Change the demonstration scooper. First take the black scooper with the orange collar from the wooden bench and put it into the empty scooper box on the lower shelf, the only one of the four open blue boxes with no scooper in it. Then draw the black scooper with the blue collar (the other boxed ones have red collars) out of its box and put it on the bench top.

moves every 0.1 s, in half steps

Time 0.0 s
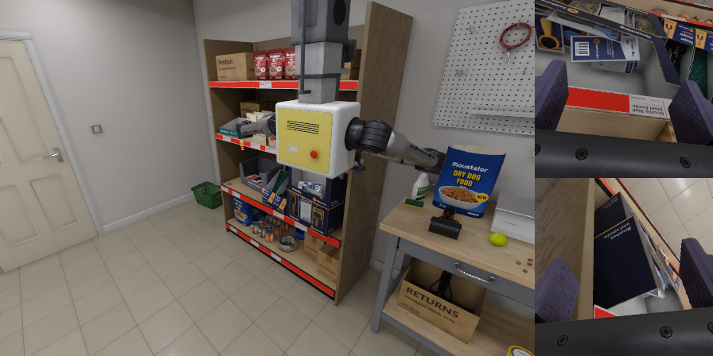C523 R607631554486599507406489469094e676591499 L540610613500600500429500570094e460576623

hold
R508498502499506502500 L492510498499498504500
R519496507499516504500 L481526493497496512500
R532492511498528506500 L464546486493494519500
R545488516498540508500 L449560482491492527500
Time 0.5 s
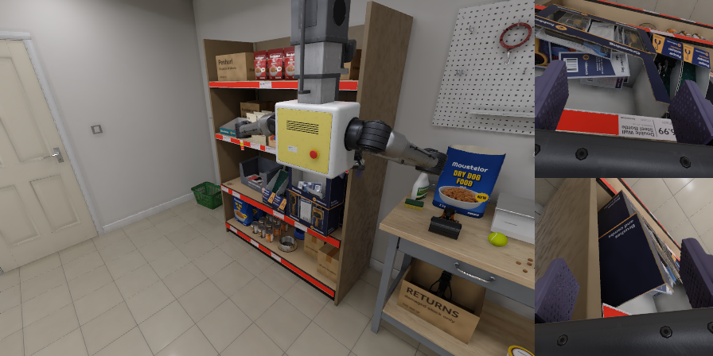C523 R608631554486599508403488477094e677591498 L533617611489599496427495568094e459576622

R576478527499556512500 L438570475489490532500
R610468538497574518500 L437574471489488534500
R514494504501502504500 L548472515504504485500 B500500500
R507494504500508506500
hold
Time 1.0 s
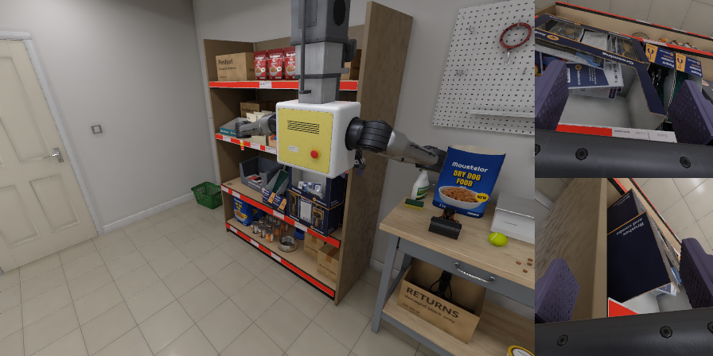C523 R610630555491599508404493475094e677590500 L533619611486599495426493567094e458576621

hold
L502500499
R506500502
R504500501
R501500502
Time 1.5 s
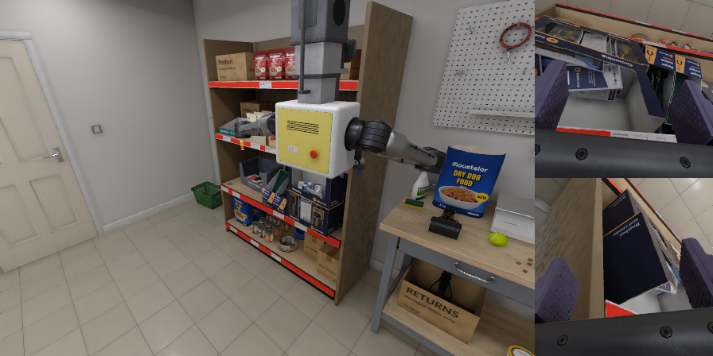C523 R608630555489599508403491477094e677590499 L532620610486599495426493567094e457576621

R501500502
R500498500
R500498500
R497500497499502504500 L500504500
R492502485493494502500 L493520496499500504500
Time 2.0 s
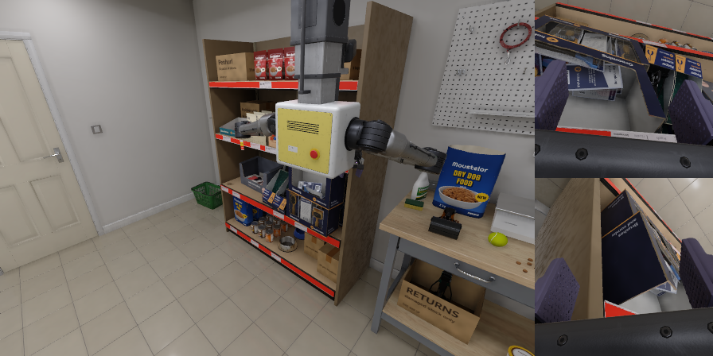C523 R608630555488599507403490478094e676591499 L532620610486599495426493567094e457576621

R480506468487484503500 L482540491495500509500
R465510445480474507500 L467562485494502513500
R454518425474468514500 L456576480493504517500
R438528413472470526500 L444588470490506520500
R427534410475480541500 L433590463488506522500
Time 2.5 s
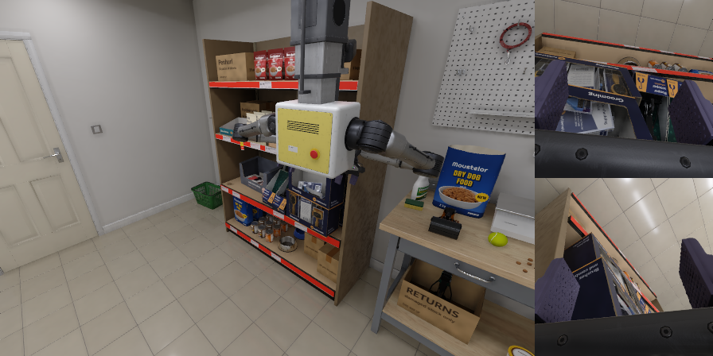C523 R596635537475595483414470459094e674595499 L521639605471595489430487570094e455579618

R424534422480500551500 L425586457488508520500
R425532439484518552500 L419580453490508520500
R436528460489532549500 L416572449488510520500
R447524475492540545500 L413566446487510519500
R460522487493546540500 L410558441487512519500
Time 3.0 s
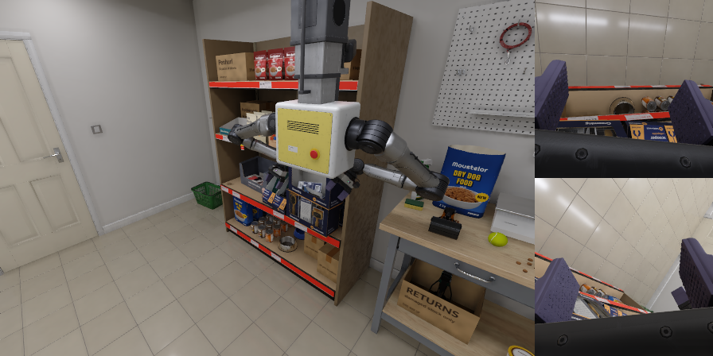C523 R579643524432572485430430483094e670611478 L498659591453586482439483577094e450580613

R469522498495552534500 L409550438485512519500
R484522506495554528500 L408542434483512518500
R495522509493556525500 L407534431483512518500
R507524512494558521500 L406526425481512518500
R517526513495558519500 L407516421477512517500
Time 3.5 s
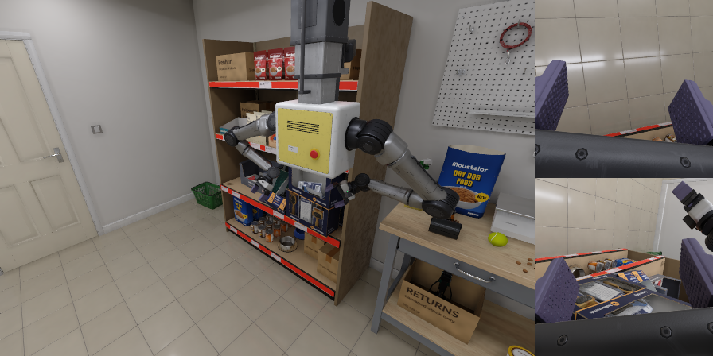C523 R577649526418554521450416519094e664617454 L473669572437574474451488586094e446581608

R531528515494558515500 L408506417473512517500
R544528514494560513500 L422492419470510519500
R557528513495560511500 L461466438466506520500
R567528512495560509500 L488440466463504521500
R581524516496562507500 L468428502476510520500
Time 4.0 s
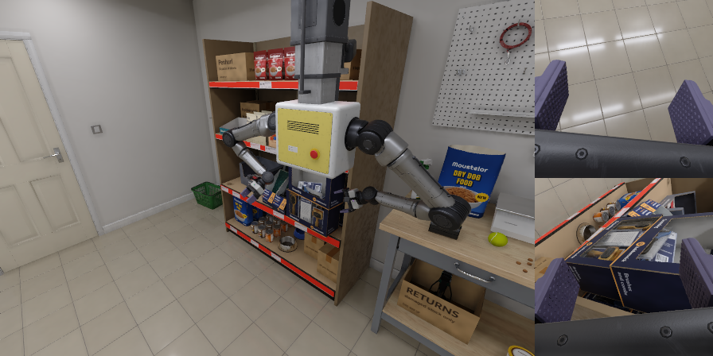C523 R591656530435547560478413544094e659615434 L460661557424552461458507591094e444582605

R591518516498562506500 L432430523489516518500
R603514519501560504500e447504434 L409440521496518514500
R616506523501560504500 L415454515499518510500
R626498526499558504500 L432464507500514508500
R628490526499556504500 L454476502500510506500
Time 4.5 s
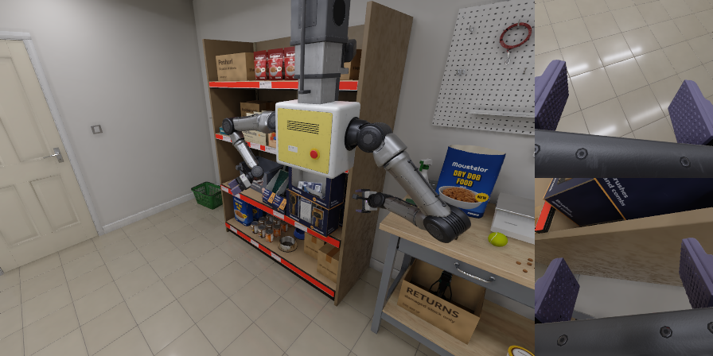C523 R620658535473545585508413549094e646616419 L439648561414542472471505596094e444566612

R627484528499554504500 L477488502
R626480526497552505500e429548504 L494496500
R627478520494554507500
R627476511494556509500 L501500502
R624476500493558511500
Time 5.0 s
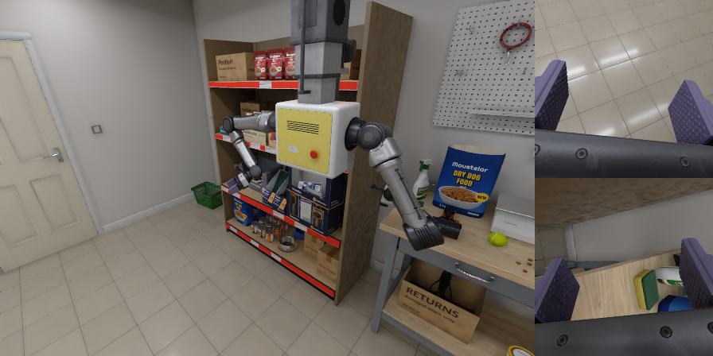C523 R654652540513548587536416541094e630627420 L437647561413542473473505596094e444564612

R619476490494560513500
R609478480495560517500e437550556
R600482469495560519500
R587486461496560522500
R576490456498560522500
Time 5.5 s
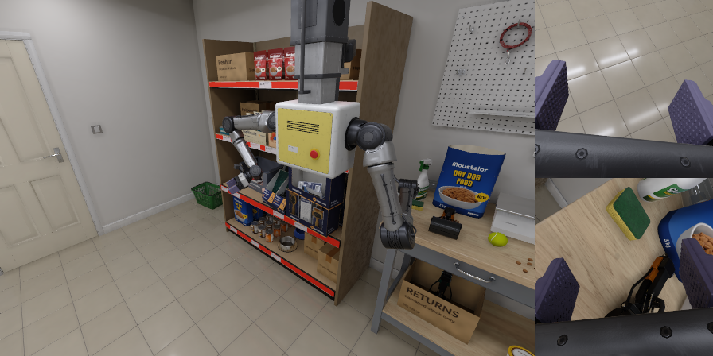C523 R681648532547557568566426516094e616638433 L438647561413542473473505596094e444564612

R565494451498558524500
R553498448499556527500
R541500447501556527500e470524564
R529506446500556529500
R516510446502556532500
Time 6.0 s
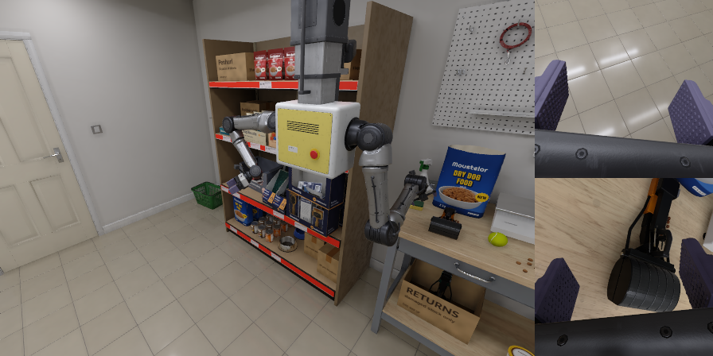C523 R693648517559570540581445478094e609644447 L437647561413542473473505596094e444564612

R508512446504554532500
R497514449504552532500
R488516453503550534500
R481518462503546534500
R477516469502540530500
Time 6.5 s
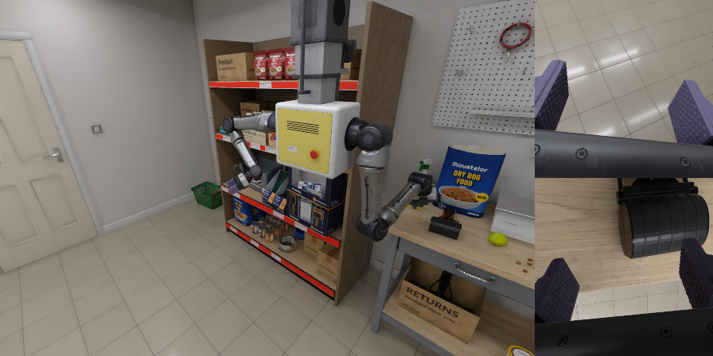C523 R691652505548586517574470440094e604646459 L438647561413542473473505596094e444564612

R479514478502532523500
R483508487502522517500
R491504495
hold
hold
R500500500500500500500
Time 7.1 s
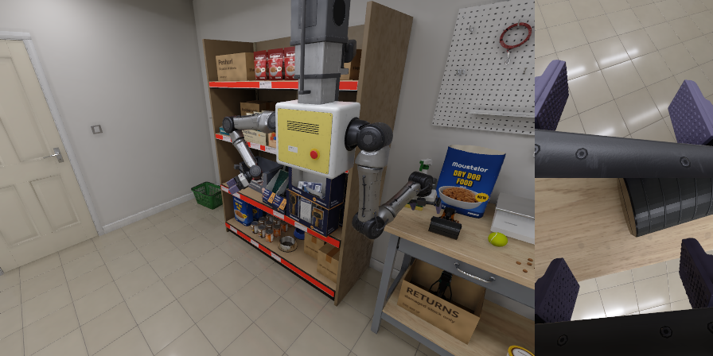C523 R688654502542590512568478430094e602647464 L438647561413542473473505596094e444564612

R504502501499500502468
R521504508498500506500
R541508515497498512500
R562514525493498517500e576488539
R575518530492498523500
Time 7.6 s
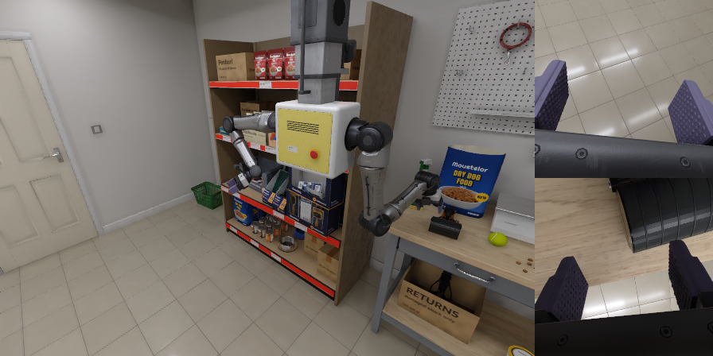C523 R696656505534593510570482431071e612646469 L438647561413542473473505596094e444564613

R580518534492496523500
R580518532492496523500
R581518530492496523500
R580518532492496523500
R580516532492498523500
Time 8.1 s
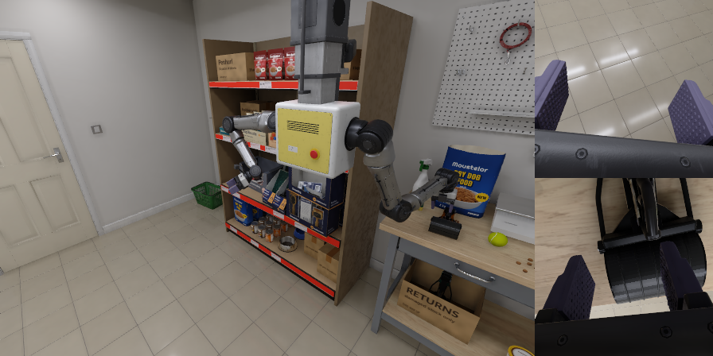C523 R717661514513599503575493435062e639636480 L438647561413542473473505596094e444564612

R577516531492498523500
R564514525493498519500
R547510519497498512500
R523506508498498506500
hold
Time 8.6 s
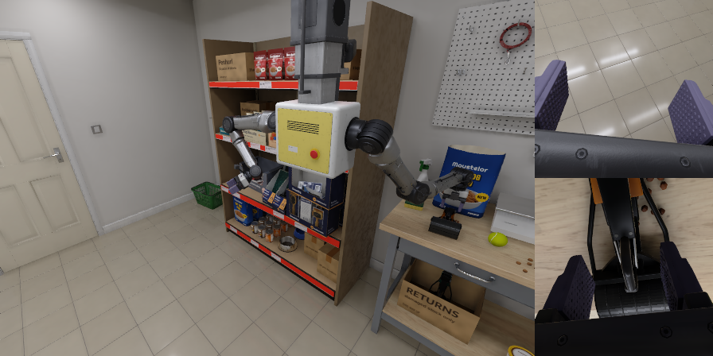C523 R732664520498600498577501436062e658621489 L438647561413542473473505596094e444564612

hold
hold
hold
R503512505503500497500
R506522510505502495500
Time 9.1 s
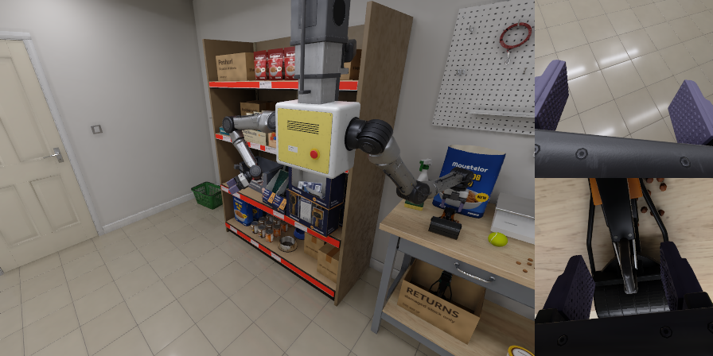C523 R732665520499600499577500436062e657621489 L438647561413542473473505596094e444564612

R509534513508502492500
R512540516511500490500
R511542513509500490500
R509538513508502492500
R506534510508502494500
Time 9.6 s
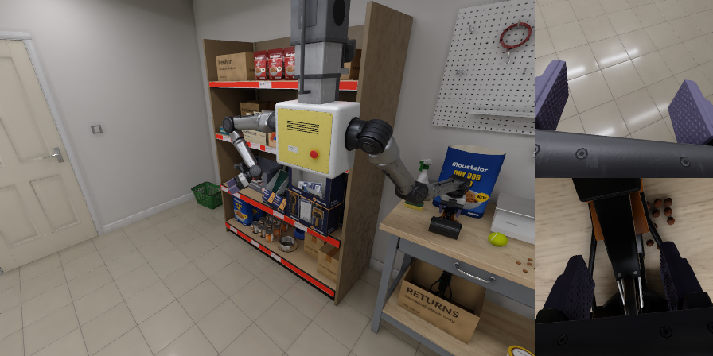C523 R735676523506600507576500435062e657621490 L438647561413542473473505596094e444564612

R505528505505500495500
R504522501
R504516501501500498500
R502508501
hold
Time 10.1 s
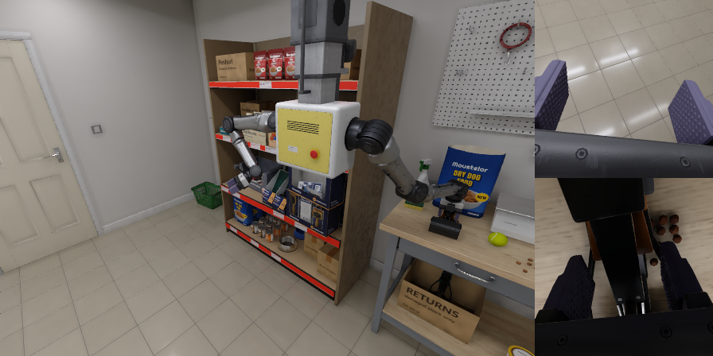C523 R736681524509599509576500435062e657621490 L438647561413542473473505596094e444564612

hold
hold
R499500502502500501460
R500500500502500501460
R500500500500500500460
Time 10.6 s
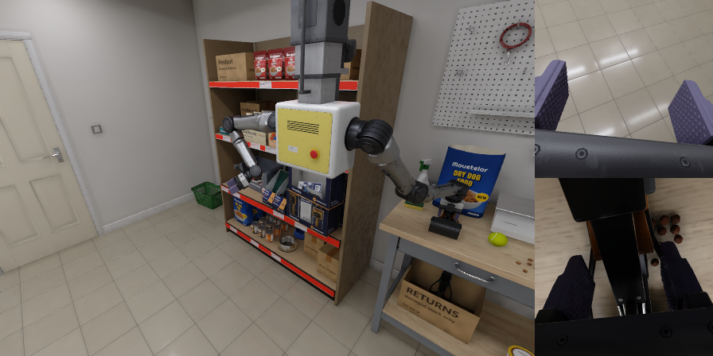C523 R736681524508599510576500435059e657621490 L438647561413542473473505596094e444564612

hold
R500500500500500500460
R500500500500500500460
R500500500500500500463
hold
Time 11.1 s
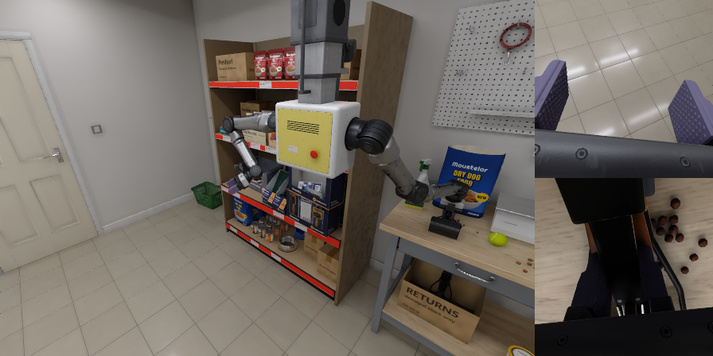C523 R736681524508599510576500435027e657621490 L438647561413542473473505596094e444564612

hold
hold
hold
hold
hold
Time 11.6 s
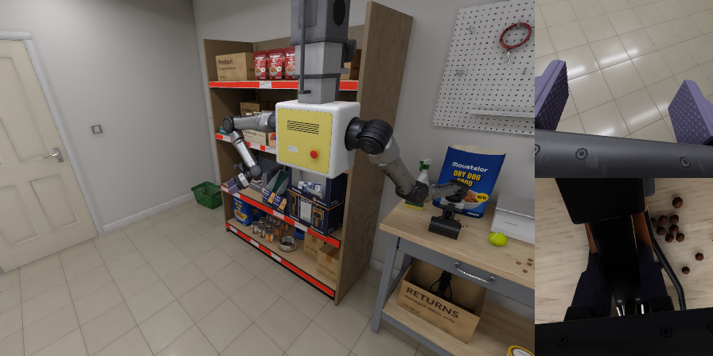C523 R736681524508599510576500435027e657621490 L438647561413542473473505596094e444564612

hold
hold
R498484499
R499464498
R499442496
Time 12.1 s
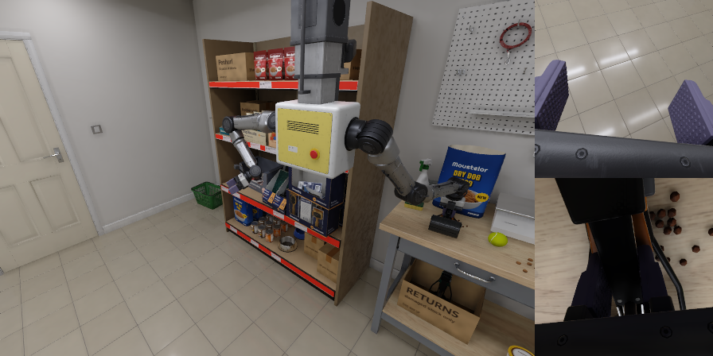C523 R735676524509599510576500435027e656622490 L437647561413542473473505596094e444564612

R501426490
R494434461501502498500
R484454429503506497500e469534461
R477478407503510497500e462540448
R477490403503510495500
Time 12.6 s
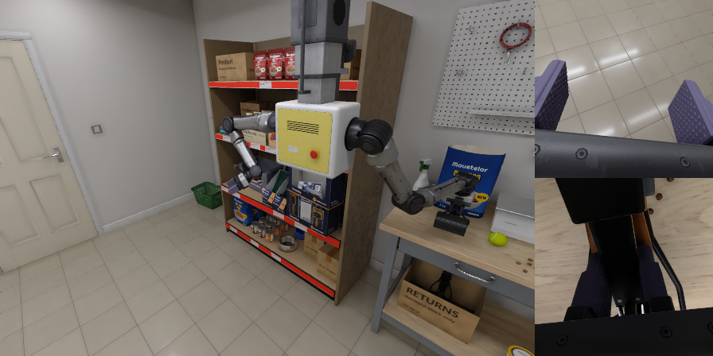C523 R732663509512599512573499431027e650629481 L437647561413542473473505596094e444564612

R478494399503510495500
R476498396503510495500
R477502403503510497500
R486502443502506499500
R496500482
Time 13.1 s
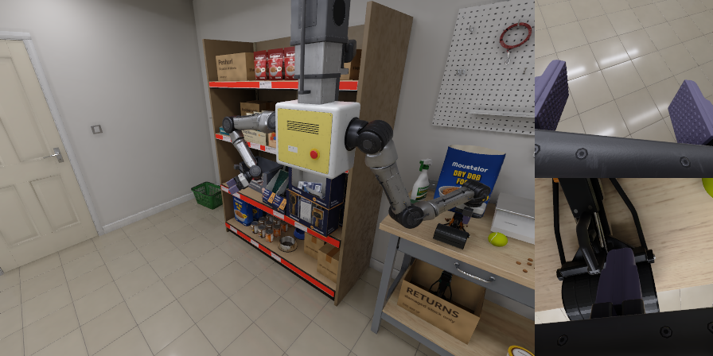C523 R727663487517598514568499426000e641636466 L437647561413542473473505596094e444564612

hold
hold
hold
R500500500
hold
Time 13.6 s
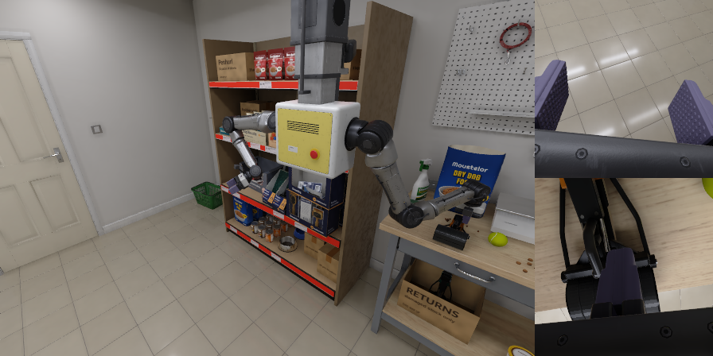C523 R727663487517598514568499426000e641636466 L438647561413542473473505596094e444564612

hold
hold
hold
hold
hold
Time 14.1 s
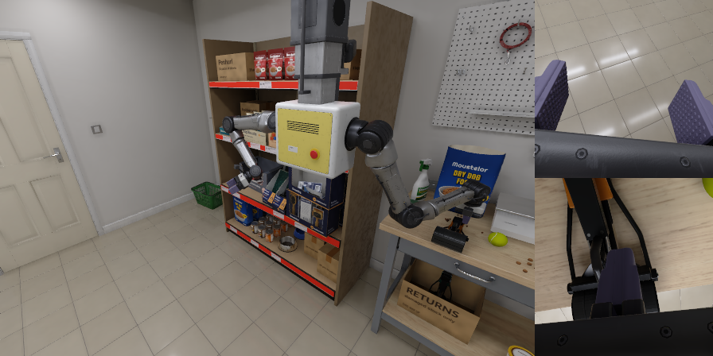C523 R727663487517598514568499426000e641636466 L438647561413542473473505596094e444564612

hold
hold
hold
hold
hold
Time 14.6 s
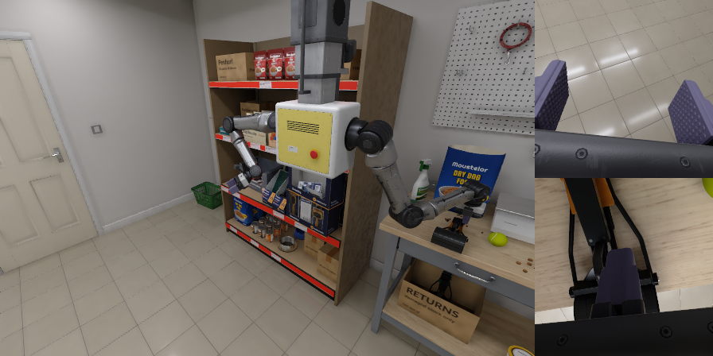C523 R727663487517598514568499426000e641636466 L438647561413542473473505596094e444564612

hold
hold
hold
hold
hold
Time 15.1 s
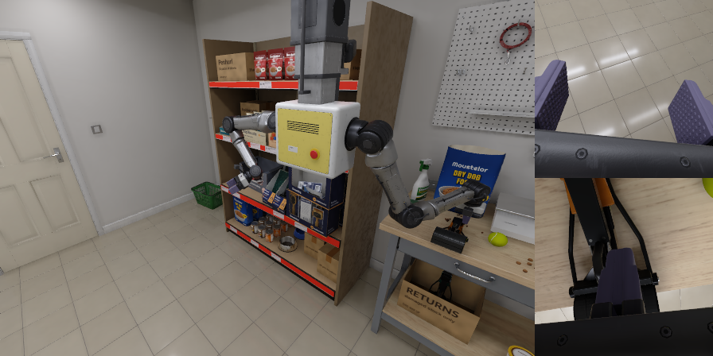C523 R727663487517598514568499426000e641636466 L438647561413542473473505596094e444564612

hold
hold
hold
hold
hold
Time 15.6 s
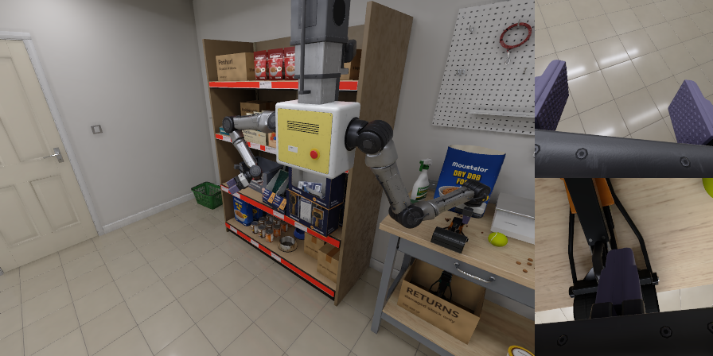C523 R727663487517598514568499426000e641636466 L438647561413542473473505596094e444564612

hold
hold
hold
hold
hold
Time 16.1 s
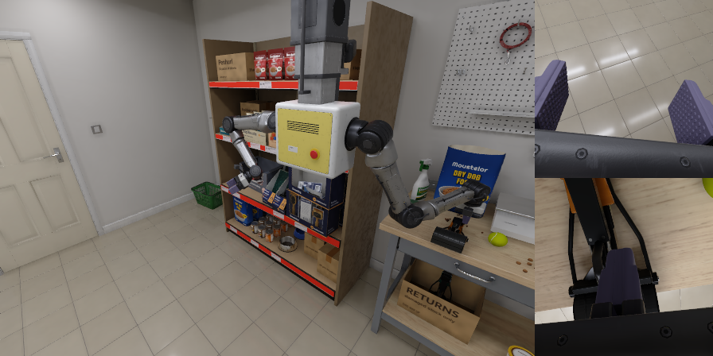C523 R727663487517598514568499426000e641636466 L438647561413542473473505596094e444564612

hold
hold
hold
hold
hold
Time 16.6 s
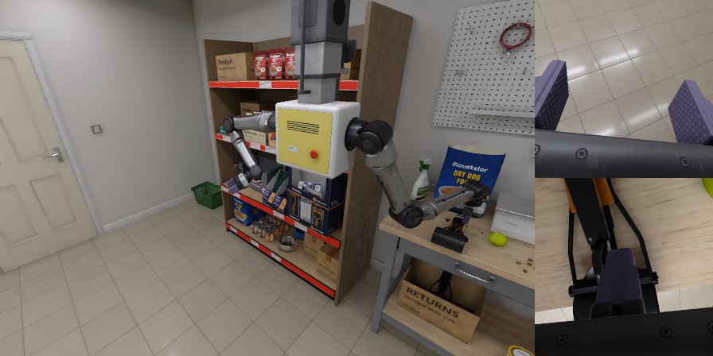C523 R727663487517598514568499426000e641636466 L438647561413542473473505596094e444564612

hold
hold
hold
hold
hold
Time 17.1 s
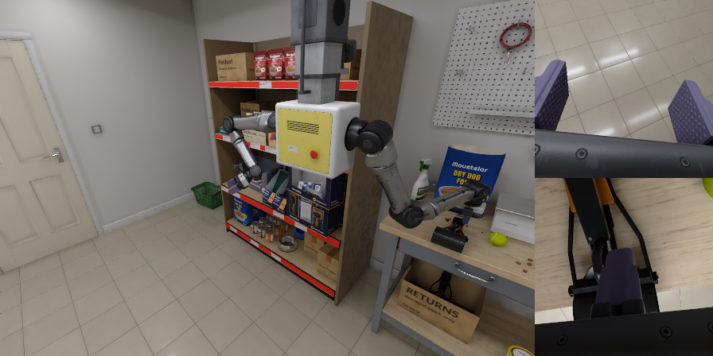C523 R727663487517598514568499426000e641636466 L438647561413542473473505596094e444564612

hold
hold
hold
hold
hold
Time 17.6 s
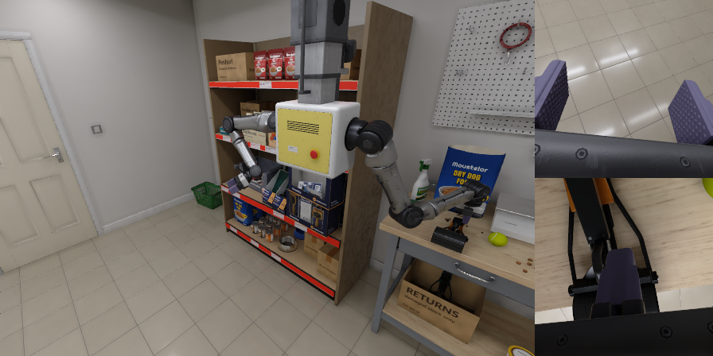C523 R727663487517598514568499426000e641636466 L438647561413542473473505596094e444564612

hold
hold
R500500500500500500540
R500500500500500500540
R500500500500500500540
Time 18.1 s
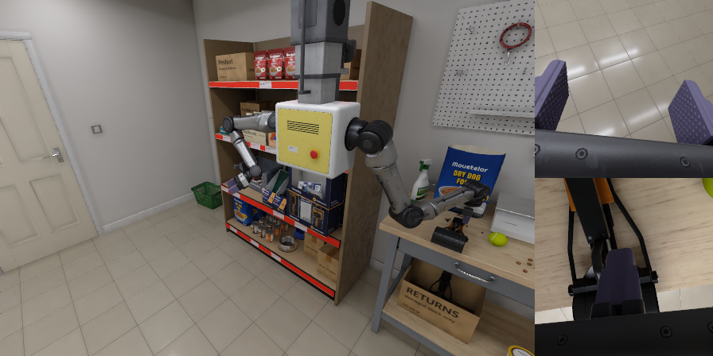C523 R727663487517598514568499426000e641636466 L438647561413542473473505596094e444564612

R500500500500500500540
R500500500500500500540
R500500500500500500540
R500500500500500500540
hold
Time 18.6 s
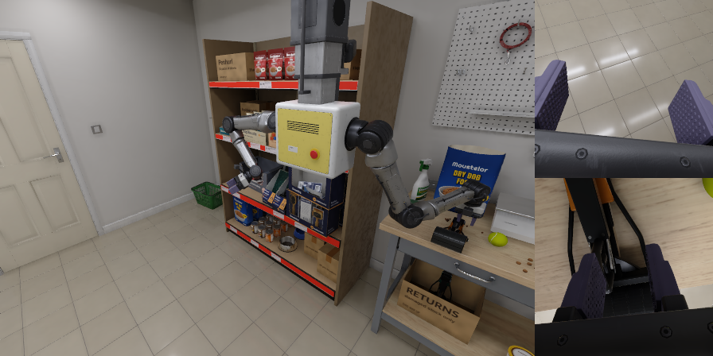C523 R727663487517598514568499426044e641636466 L438647561413542473473505596094e444564612

hold
hold
hold
hold
hold
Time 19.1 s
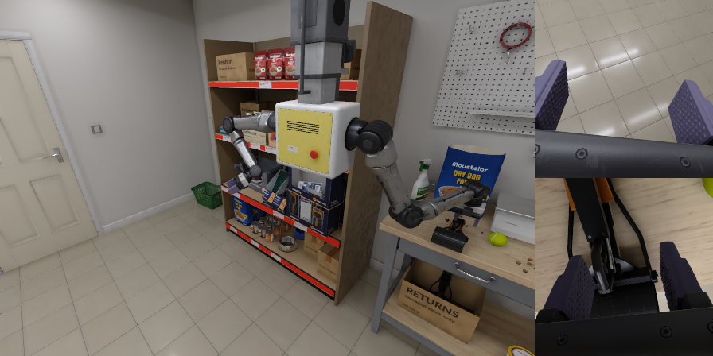C523 R727663487517598514568499426062e641636466 L438647561413542473473505596094e444564612

R499498502499500502500
R498498506497500503500
R494496513492498508500
R491498518488498513500
R492500523488498515500
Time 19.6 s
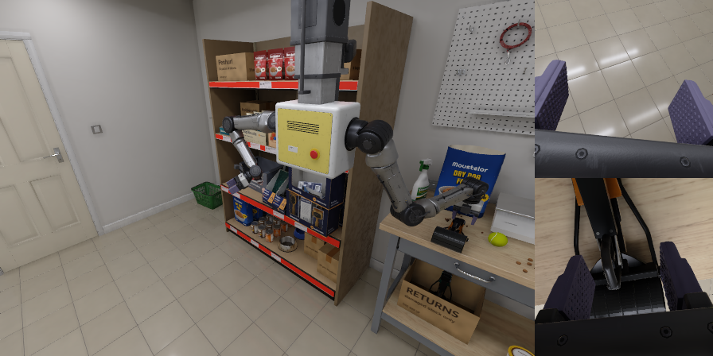C523 R726662490509599507568499427062e643635468 L438647561413542473473505596094e444564612

R491504525485496517500
R490508522487496517500
R493510519488498513500
R495508511494498509500
hold
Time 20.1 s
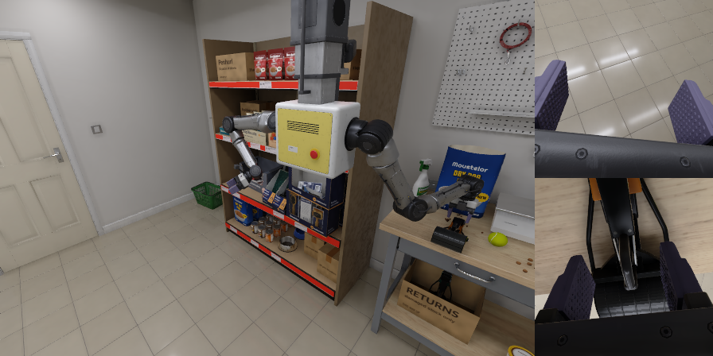C523 R724664495498600498570500429062e648632472 L438647561413542473473505596094e444564612

R500500500500500500500
hold
hold
hold
hold
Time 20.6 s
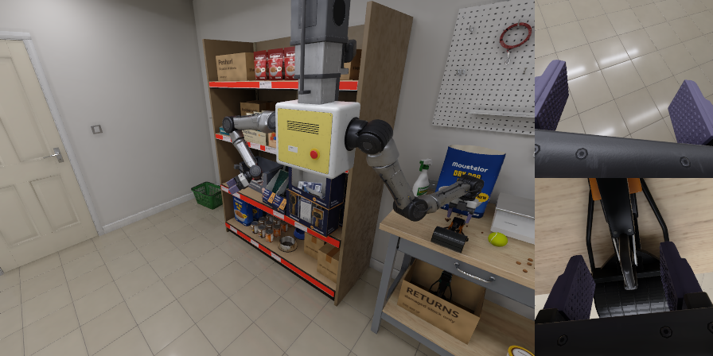C523 R724664495498600498570500429062e648632472 L438647561413542473473505596094e444564612

hold
hold
hold
hold
hold
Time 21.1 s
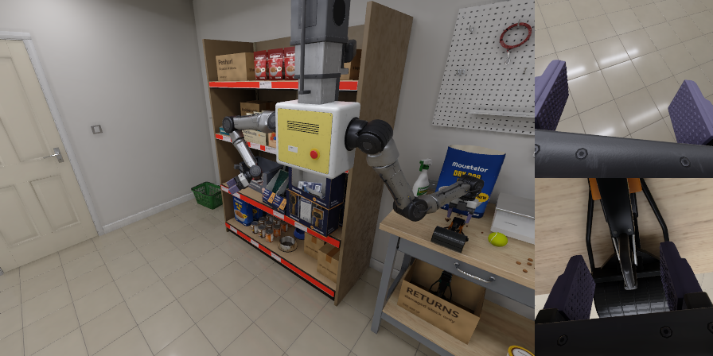C523 R724664495498600498570500429062e648632472 L438647561413542473473505596094e444564612

hold
hold
hold
hold
hold
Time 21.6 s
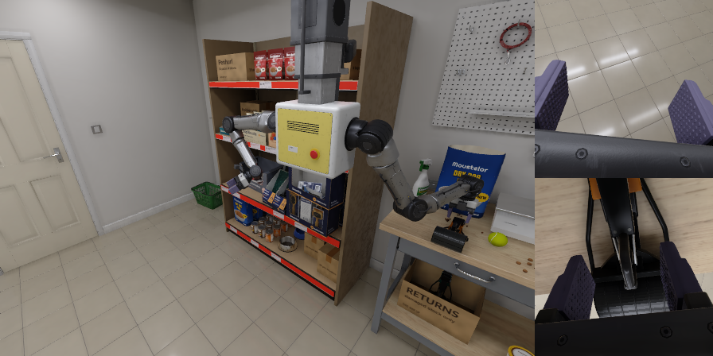C523 R724664495498600498570500429062e648632472 L438647561413542473473505596094e444564612

hold
hold
hold
hold
R503510505503500497500
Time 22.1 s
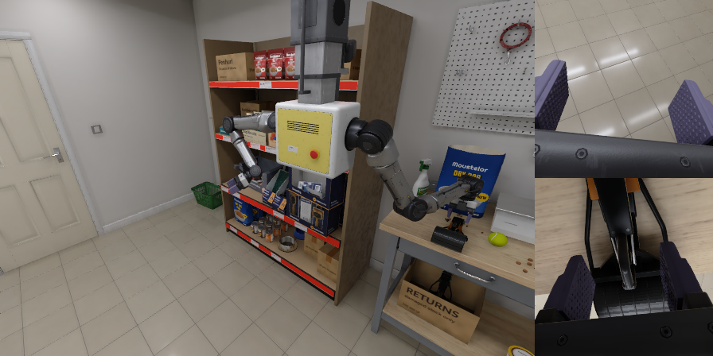C523 R724664495498600498570500429062e648632472 L438647561413542473473505596094e444564612

R508522508506500493500
R511534513508500492500
R512540516509500490500
R512542516509500488500
R511540513509502490500
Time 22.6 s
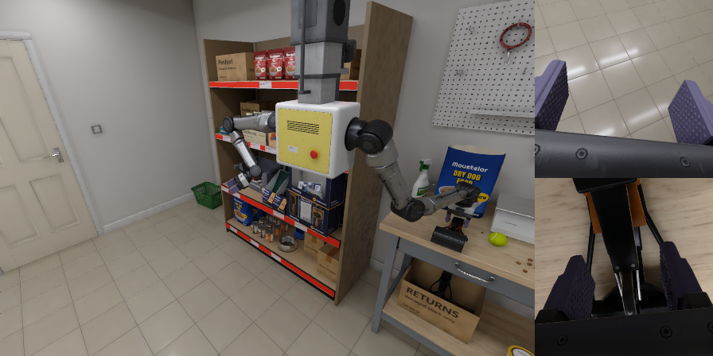C523 R727674499507600506570500429062e646633473 L438647561413542473473505596094e444564612

R510534509508502494500
R509528506505500495500
R505522503503500495500
R501516502
R500510500
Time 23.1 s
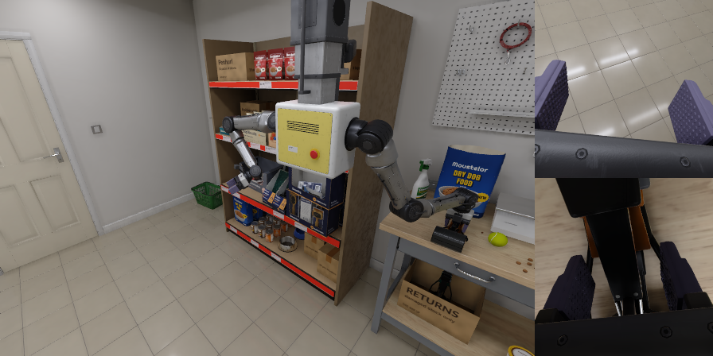C523 R728680500510599510570500428062e645633474 L437647561413542473473505596094e444564612

hold
hold
hold
hold
hold
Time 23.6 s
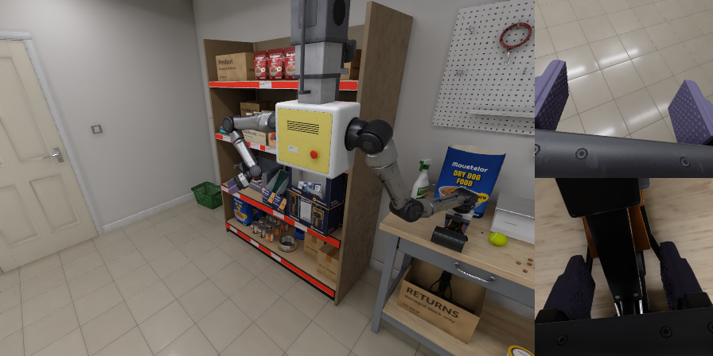C523 R728681500511599510570500428062e645633474 L438647561413542473473505596094e444564612

hold
R500500500500500500460
R500500500500500500460
R500500500500500500460
hold
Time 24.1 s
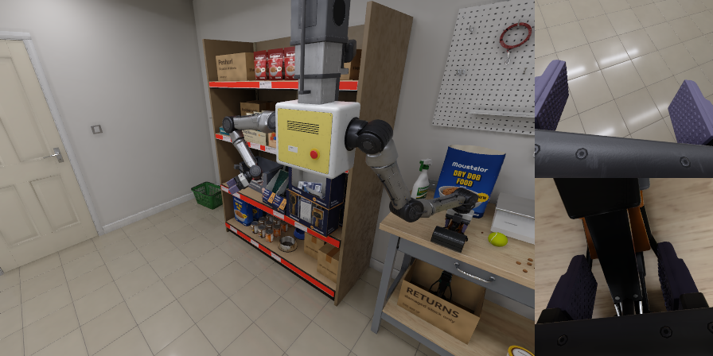C523 R728681500511599510570500428053e645633474 L438647561413542473473505596094e444564612

R499500502500500500460
R499500502500500500460
R500500500500500500460
hold
hold
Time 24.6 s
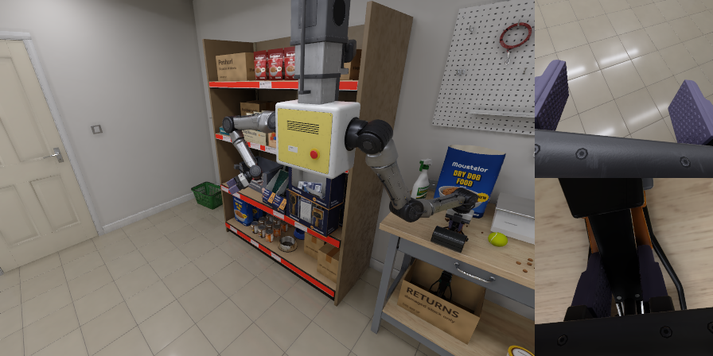C523 R728681500511599510570500428027e645633474 L438647561413542473473505596094e444564612

hold
hold
hold
hold
hold
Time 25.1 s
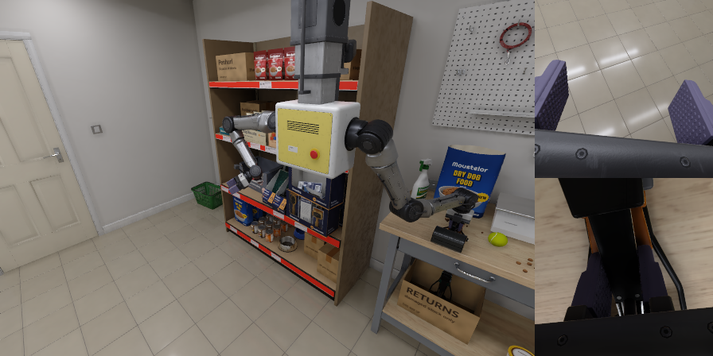C523 R728681500511599510570500428027e645633474 L438647561413542473473505596094e444564612

hold
hold
R500480500
R500458500
R501438496
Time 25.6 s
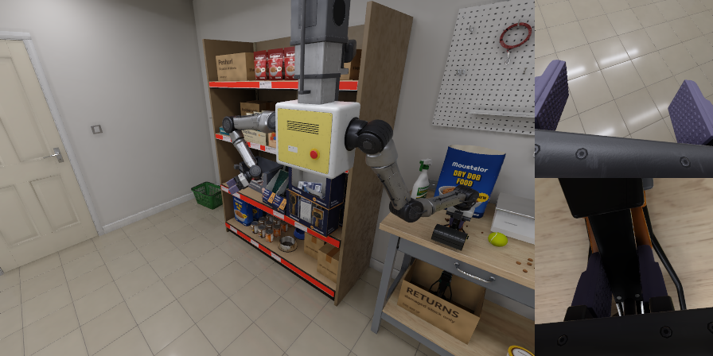C523 R728675500511599510570500428027e645633473 L437647561413542473473505596094e444564612

R501424490
R495426464502502499500
R489440433505504497500
R481458408503506497500e477514454
R479468401503508497500
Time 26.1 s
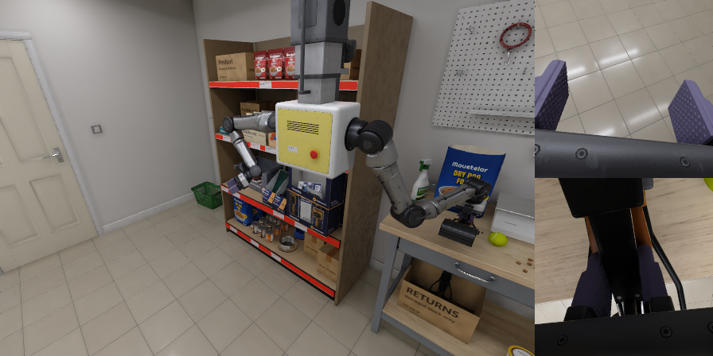C523 R725659484514598512567500426027e642635466 L438647561413542473473505596094e444564612

R479472399503510495500
R481474395503510495500
R481474395505508495500
R480476397505508495500
R481480395503510495500
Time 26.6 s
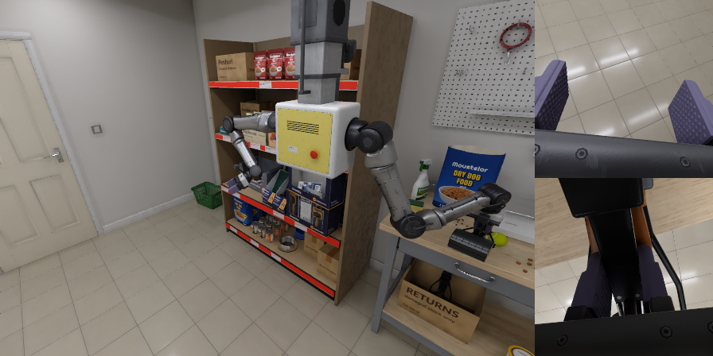C523 R720653457520597516561500420027e635637451 L438647561413542473473505596094e444564613

R481486393503510495500
R483492394503510495500
R481500395503510495500e475498462
R481506395503512495500e476498467
R481510395504512493500
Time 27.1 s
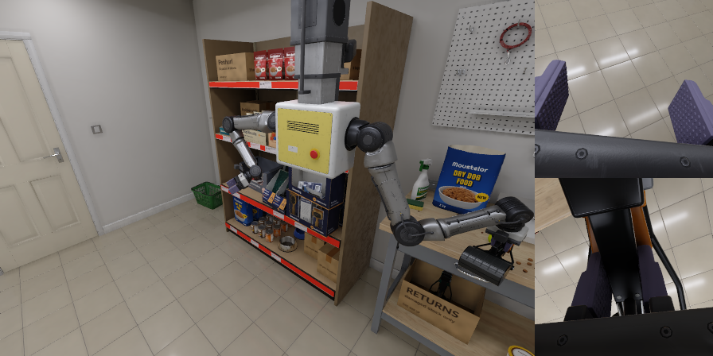C523 R715653429527595518552501415027e628637439 L437647561413542473473505596094e444564612

R479504395503512490500
R472498395505512489500
R461484405508510486500
R451470412509508482500
R444456425510508478500e460504485
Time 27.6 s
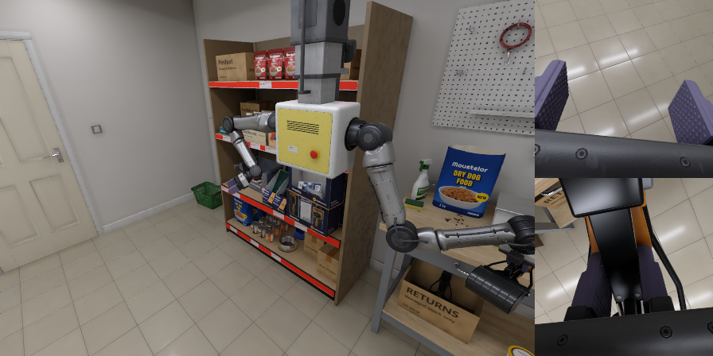C523 R705649403542588521545500411027e619636430 L437647561413542473473505596094e444564612

R440448436510506478500e463506492
R448454453510504480500
R460464464508502486500
R479480480504500493500
hold
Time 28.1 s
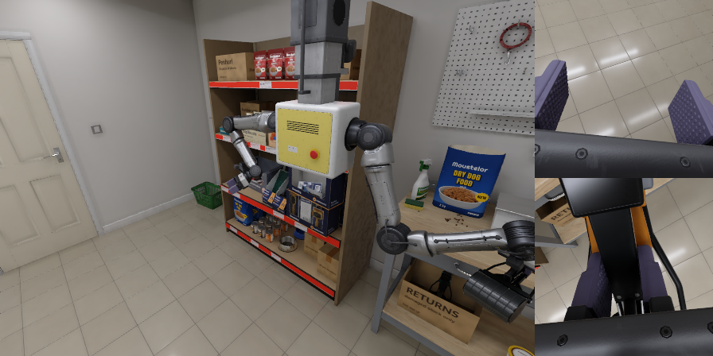C523 R694640393554580526543500410027e612637428 L437647561413542473473505596094e444564613

hold
hold
hold
R500504500e501506502 L500506500e500506500
R500516500e501518502 L500518500e500518500
R500530500e500532500 L500532500e500532500
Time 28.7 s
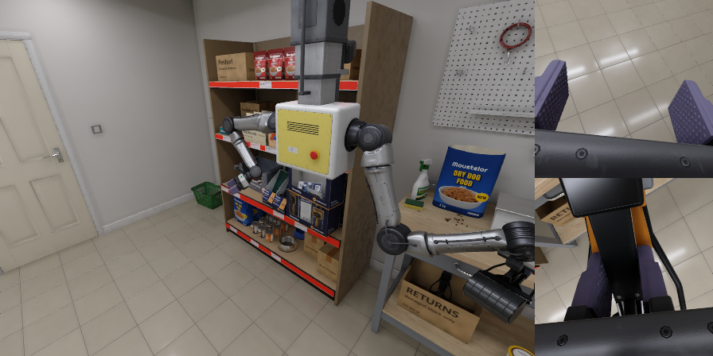C523 R695641393554580526543500409027e612639428 L437649561413542473473505596094e444566612

R500540500e498540499 L500542500e500542500
R500550500e498544501 L502550499e499550496
R500548500e498544501 L502550501e497550495
R501546498e499544502 L500548500e499548498
R501540498e500542500 L500544500e500544500
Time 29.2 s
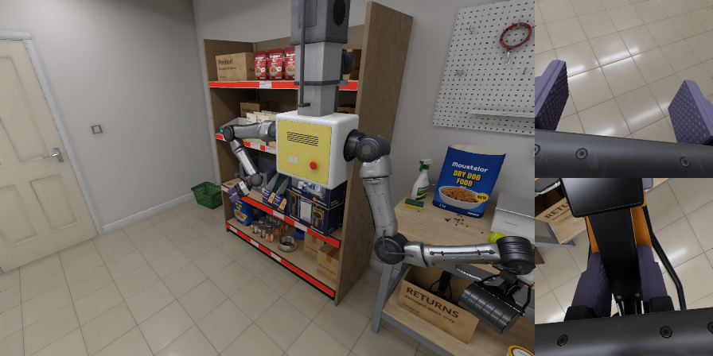C523 R695654393554580526542500409027e611650429 L437661561413541473473505596094e444578612

R500540500e500542500 L501542498e500542500
R500540500e498542499 L501542498e500542500
R500540500e498542499 L500542500e500542500
R500540500e500542500 L500542500e500540500
R500538500e500542500 L500540500e501540502
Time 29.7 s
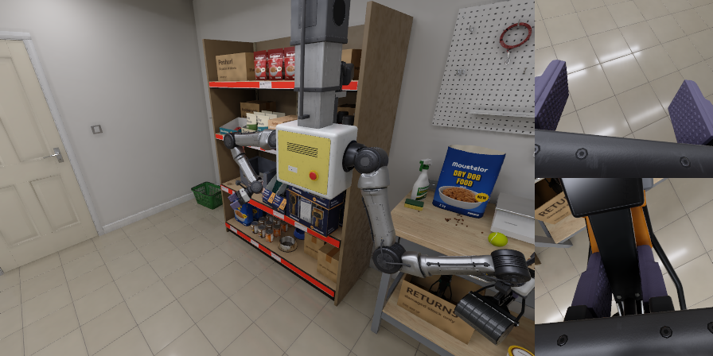C523 R695666393554580526543500409027e611661429 L437673561413542473473505596094e444590612

R501538498e501542498 L500540500e501540502
R501540498e501542498 L502542501e500542500
R500540500e500542500 L501542498e500542500
R500538500e500542500 L501540498e500540500
R500532500e501540496 L500534500e501534502
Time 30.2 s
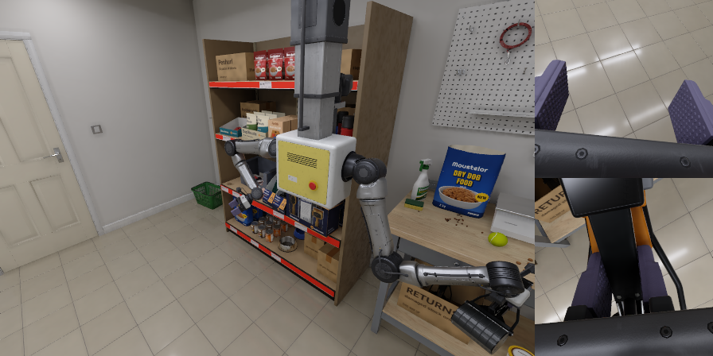C523 R695677393554580526543500409027e611673429 L438684561413542473473505596094e444601612

R501520498e503532497 L500522500e503524505
R501506498e502516499
Re500504500
hold
hold
hold
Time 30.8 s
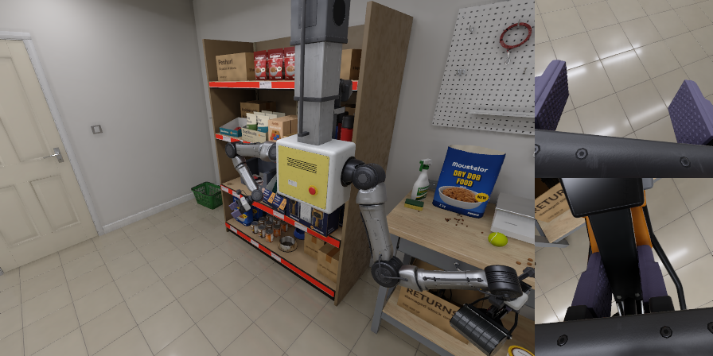C523 R695679393554580526543500409027e612677428 L437686561413542473473505596094e444604613

B500502500
B500505500
B500509500
B500514501
B500518501
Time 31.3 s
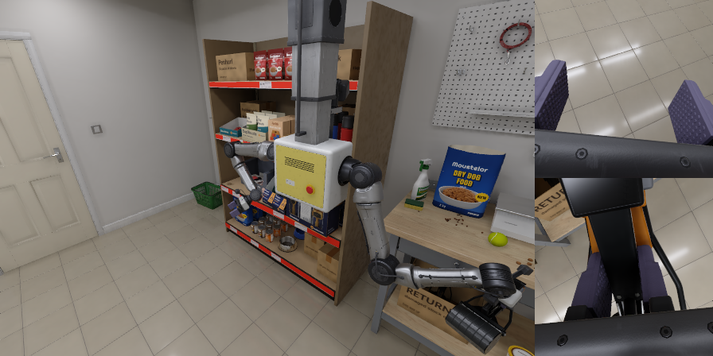C523 R692679396554580526543500410027e610677431 L434687564413542473472505596094e442604615

R498500501 B500521501
B500525501
B500529501
B500532501
B501536501
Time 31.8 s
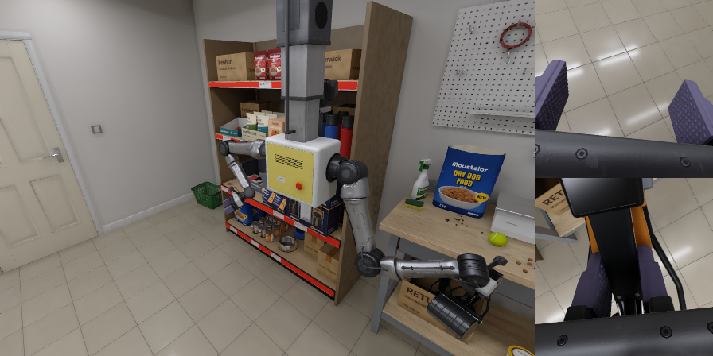C523 R681679407554580526543500410027e600677441 L423686574413542473472505596094e431604624

B501540502
B500543502
B500546502
B501549502
B501552502
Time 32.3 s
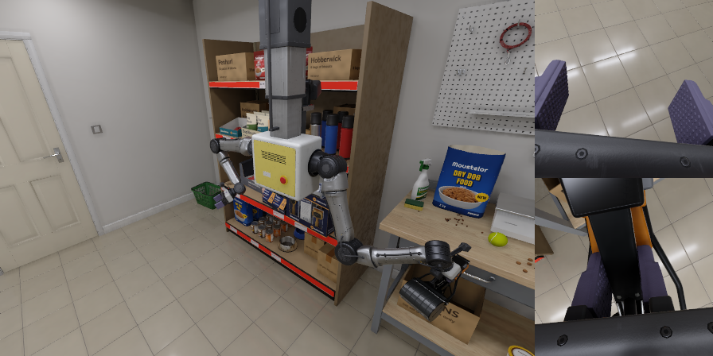C523 R665679426554580526544500410027e584677458 L406687590413542472471505596094e414604640

B500555502
B501557502
B501560503
B501562503
B502565503
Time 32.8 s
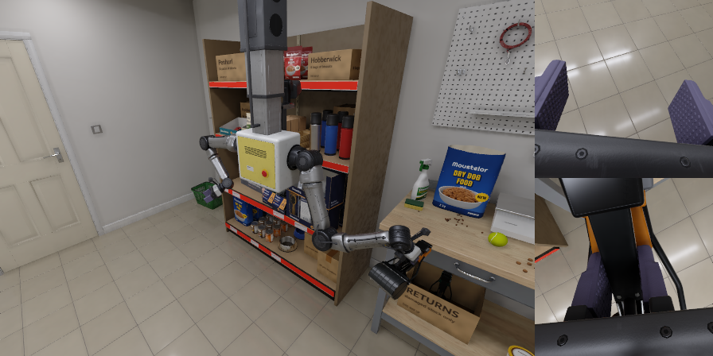C523 R643679450554580527545500410027e562677480 L382687612414542471471505595094e390604661

B502567502
B501569502
B501571503
B502572503
B503573503
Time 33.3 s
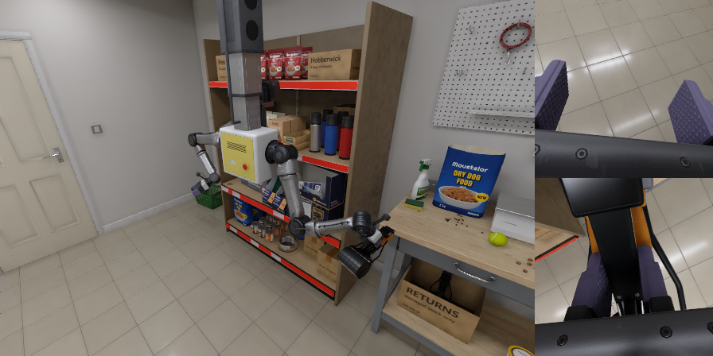C523 R617679477553580527545500411027e536677507 L354686637414542471470505595094e363604686

B503575503
B502576503
B502576503
B503576503
B504577503
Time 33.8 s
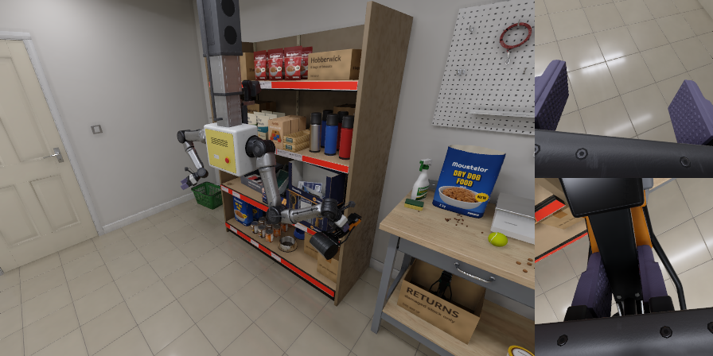C523 R589679508553580528546500411027e508677536 L325687664414542469469505595094e332604713

B504577503
B503577503
B503577504
B504577504
B505576503
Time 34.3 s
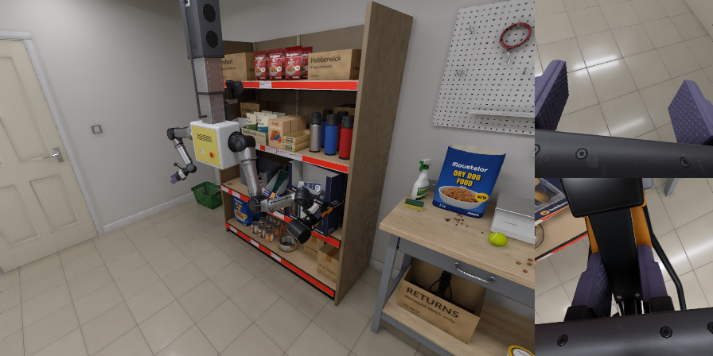C523 R560679539553580529548500412027e479677566 L294686692415542468467505594094e301604741

B504574502
B504573503
B505572503
B505571503
B504570503
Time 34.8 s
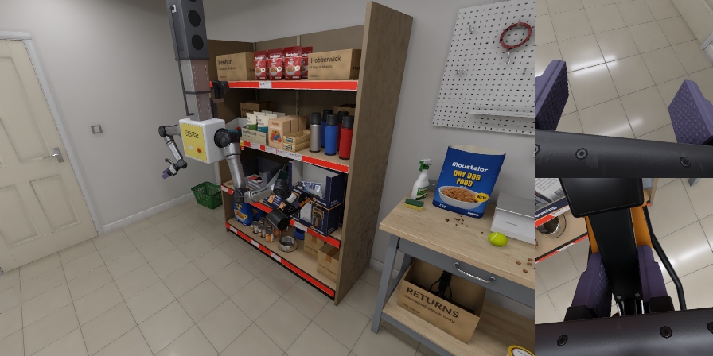C523 R534679568553580529548500413027e452677594 L266686719415542468466505594094e272604768

B504568503
B505565503
B505563502
B504561502
B504558502
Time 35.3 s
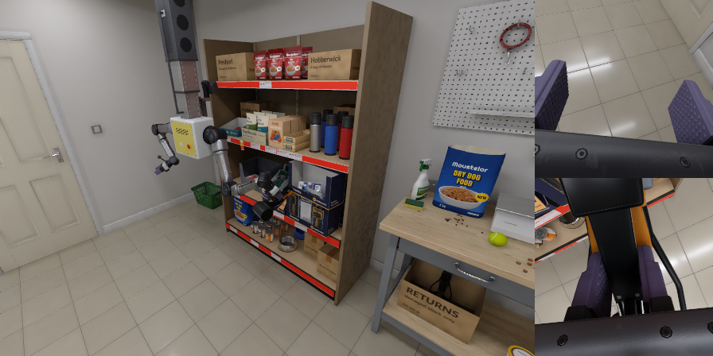C523 R510679593552580530549500413027e427677620 L241686741415542467465505594094e246604791

B505555503
B504553502
B504550502
B504547502
B503544502
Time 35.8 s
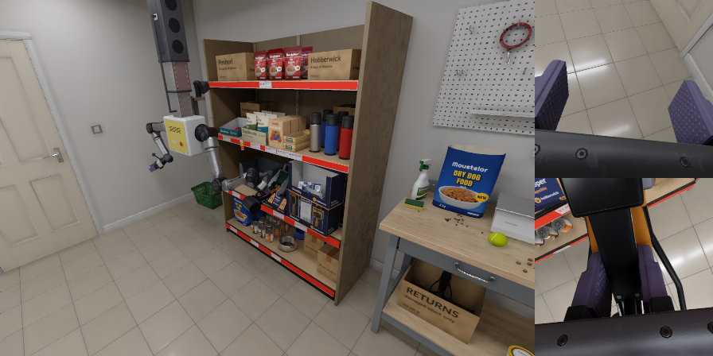C523 R491680614552580530550500413027e408677640 L221686759416542466465505593094e226604810

B503540502
B504537501
B503533501
B502530501
B502526501
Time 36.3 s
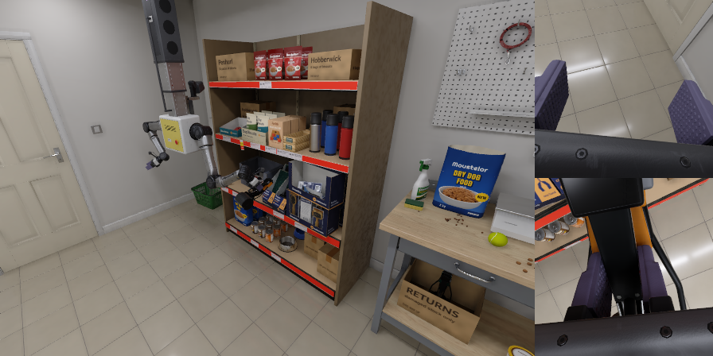C523 R478680627552580530550500414027e394677654 L208686772416542466464505593094e211604822

B502522501
B502518501
B502514501
B501511500
B500507500
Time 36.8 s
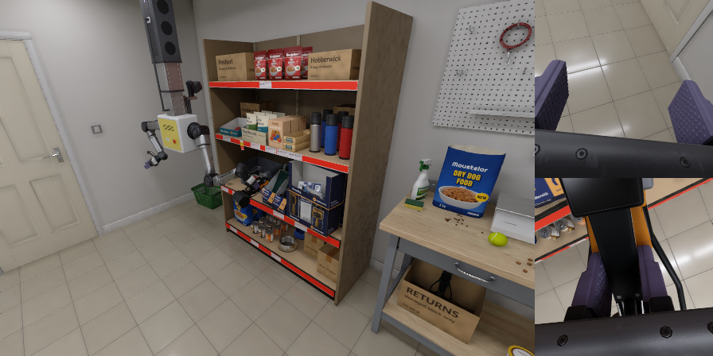C523 R473679633552580530551500414027e388677660 L202686777416542465464505593094e204604829

hold
hold
hold
hold
hold
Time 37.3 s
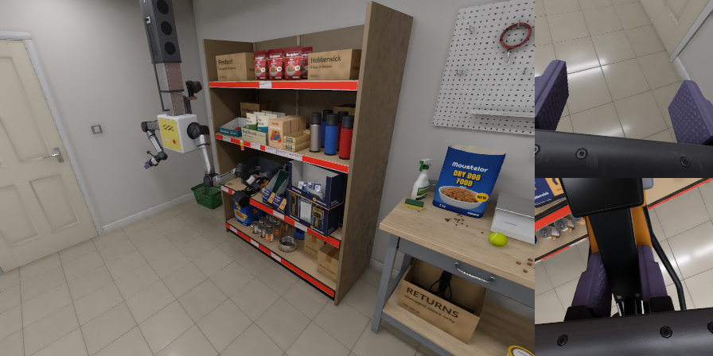C523 R473679633552580530551500414027e388677661 L202686777416542465464505593094e204604829

hold
hold
R509500519
R519504544500498500500
R531510570501496498500
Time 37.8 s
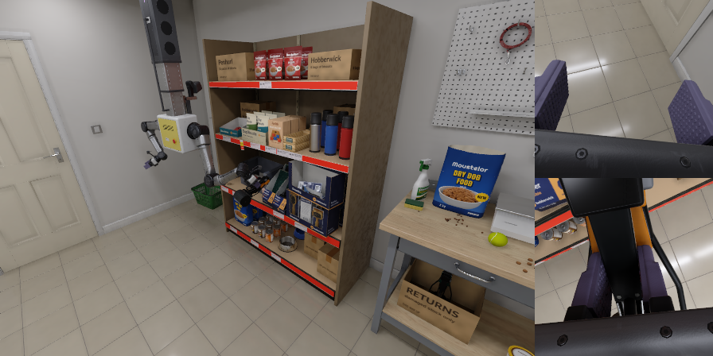C523 R476680640552580531551500414027e388678663 L202686777416542465464505593094e204604829

R537510585502494499500
R540510589502494499500e519512551
R540510589501496496500e521512553
R542512592501496496500e519510551
R540512591502496499500e519508546
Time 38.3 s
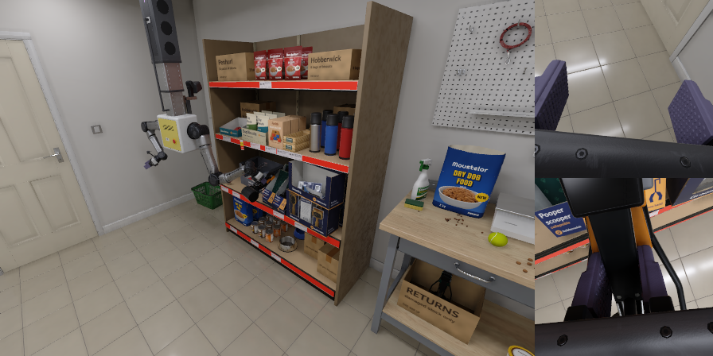C523 R486684664552578534555500417027e393681675 L202686777416542465464505593094e204604829

R540510589502494499500e521504545
R540510589501494498500e521502547
R540510591501496498500
R540510591502496499500
R540510591502494499500
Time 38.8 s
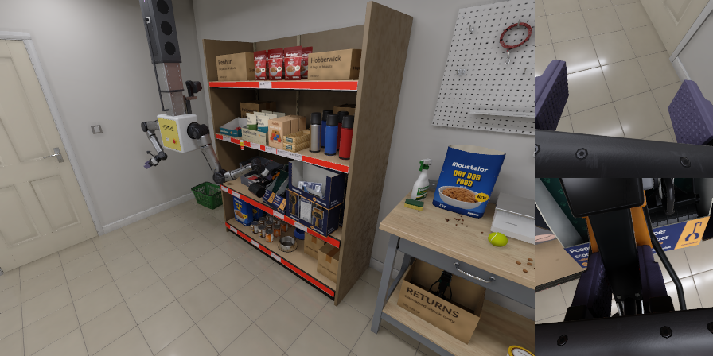C523 R497687688552577538559501419027e398681688 L202686777416542465464505593094e204604829

R540512589501494498500
R540512589501496498500e523496552
R538510589501496498500e525494552
R532506575502496499500e520492541
R523504554
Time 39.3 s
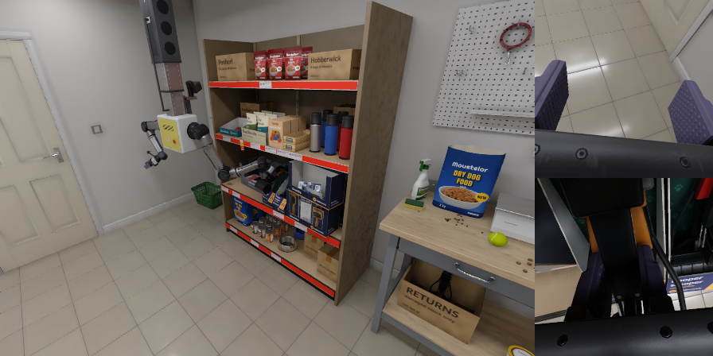C523 R507690711552575541562500422027e405680700 L202686777416542465464505593094e204604829

R512502526501498498500
hold
R501498498500500500500
R501498498
R502498501
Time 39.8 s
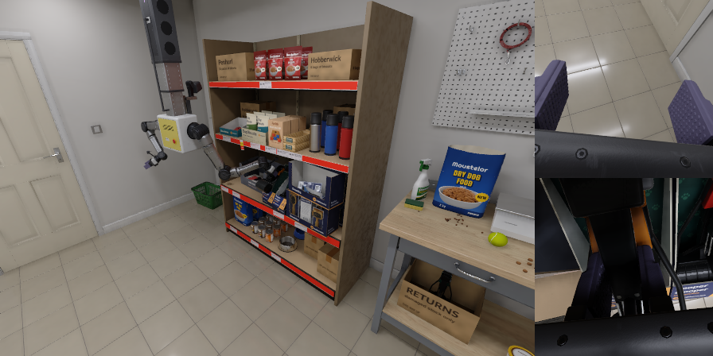C523 R508690713552575541562500422027e406679702 L202687777416542465464505593094e204604829

R511494511503500497500
R522488525506500491500
R535480538510500486500
R542478544513502481500
R545482547516502479500
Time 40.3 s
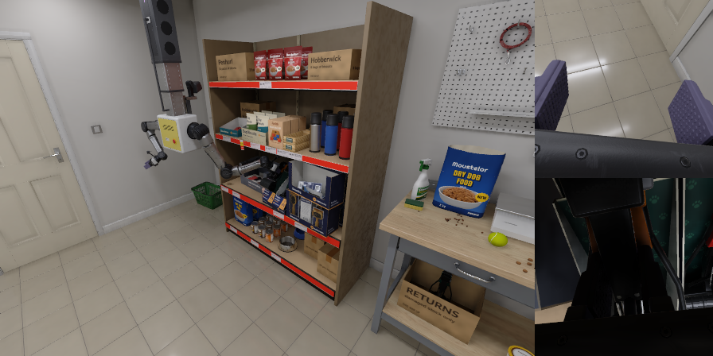C523 R516687721560564547562500421027e409677706 L202687777416542465464505593094e204604829

R542490544518500478500e512490532
R534504534518500478500
R527516524518500478500
R517528513516500479500
R511536505513500483500
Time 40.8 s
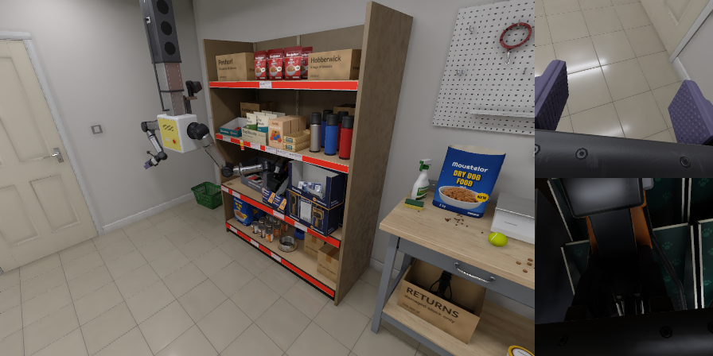C523 R523690729571543556562500422027e410676711 L202686777416542465464505593094e204604829

R497544495
R485550488
R477554484
R476552481
R480548482e483508493
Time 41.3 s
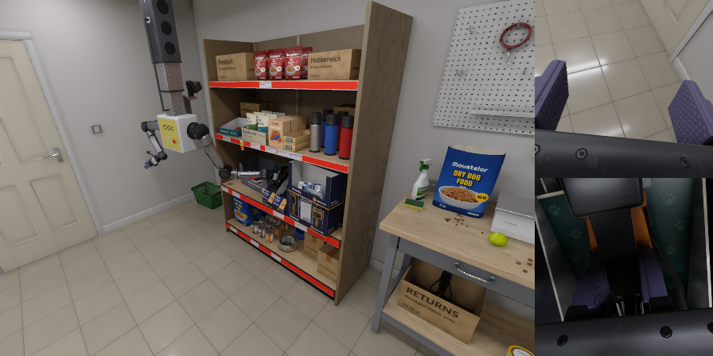C523 R519704725572541557562500422027e405679707 L202686777416542465464505593094e204604829

R483542485
R486534490499500502500
R488526491
R492520492498500501500
R495514495
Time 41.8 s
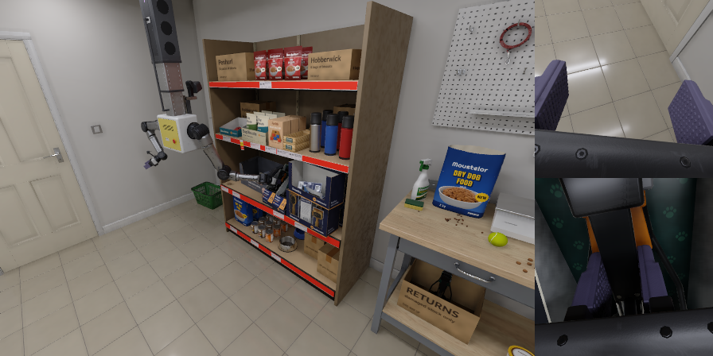C523 R516712723571542556562500422027e403680706 L202686777416542465464505593094e204604829

R497508497
hold
hold
R500500500500500500540
R500500500500500500540
R500500500500500500540
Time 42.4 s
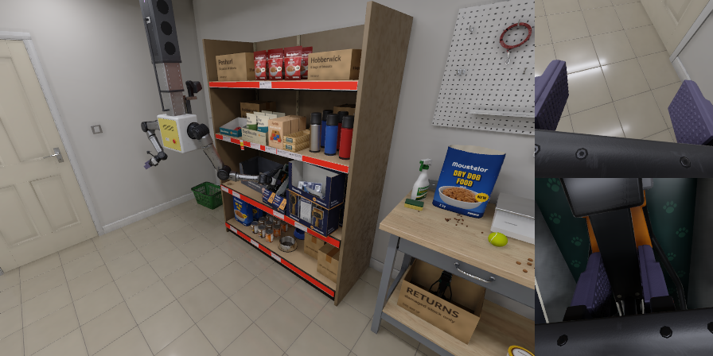C523 R516713723571542556562500422032e402680705 L202687777416542465464505593094e204604829

R500500500500500500540
R500500500500500500535
hold
hold
hold
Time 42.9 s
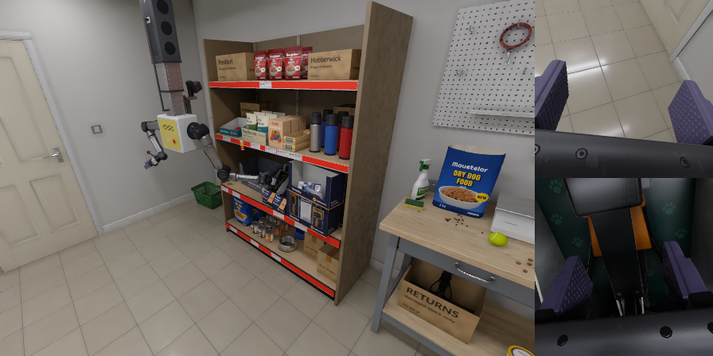C523 R516713723571542556562500422067e402680705 L202687777416542465464505593094e204604829

hold
hold
R500498500
R497488497
R495476497499500502500
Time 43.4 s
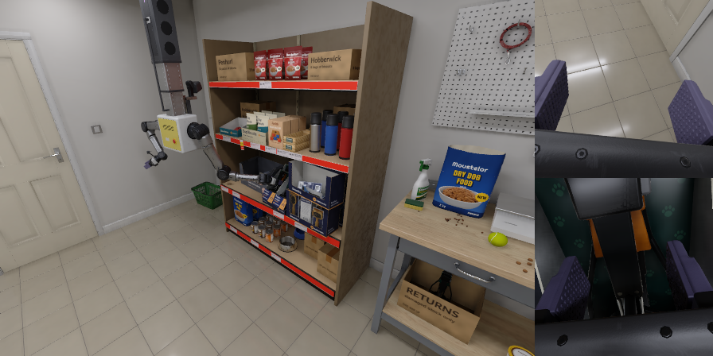C523 R515711722571542556562500422072e402680705 L202687777416542465464505593094e204604829

R497460497499500504500
R503446503497500505500
R517434513494500507500e519492515
R529430522494500507500e533486523
R534430528494500509500e542480522
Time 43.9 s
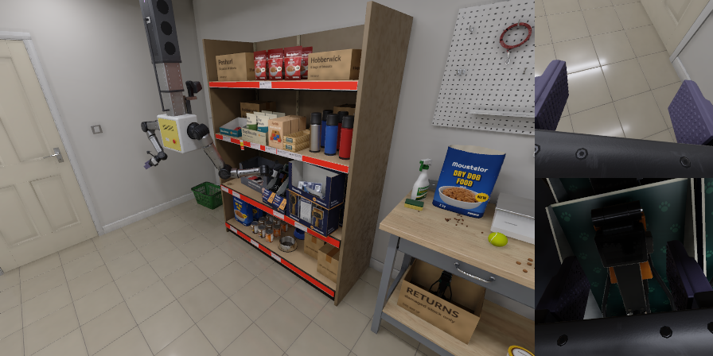C523 R519695725569548555562500422072e405679708 L202687777416542465464505593094e204604829

R536434528494500509500e547476519
R538446529492500508500e549472517
R538462529491500510500e549470517
R533474525494500509500e543474516
R526484519496500507500
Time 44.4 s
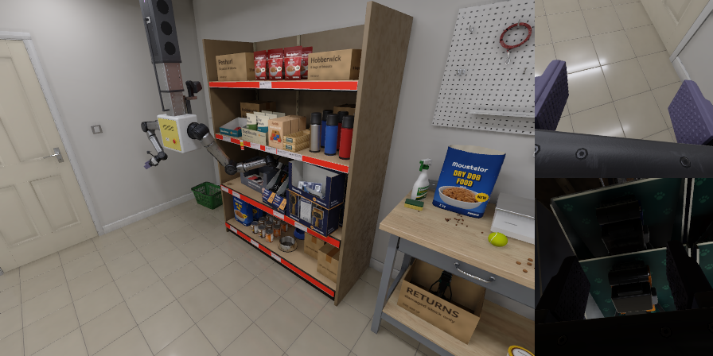C523 R528684732564557551562500422072e417672712 L202687777416542465464505593094e204604829

R513494512
hold
hold
hold
R507502504
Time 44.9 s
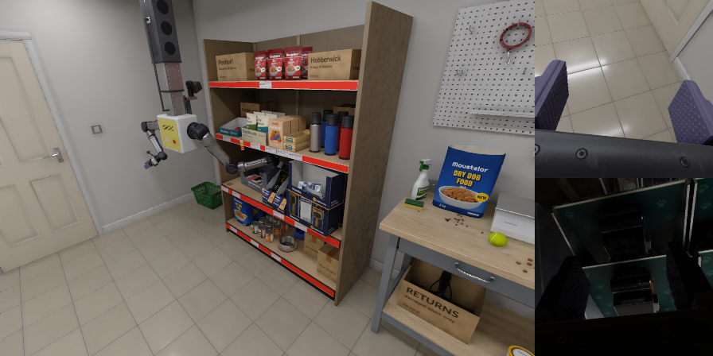C523 R529684734564558551562500421072e419671713 L202686777416542465464505593094e204604829

R514506510501500498500
R520508518
R525510521501500496500
R529510522503500497500
R529510522503500497500
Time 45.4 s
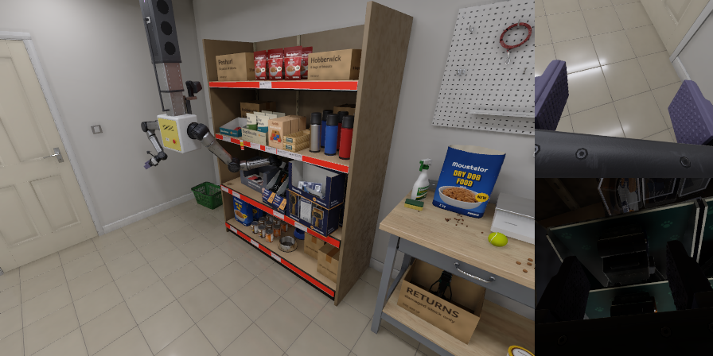C523 R536686739565556552562500422072e424667715 L202687777416542465464505593094e204604829

R527512522
R525512521501500496500
R522508518
R517506515
R509504506501500498500
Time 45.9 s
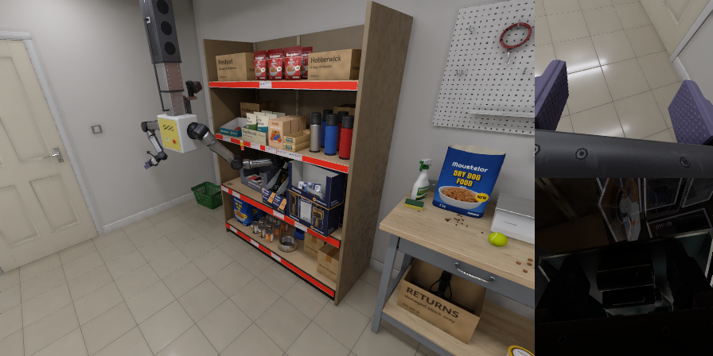C523 R542689744566554552562499422072e429662716 L202687777416542465464505593094e204604829

hold
hold
hold
R502498501500500500460
R500500500500500500460
R500500500500500500460
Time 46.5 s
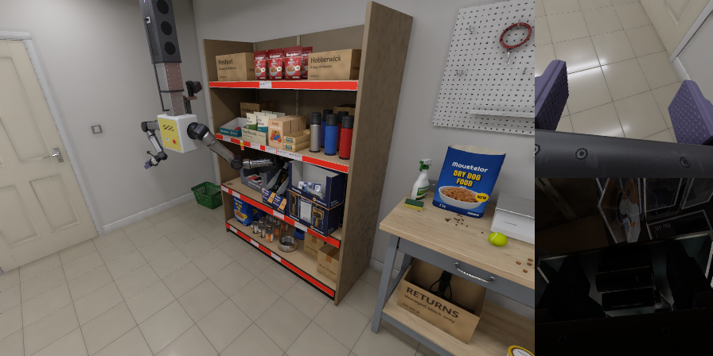C523 R542689743567553552562499422072e429662716 L202687777416542465464505593094e204604829

hold
R500500500500500500460
R500500500500500500460
R500500500500500500490
R500500500500500500490
R500500500500500500490
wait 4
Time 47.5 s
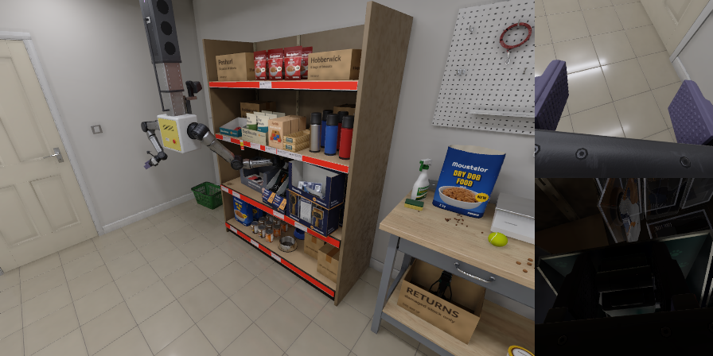C523 R542689743566553552562499422050e429662716 L202687777416542465464505593094e204604829

R501488502
R503474503502500501500
R502458501502500499500
R499448496505500495500e495502509
R487450488509500490500
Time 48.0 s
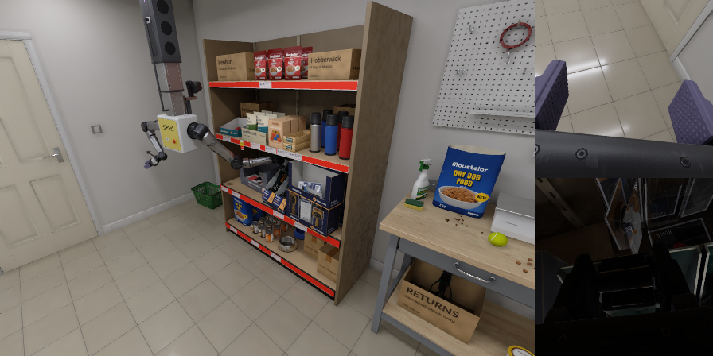C523 R541680743568550554562501421050e429662717 L202686777416542465464505593094e204604829

R476454481512500485500
R469464475513500483500
R466468472513500481500
R466470472515500481500
R465470470515500481500
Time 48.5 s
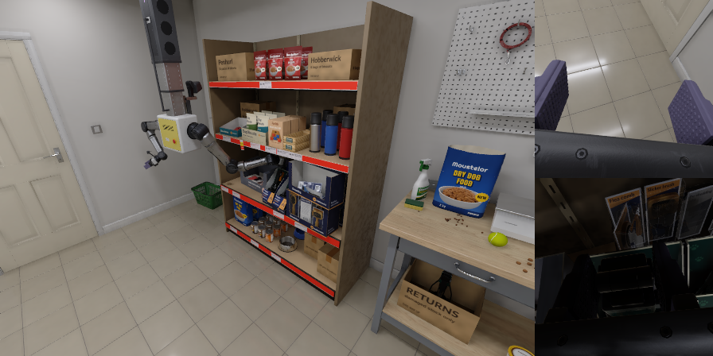C523 R533671736575531559562501422050e419670715 L202686777416542465464505593094e204604829

R464468472516500479500e460524493
R466466472514500479500e464520495
R468466473513500481500e469518494
R470464473515500481500e471518494
R469460475515500481500e474514497
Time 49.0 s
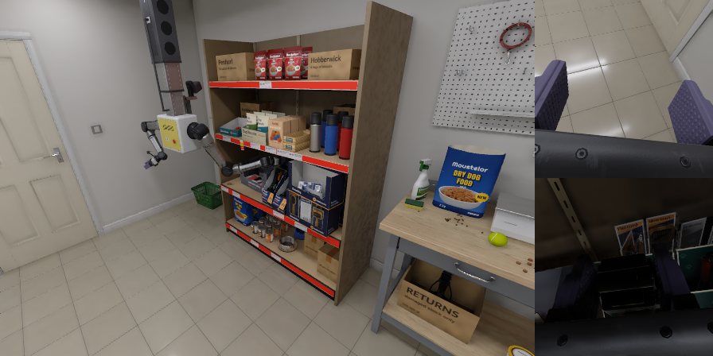C523 R524662729578508562562501421050e410676714 L202687777416542465464505593094e204604829

R469456475515500481500e476512498
R469458475516500479500e476510498
R468464473516500477500e475510500
R464470472519500476500
R462476471519500476500
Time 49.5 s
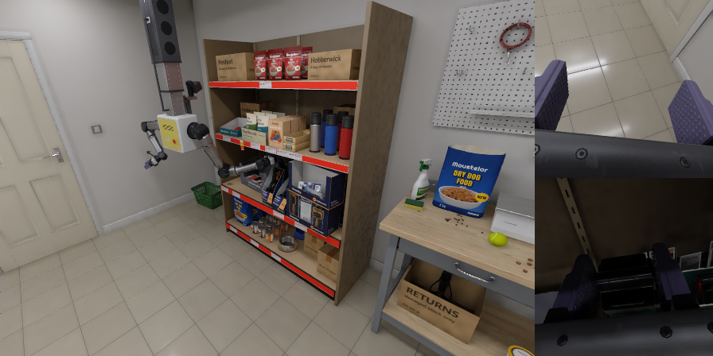C523 R514652722577482561562501422050e403679713 L202687777416542465464505593094e204604829

R463480469519500474500
R464482472519500476500
R471486476516500479500
R480490482512500485500
R490494491509500490500
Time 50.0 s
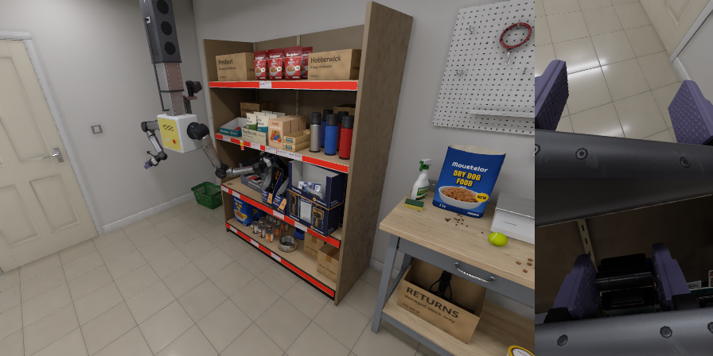C523 R507649715572460557562500421050e397681715 L202686777416542465464505593094e204604829

hold
hold
hold
hold
R493492494504498493500
R486488490510498486500
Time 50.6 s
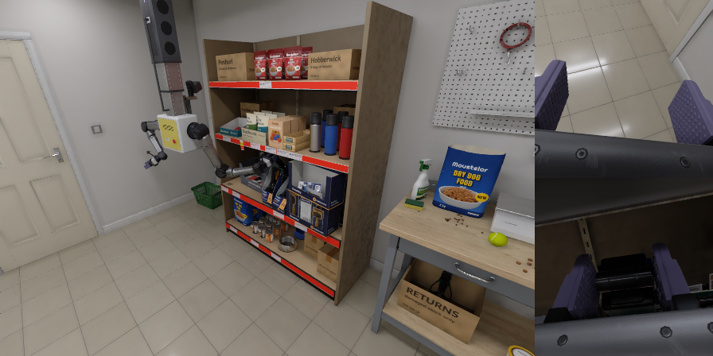C523 R506648715571458556562500422050e397680716 L202686777416542465464505593094e204604829

R481486485515500481500
R479484484516500477500
R479484484516500477500
R485488488516500477500
R492488492516500479500
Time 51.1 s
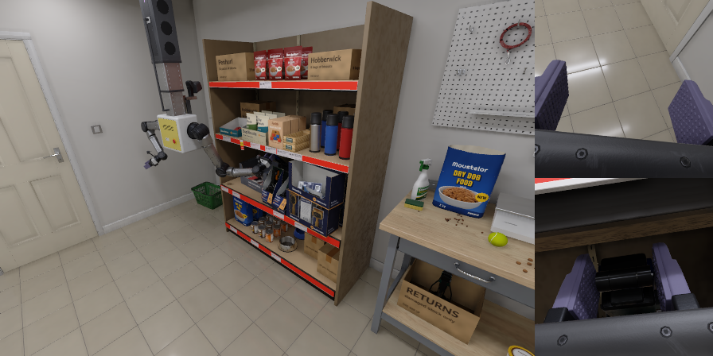C523 R501645711561438549562499422050e398679720 L202686777416542465464505593094e204604829

R498486499515500481500
R507484506512500485500
R514488510508500492500
R511490507
hold
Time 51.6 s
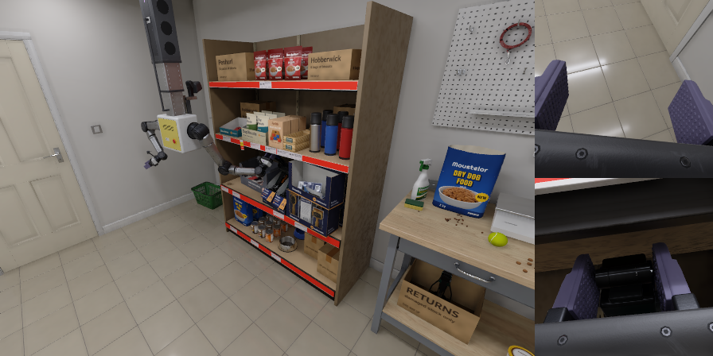C523 R502642712555428543562500422050e402677724 L202687777416542465464505593094e204604829

R500498500501500498500
hold
R500498500503500497500
R500498500503500495500
R500498500506500491500
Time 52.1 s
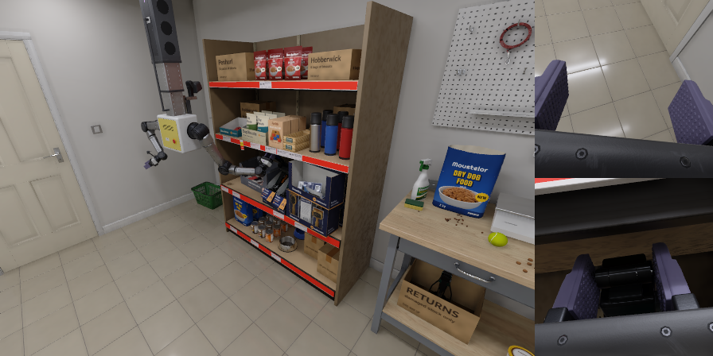C523 R502642712554427543562500422050e402676724 L202686777416542465464505593094e204604829

R501498498510500486500
R500498500512500485500
R500498500513500483500
R498500499513500483500
R499500498513500483500
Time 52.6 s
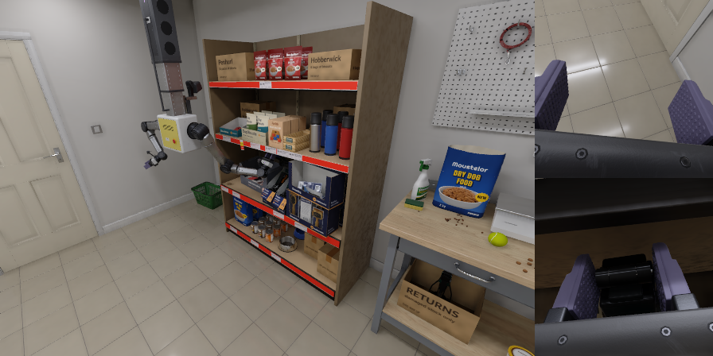C523 R502642712544417535562499422050e406674727 L202686777416542465464505593094e204604829

R501498498513500483500
R500498500512500487500
R500498500509500490500
R500498500506500493500
hold
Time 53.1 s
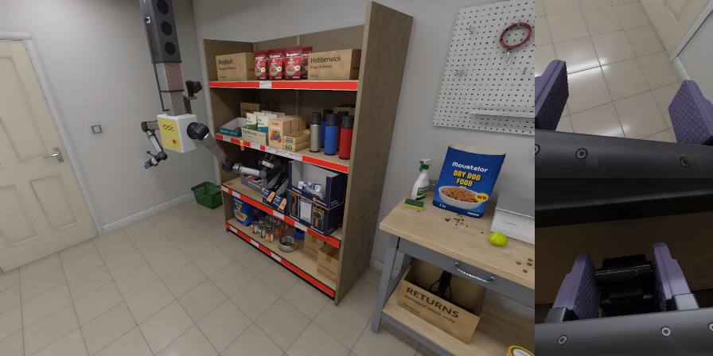C523 R502642712535411528562500422050e410672728 L202686777416542465464505593094e204604829

R500498500
hold
R498500499
R491504494503500495500
R483512487506500491500
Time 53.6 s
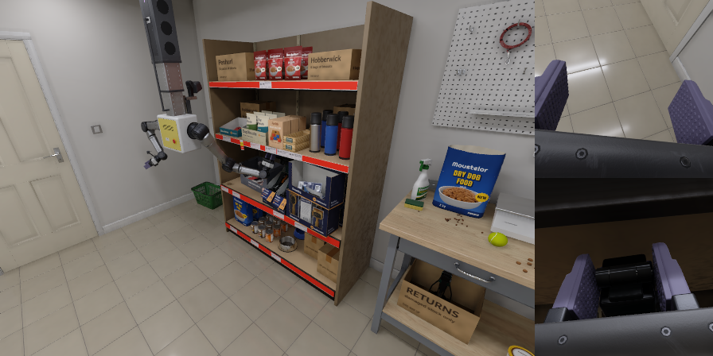C523 R501643711534410527562500422050e410672728 L202686777416542465464505593094e204604829

R475520479509498488500
R468524473509498488500
R462520465509500490500
R457512459506500491500
R452500454501500496500
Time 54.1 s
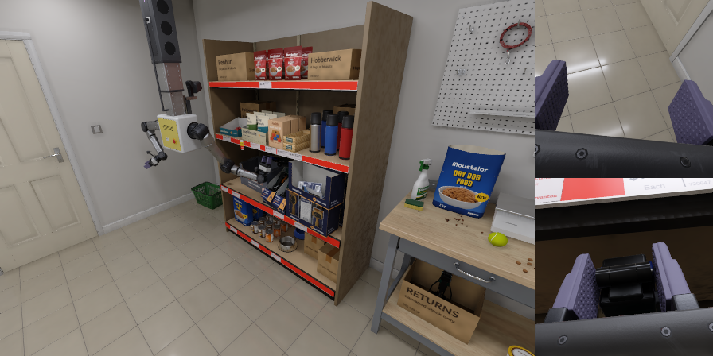C523 R492648703527406522563500422050e407674726 L202686777416542465464505593094e204604829

R452488448498500501500
R455480442494500507500
R462474440493500511500
R480466435488502515500
R493458432484502521500
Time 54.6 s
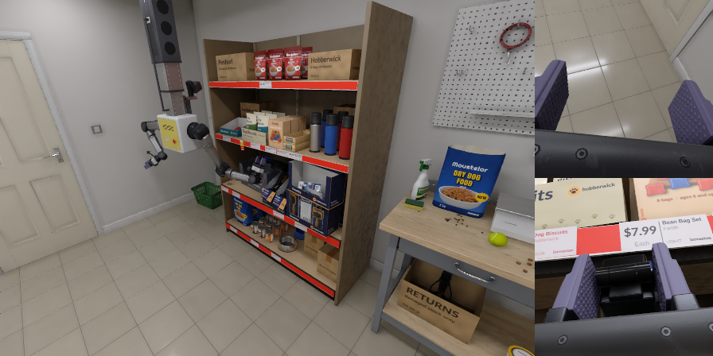C523 R482643688536411529563500422050e397680719 L202686777416542465464505593094e204604829

R504454431481500524500
R507454434479500525500
R512458441479502525500
R514464450480504528500
R517470459480506528500
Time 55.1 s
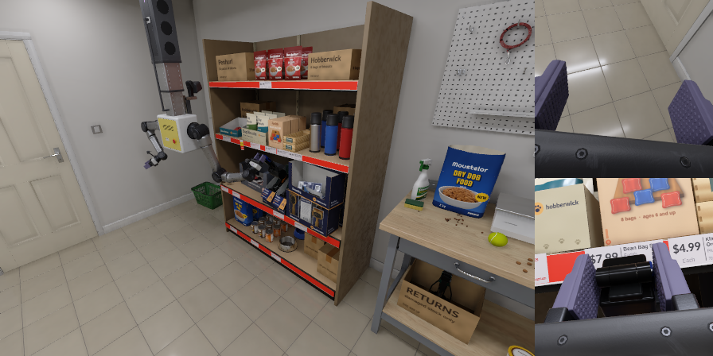C523 R484632671557431545562500422050e394683698 L202687777416542465464505593094e204604829

R518472463480506528500
R520472464481506526500
R521474462480506528500e487488401
R520476464480504528500e486480397
R519476462480504528500e494472401
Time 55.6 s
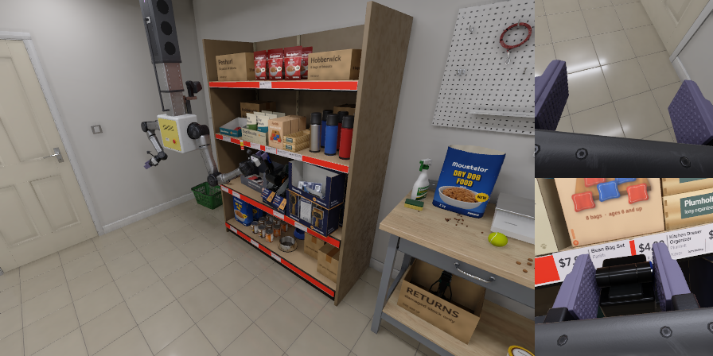C523 R489626662574459553558501419050e390681673 L202686777416542465464505593094e204604829

R522478458480506528500e500466407
R527482453480508530500e504460408
R533488445482510530500e511452412
R539492440484510529500e516448417
R541496439484510529500e520442425
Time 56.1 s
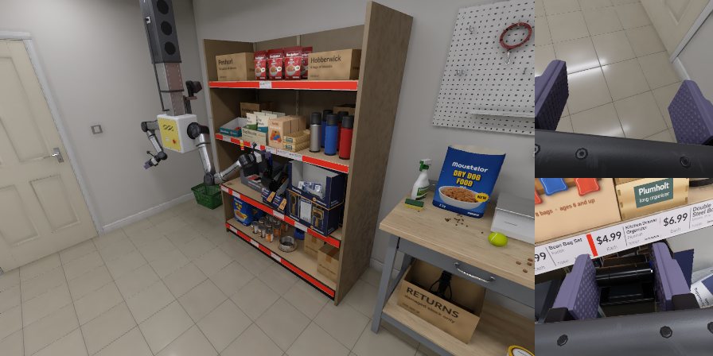C523 R497622648585491552552501415050e392669648 L202686777416542465464505593094e204604829

R542498437483510531500e523438430
R542500435483512531500e528434435
R542500435483512531500e531432440
R542498437483512531500e533430447
R540498436483510531500e535428454
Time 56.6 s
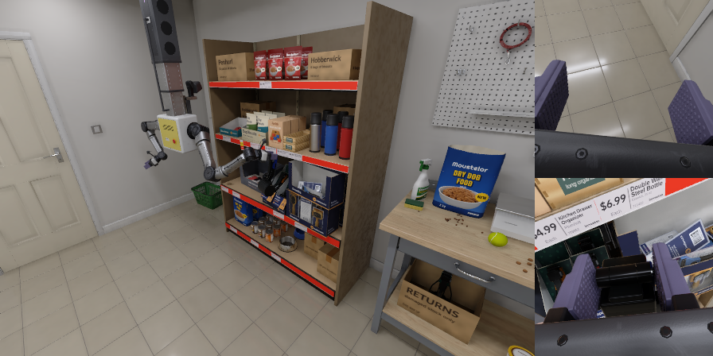C523 R508622631587524542543501410050e399651632 L202687777416542465464505593094e204604829

R533498447487508525500e532438465
R523498461491508518500e525452476
R512500478493504511500e513474489
hold
hold
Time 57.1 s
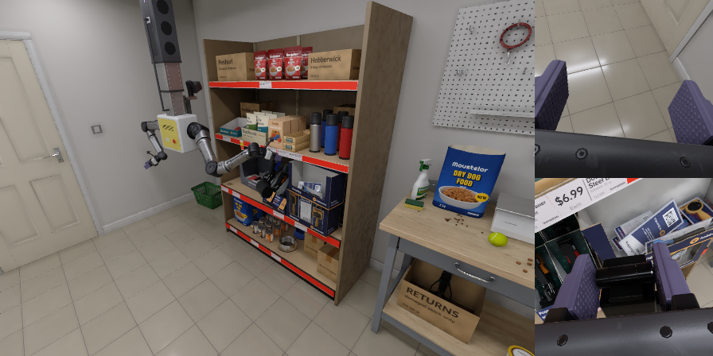C523 R513622622584540536539500408050e405641626 L202686777416542465464505593094e204604829

hold
R500498500 B500499500
R500498500499500502500 B500496500
B499491500
B499486500
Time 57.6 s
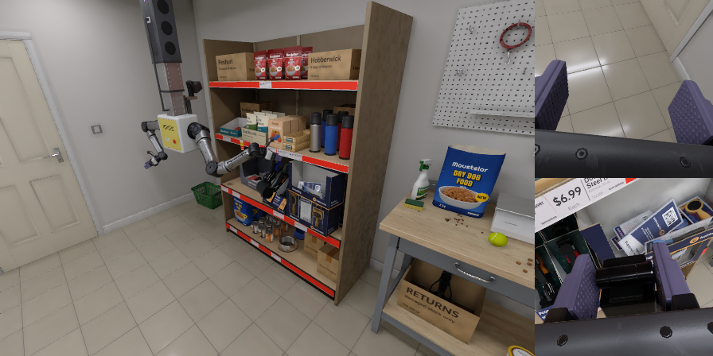C523 R514622622584540536539500408050e406641625 L203686777416542465464504593094e205604828

B499481501
B498477501
B497473501
B497469501
B496464501
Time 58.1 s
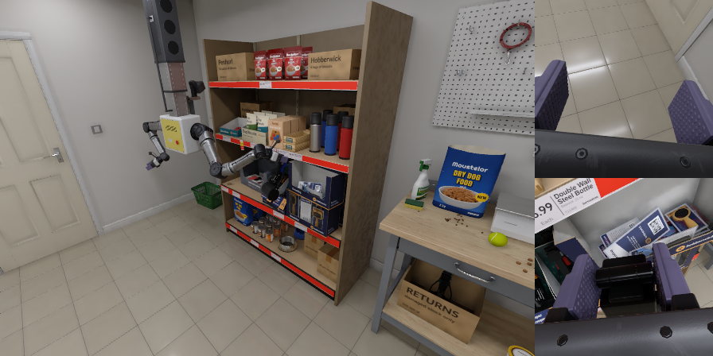C523 R524622613584540536539500408050e416641616 L212686767416542465464505593094e214604819

B496460501
B496456501
B495453502
R500498500499500502500 B495449502
B495446502
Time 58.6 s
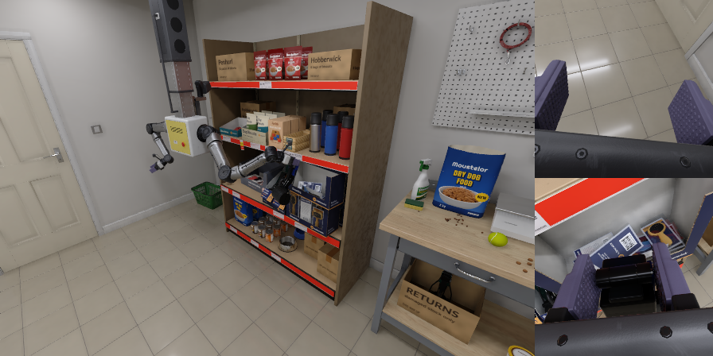C523 R542622597584540536540500408050e433641600 L229686749416542465463505593094e231604801

B494442501
B494439502
B493437502
B493435502
B493432502
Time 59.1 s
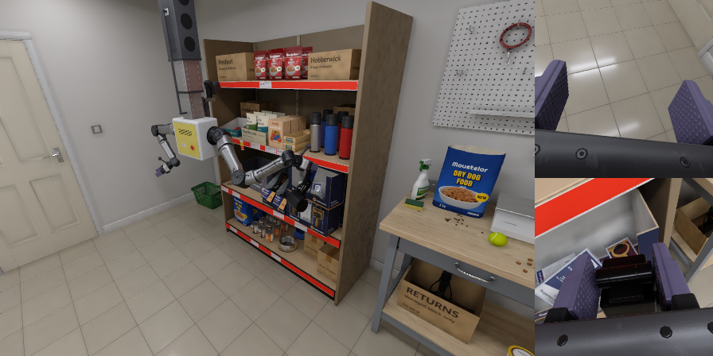C523 R566622575584541537540500408050e458641577 L252686725416542464463505593094e254604777

B492430502
B492428502
B492426502
B492426503
B491425503
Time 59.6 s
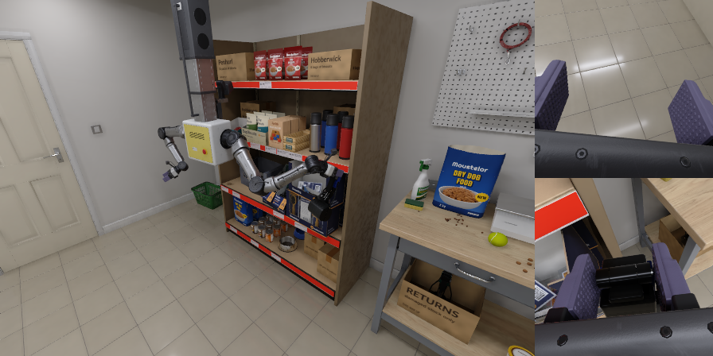C523 R595622550583541538541500409050e486641551 L280687697417542463462505592094e281604749

B491425502
B491424502
B491424502
B491424502
B490425502
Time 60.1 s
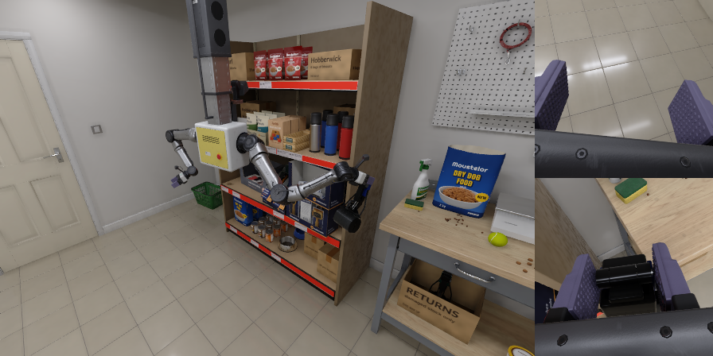C523 R625622523583541538542500409050e516641523 L309687667417542463461505592094e309604719

B490426503
B491427503
B491428502
B491430502
B491432502
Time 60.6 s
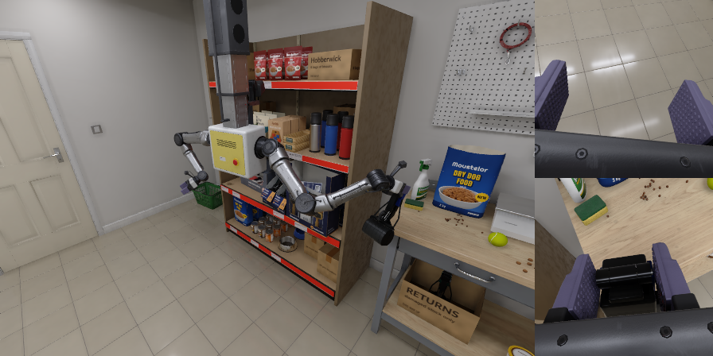C523 R654622497583541539543500410050e545641496 L336687639417542462460505592094e336604690

B491435502
R500500500 B491437502
B492439502
B492442502
B492446502
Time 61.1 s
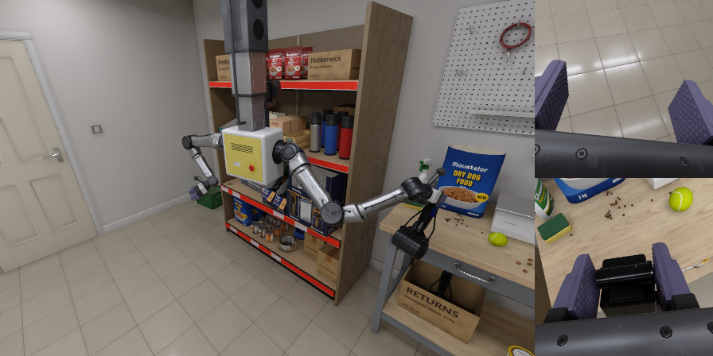C523 R679622475582541540543500410050e570641473 L360687614418542461460505591094e360604666

B493449501
B493453501
B493456501
B495460502
B495464501
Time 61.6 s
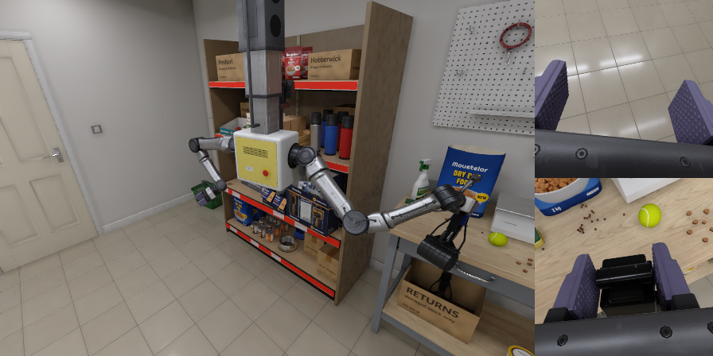C523 R697622458582541540544500410050e589641456 L378687595418542461459505591094e377604648

B495469501
B496473501
B497478501
B497482500
B498487500
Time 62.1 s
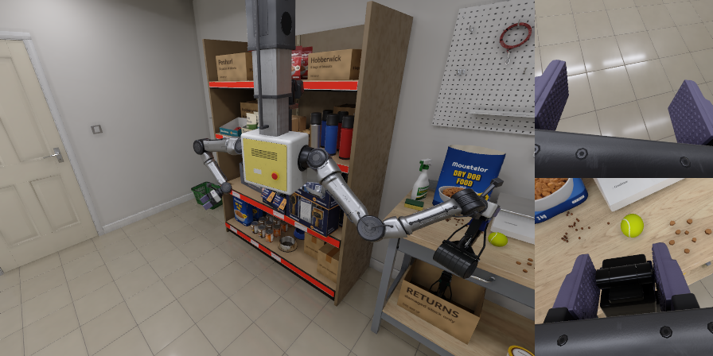C523 R708622449582541540544500410050e599641446 L388687586418542461459505591094e387604638

B499491500
hold
hold
hold
R498498516498492501500
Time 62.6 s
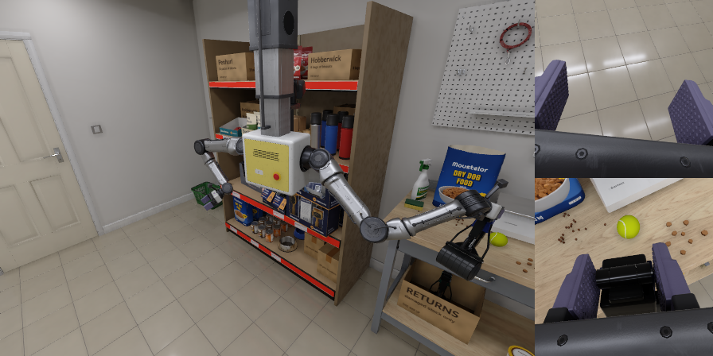C523 R709622447582541540544500410050e601641445 L389686584418542461459505591094e388604636

R500496531498482501500
R499496549497472503500
R497498559495464505500
R495496565495460505500
R495496565495460505500
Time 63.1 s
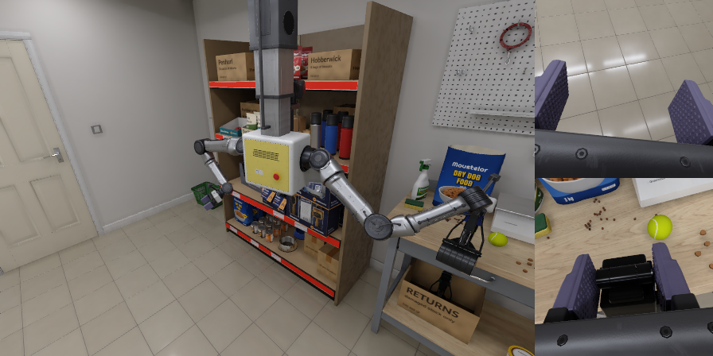C523 R708622460568544559566499425050e605638446 L389686584418542461459505591094e388604636

R495496563495462505500
R494496562495462503500
R494498562495462503500
R494498562493462504500
R494496562493462504500
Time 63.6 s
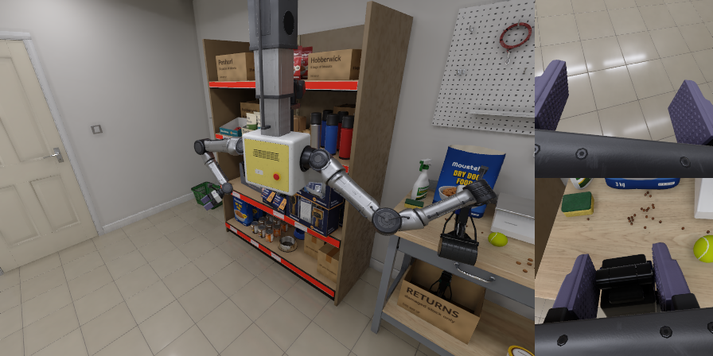C523 R707621477542549576588498453050e613633448 L389686584418542461459505591094e388604636

R492496562495460503500
R492498560495462503500
R491498558493462504500
R490500553493462502500e532464511
R487502548493462502500e528466512
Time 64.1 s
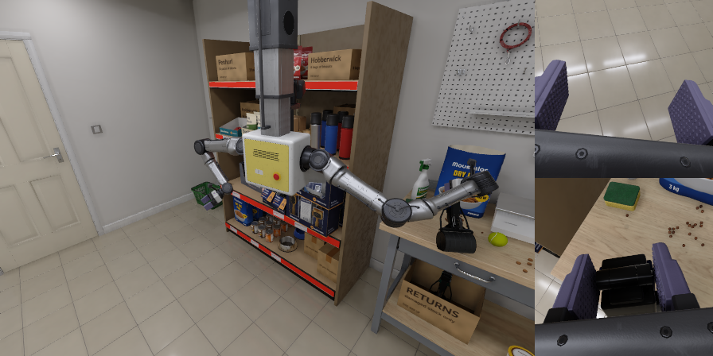C523 R704621494511554584599499487050e622625452 L389687584418542461459505591094e388604636

R484506545492462500500e525470513
R480506542492462498500e525472513
R479510538492462498500e525472513
R479510534492462498500e520472512
R477510533492462498500
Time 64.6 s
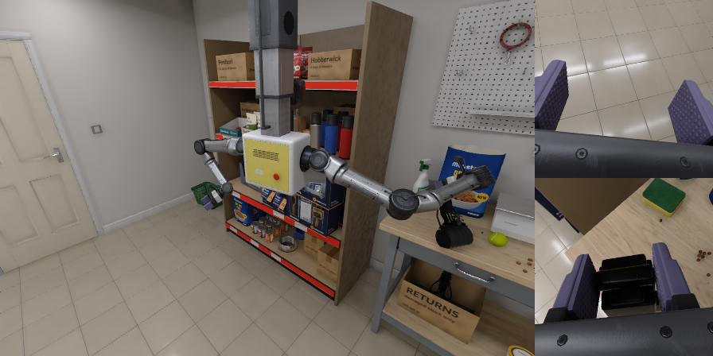C523 R699624505483559579597498523050e629618456 L389686584418542461459505591094e388604636

R477512533492462498500
R477512533492462498500
R477512531492462498500
R478512529492462498500
R480514530491464495500
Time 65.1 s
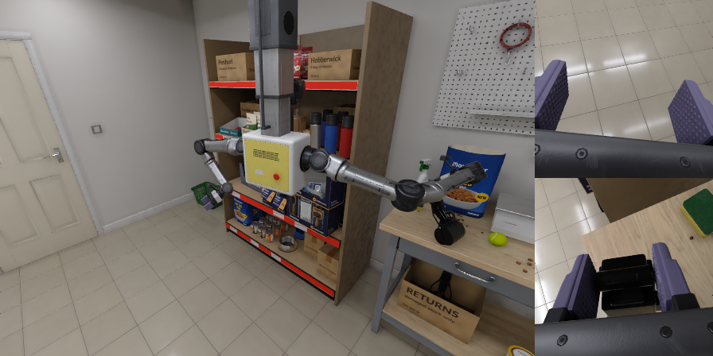C523 R692627513458564564583500555050e635610460 L389686584418542461459505591094e388604636

R477522533489466493500
R475534533488470491500
R476552529487482488500
R477564525486494484500e489516489
R475572522482500481500
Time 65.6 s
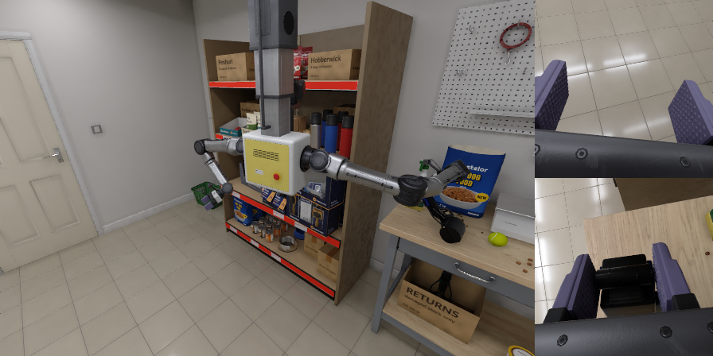C523 R686638522453576546570500571050e636607461 L389687584418542461459505591094e388604636

R475570522479500478500
R475572524476500475500
R475572524474500474500
R478574521474500474500
R483574516474500472500
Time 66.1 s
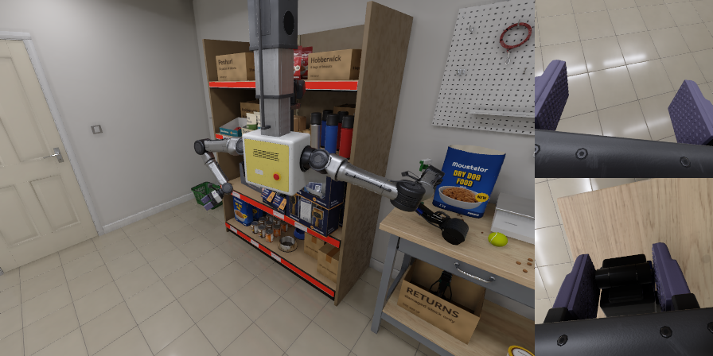C523 R679658528473593526570501572050e634610458 L389686584418542461459505591094e388604636

R488572513474500472500e511476507
R491572512474500474500e519460515
R494568509476500475500e530442529
R499562504479500478500e539418546
R502552499482500483500e542412561
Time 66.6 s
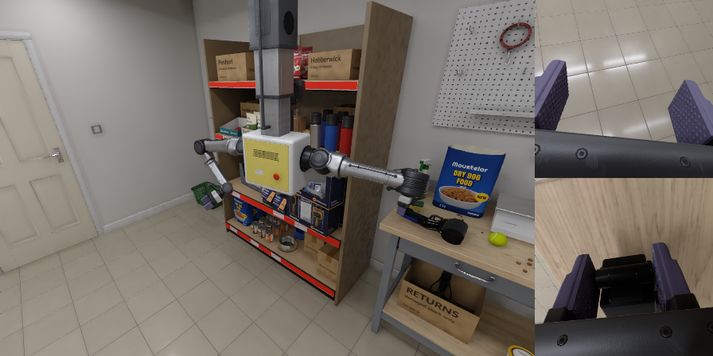C523 R677677530496600503570500572050e640597465 L389687584418542461459505591094e388604636

R502538499485500486500e535430563
R501528498489500489500e524458550
R501518498492500492500
R502508499
hold
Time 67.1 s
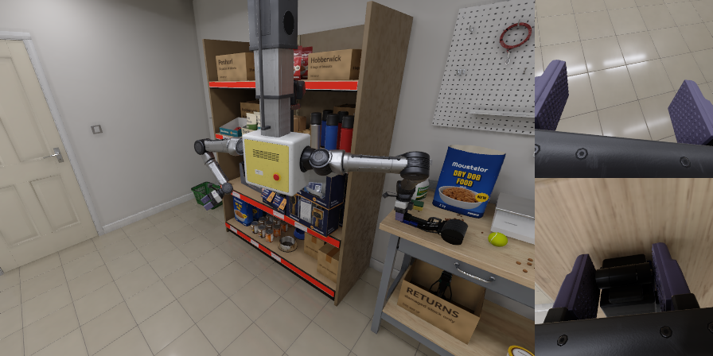C523 R677685530505600495570500572050e646586476 L389686584418542461459505591094e389604636

hold
hold
R500500500501500498526
hold
hold
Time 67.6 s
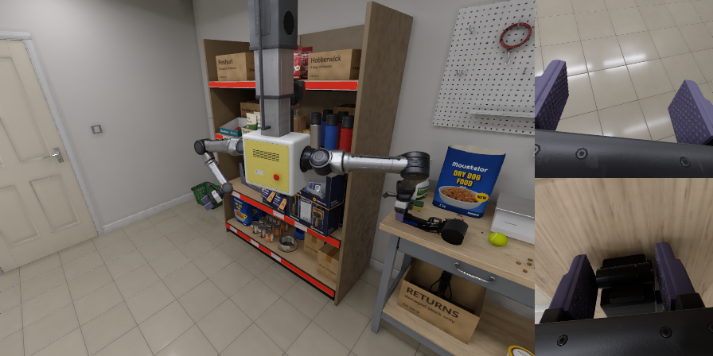C523 R677684530505600495570500571059e646586476 L389687584418542461459505591094e389604636

hold
hold
hold
R499492502
R498476501
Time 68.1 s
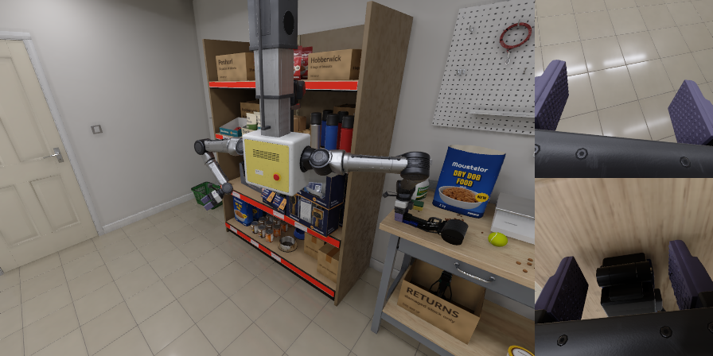C523 R677683530505600495570500571076e646586476 L389687584418542461459505591094e389604636

R498456501e479530455
R498440501e464572432
R498432493501500496500e448618424
R501430473501500490500e436630429
R506434446502500484500e430608438
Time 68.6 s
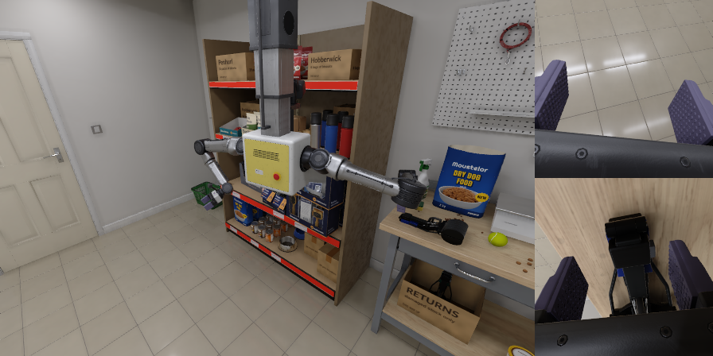C523 R677666527510599496570495572076e635608459 L389687584418542461459505591094e388604636

R513442427504498478500
R517446415505498474500
R517448413505498474500
R514452423502500476500
R512462439501500480500
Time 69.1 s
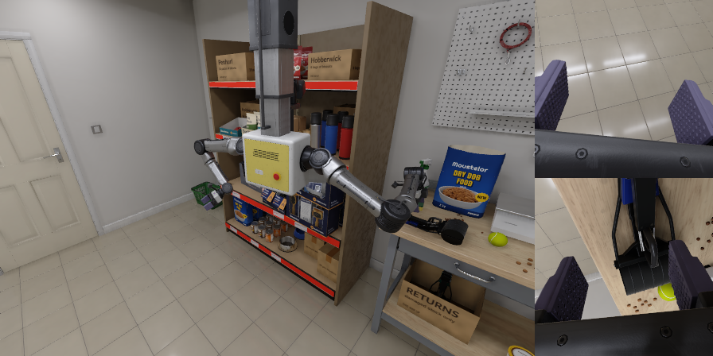C523 R681653507531595501566478572076e616626446 L389686584418542461459505591094e388604636

R509474459502500486500
hold
R501498496
hold
hold
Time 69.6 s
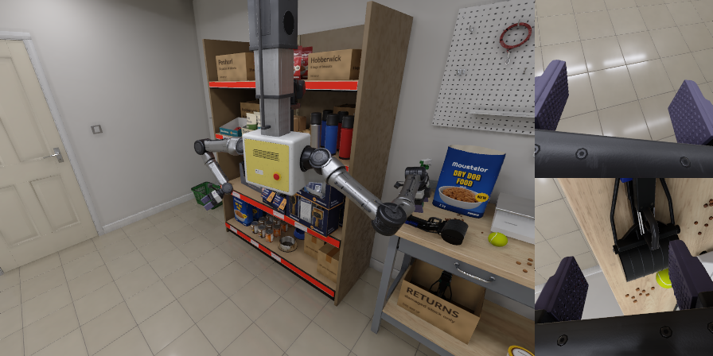C523 R681650503535593502565474572076e611628444 L389687584418542461459505591094e388604636

hold
hold
hold
hold
hold
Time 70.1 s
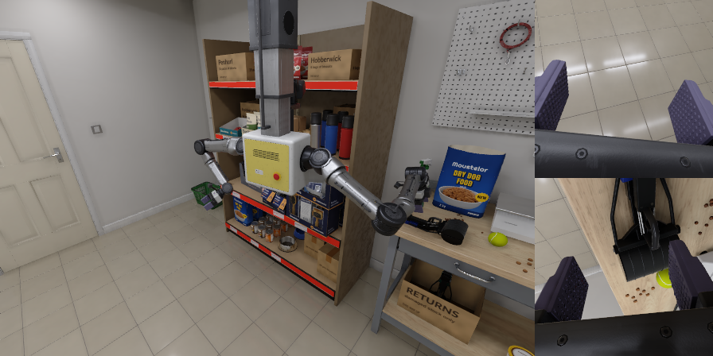C523 R681650503535594501565474572076e611628444 L389687584418542461459505591094e388604636

hold
hold
hold
hold
hold
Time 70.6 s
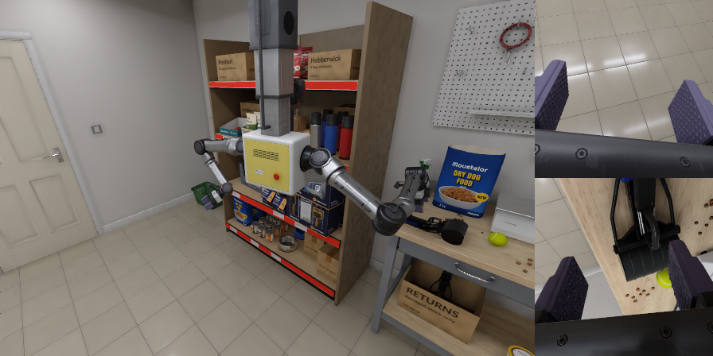C523 R681650503535594501565474572076e611628444 L389687584418542461459505591094e388604636

done
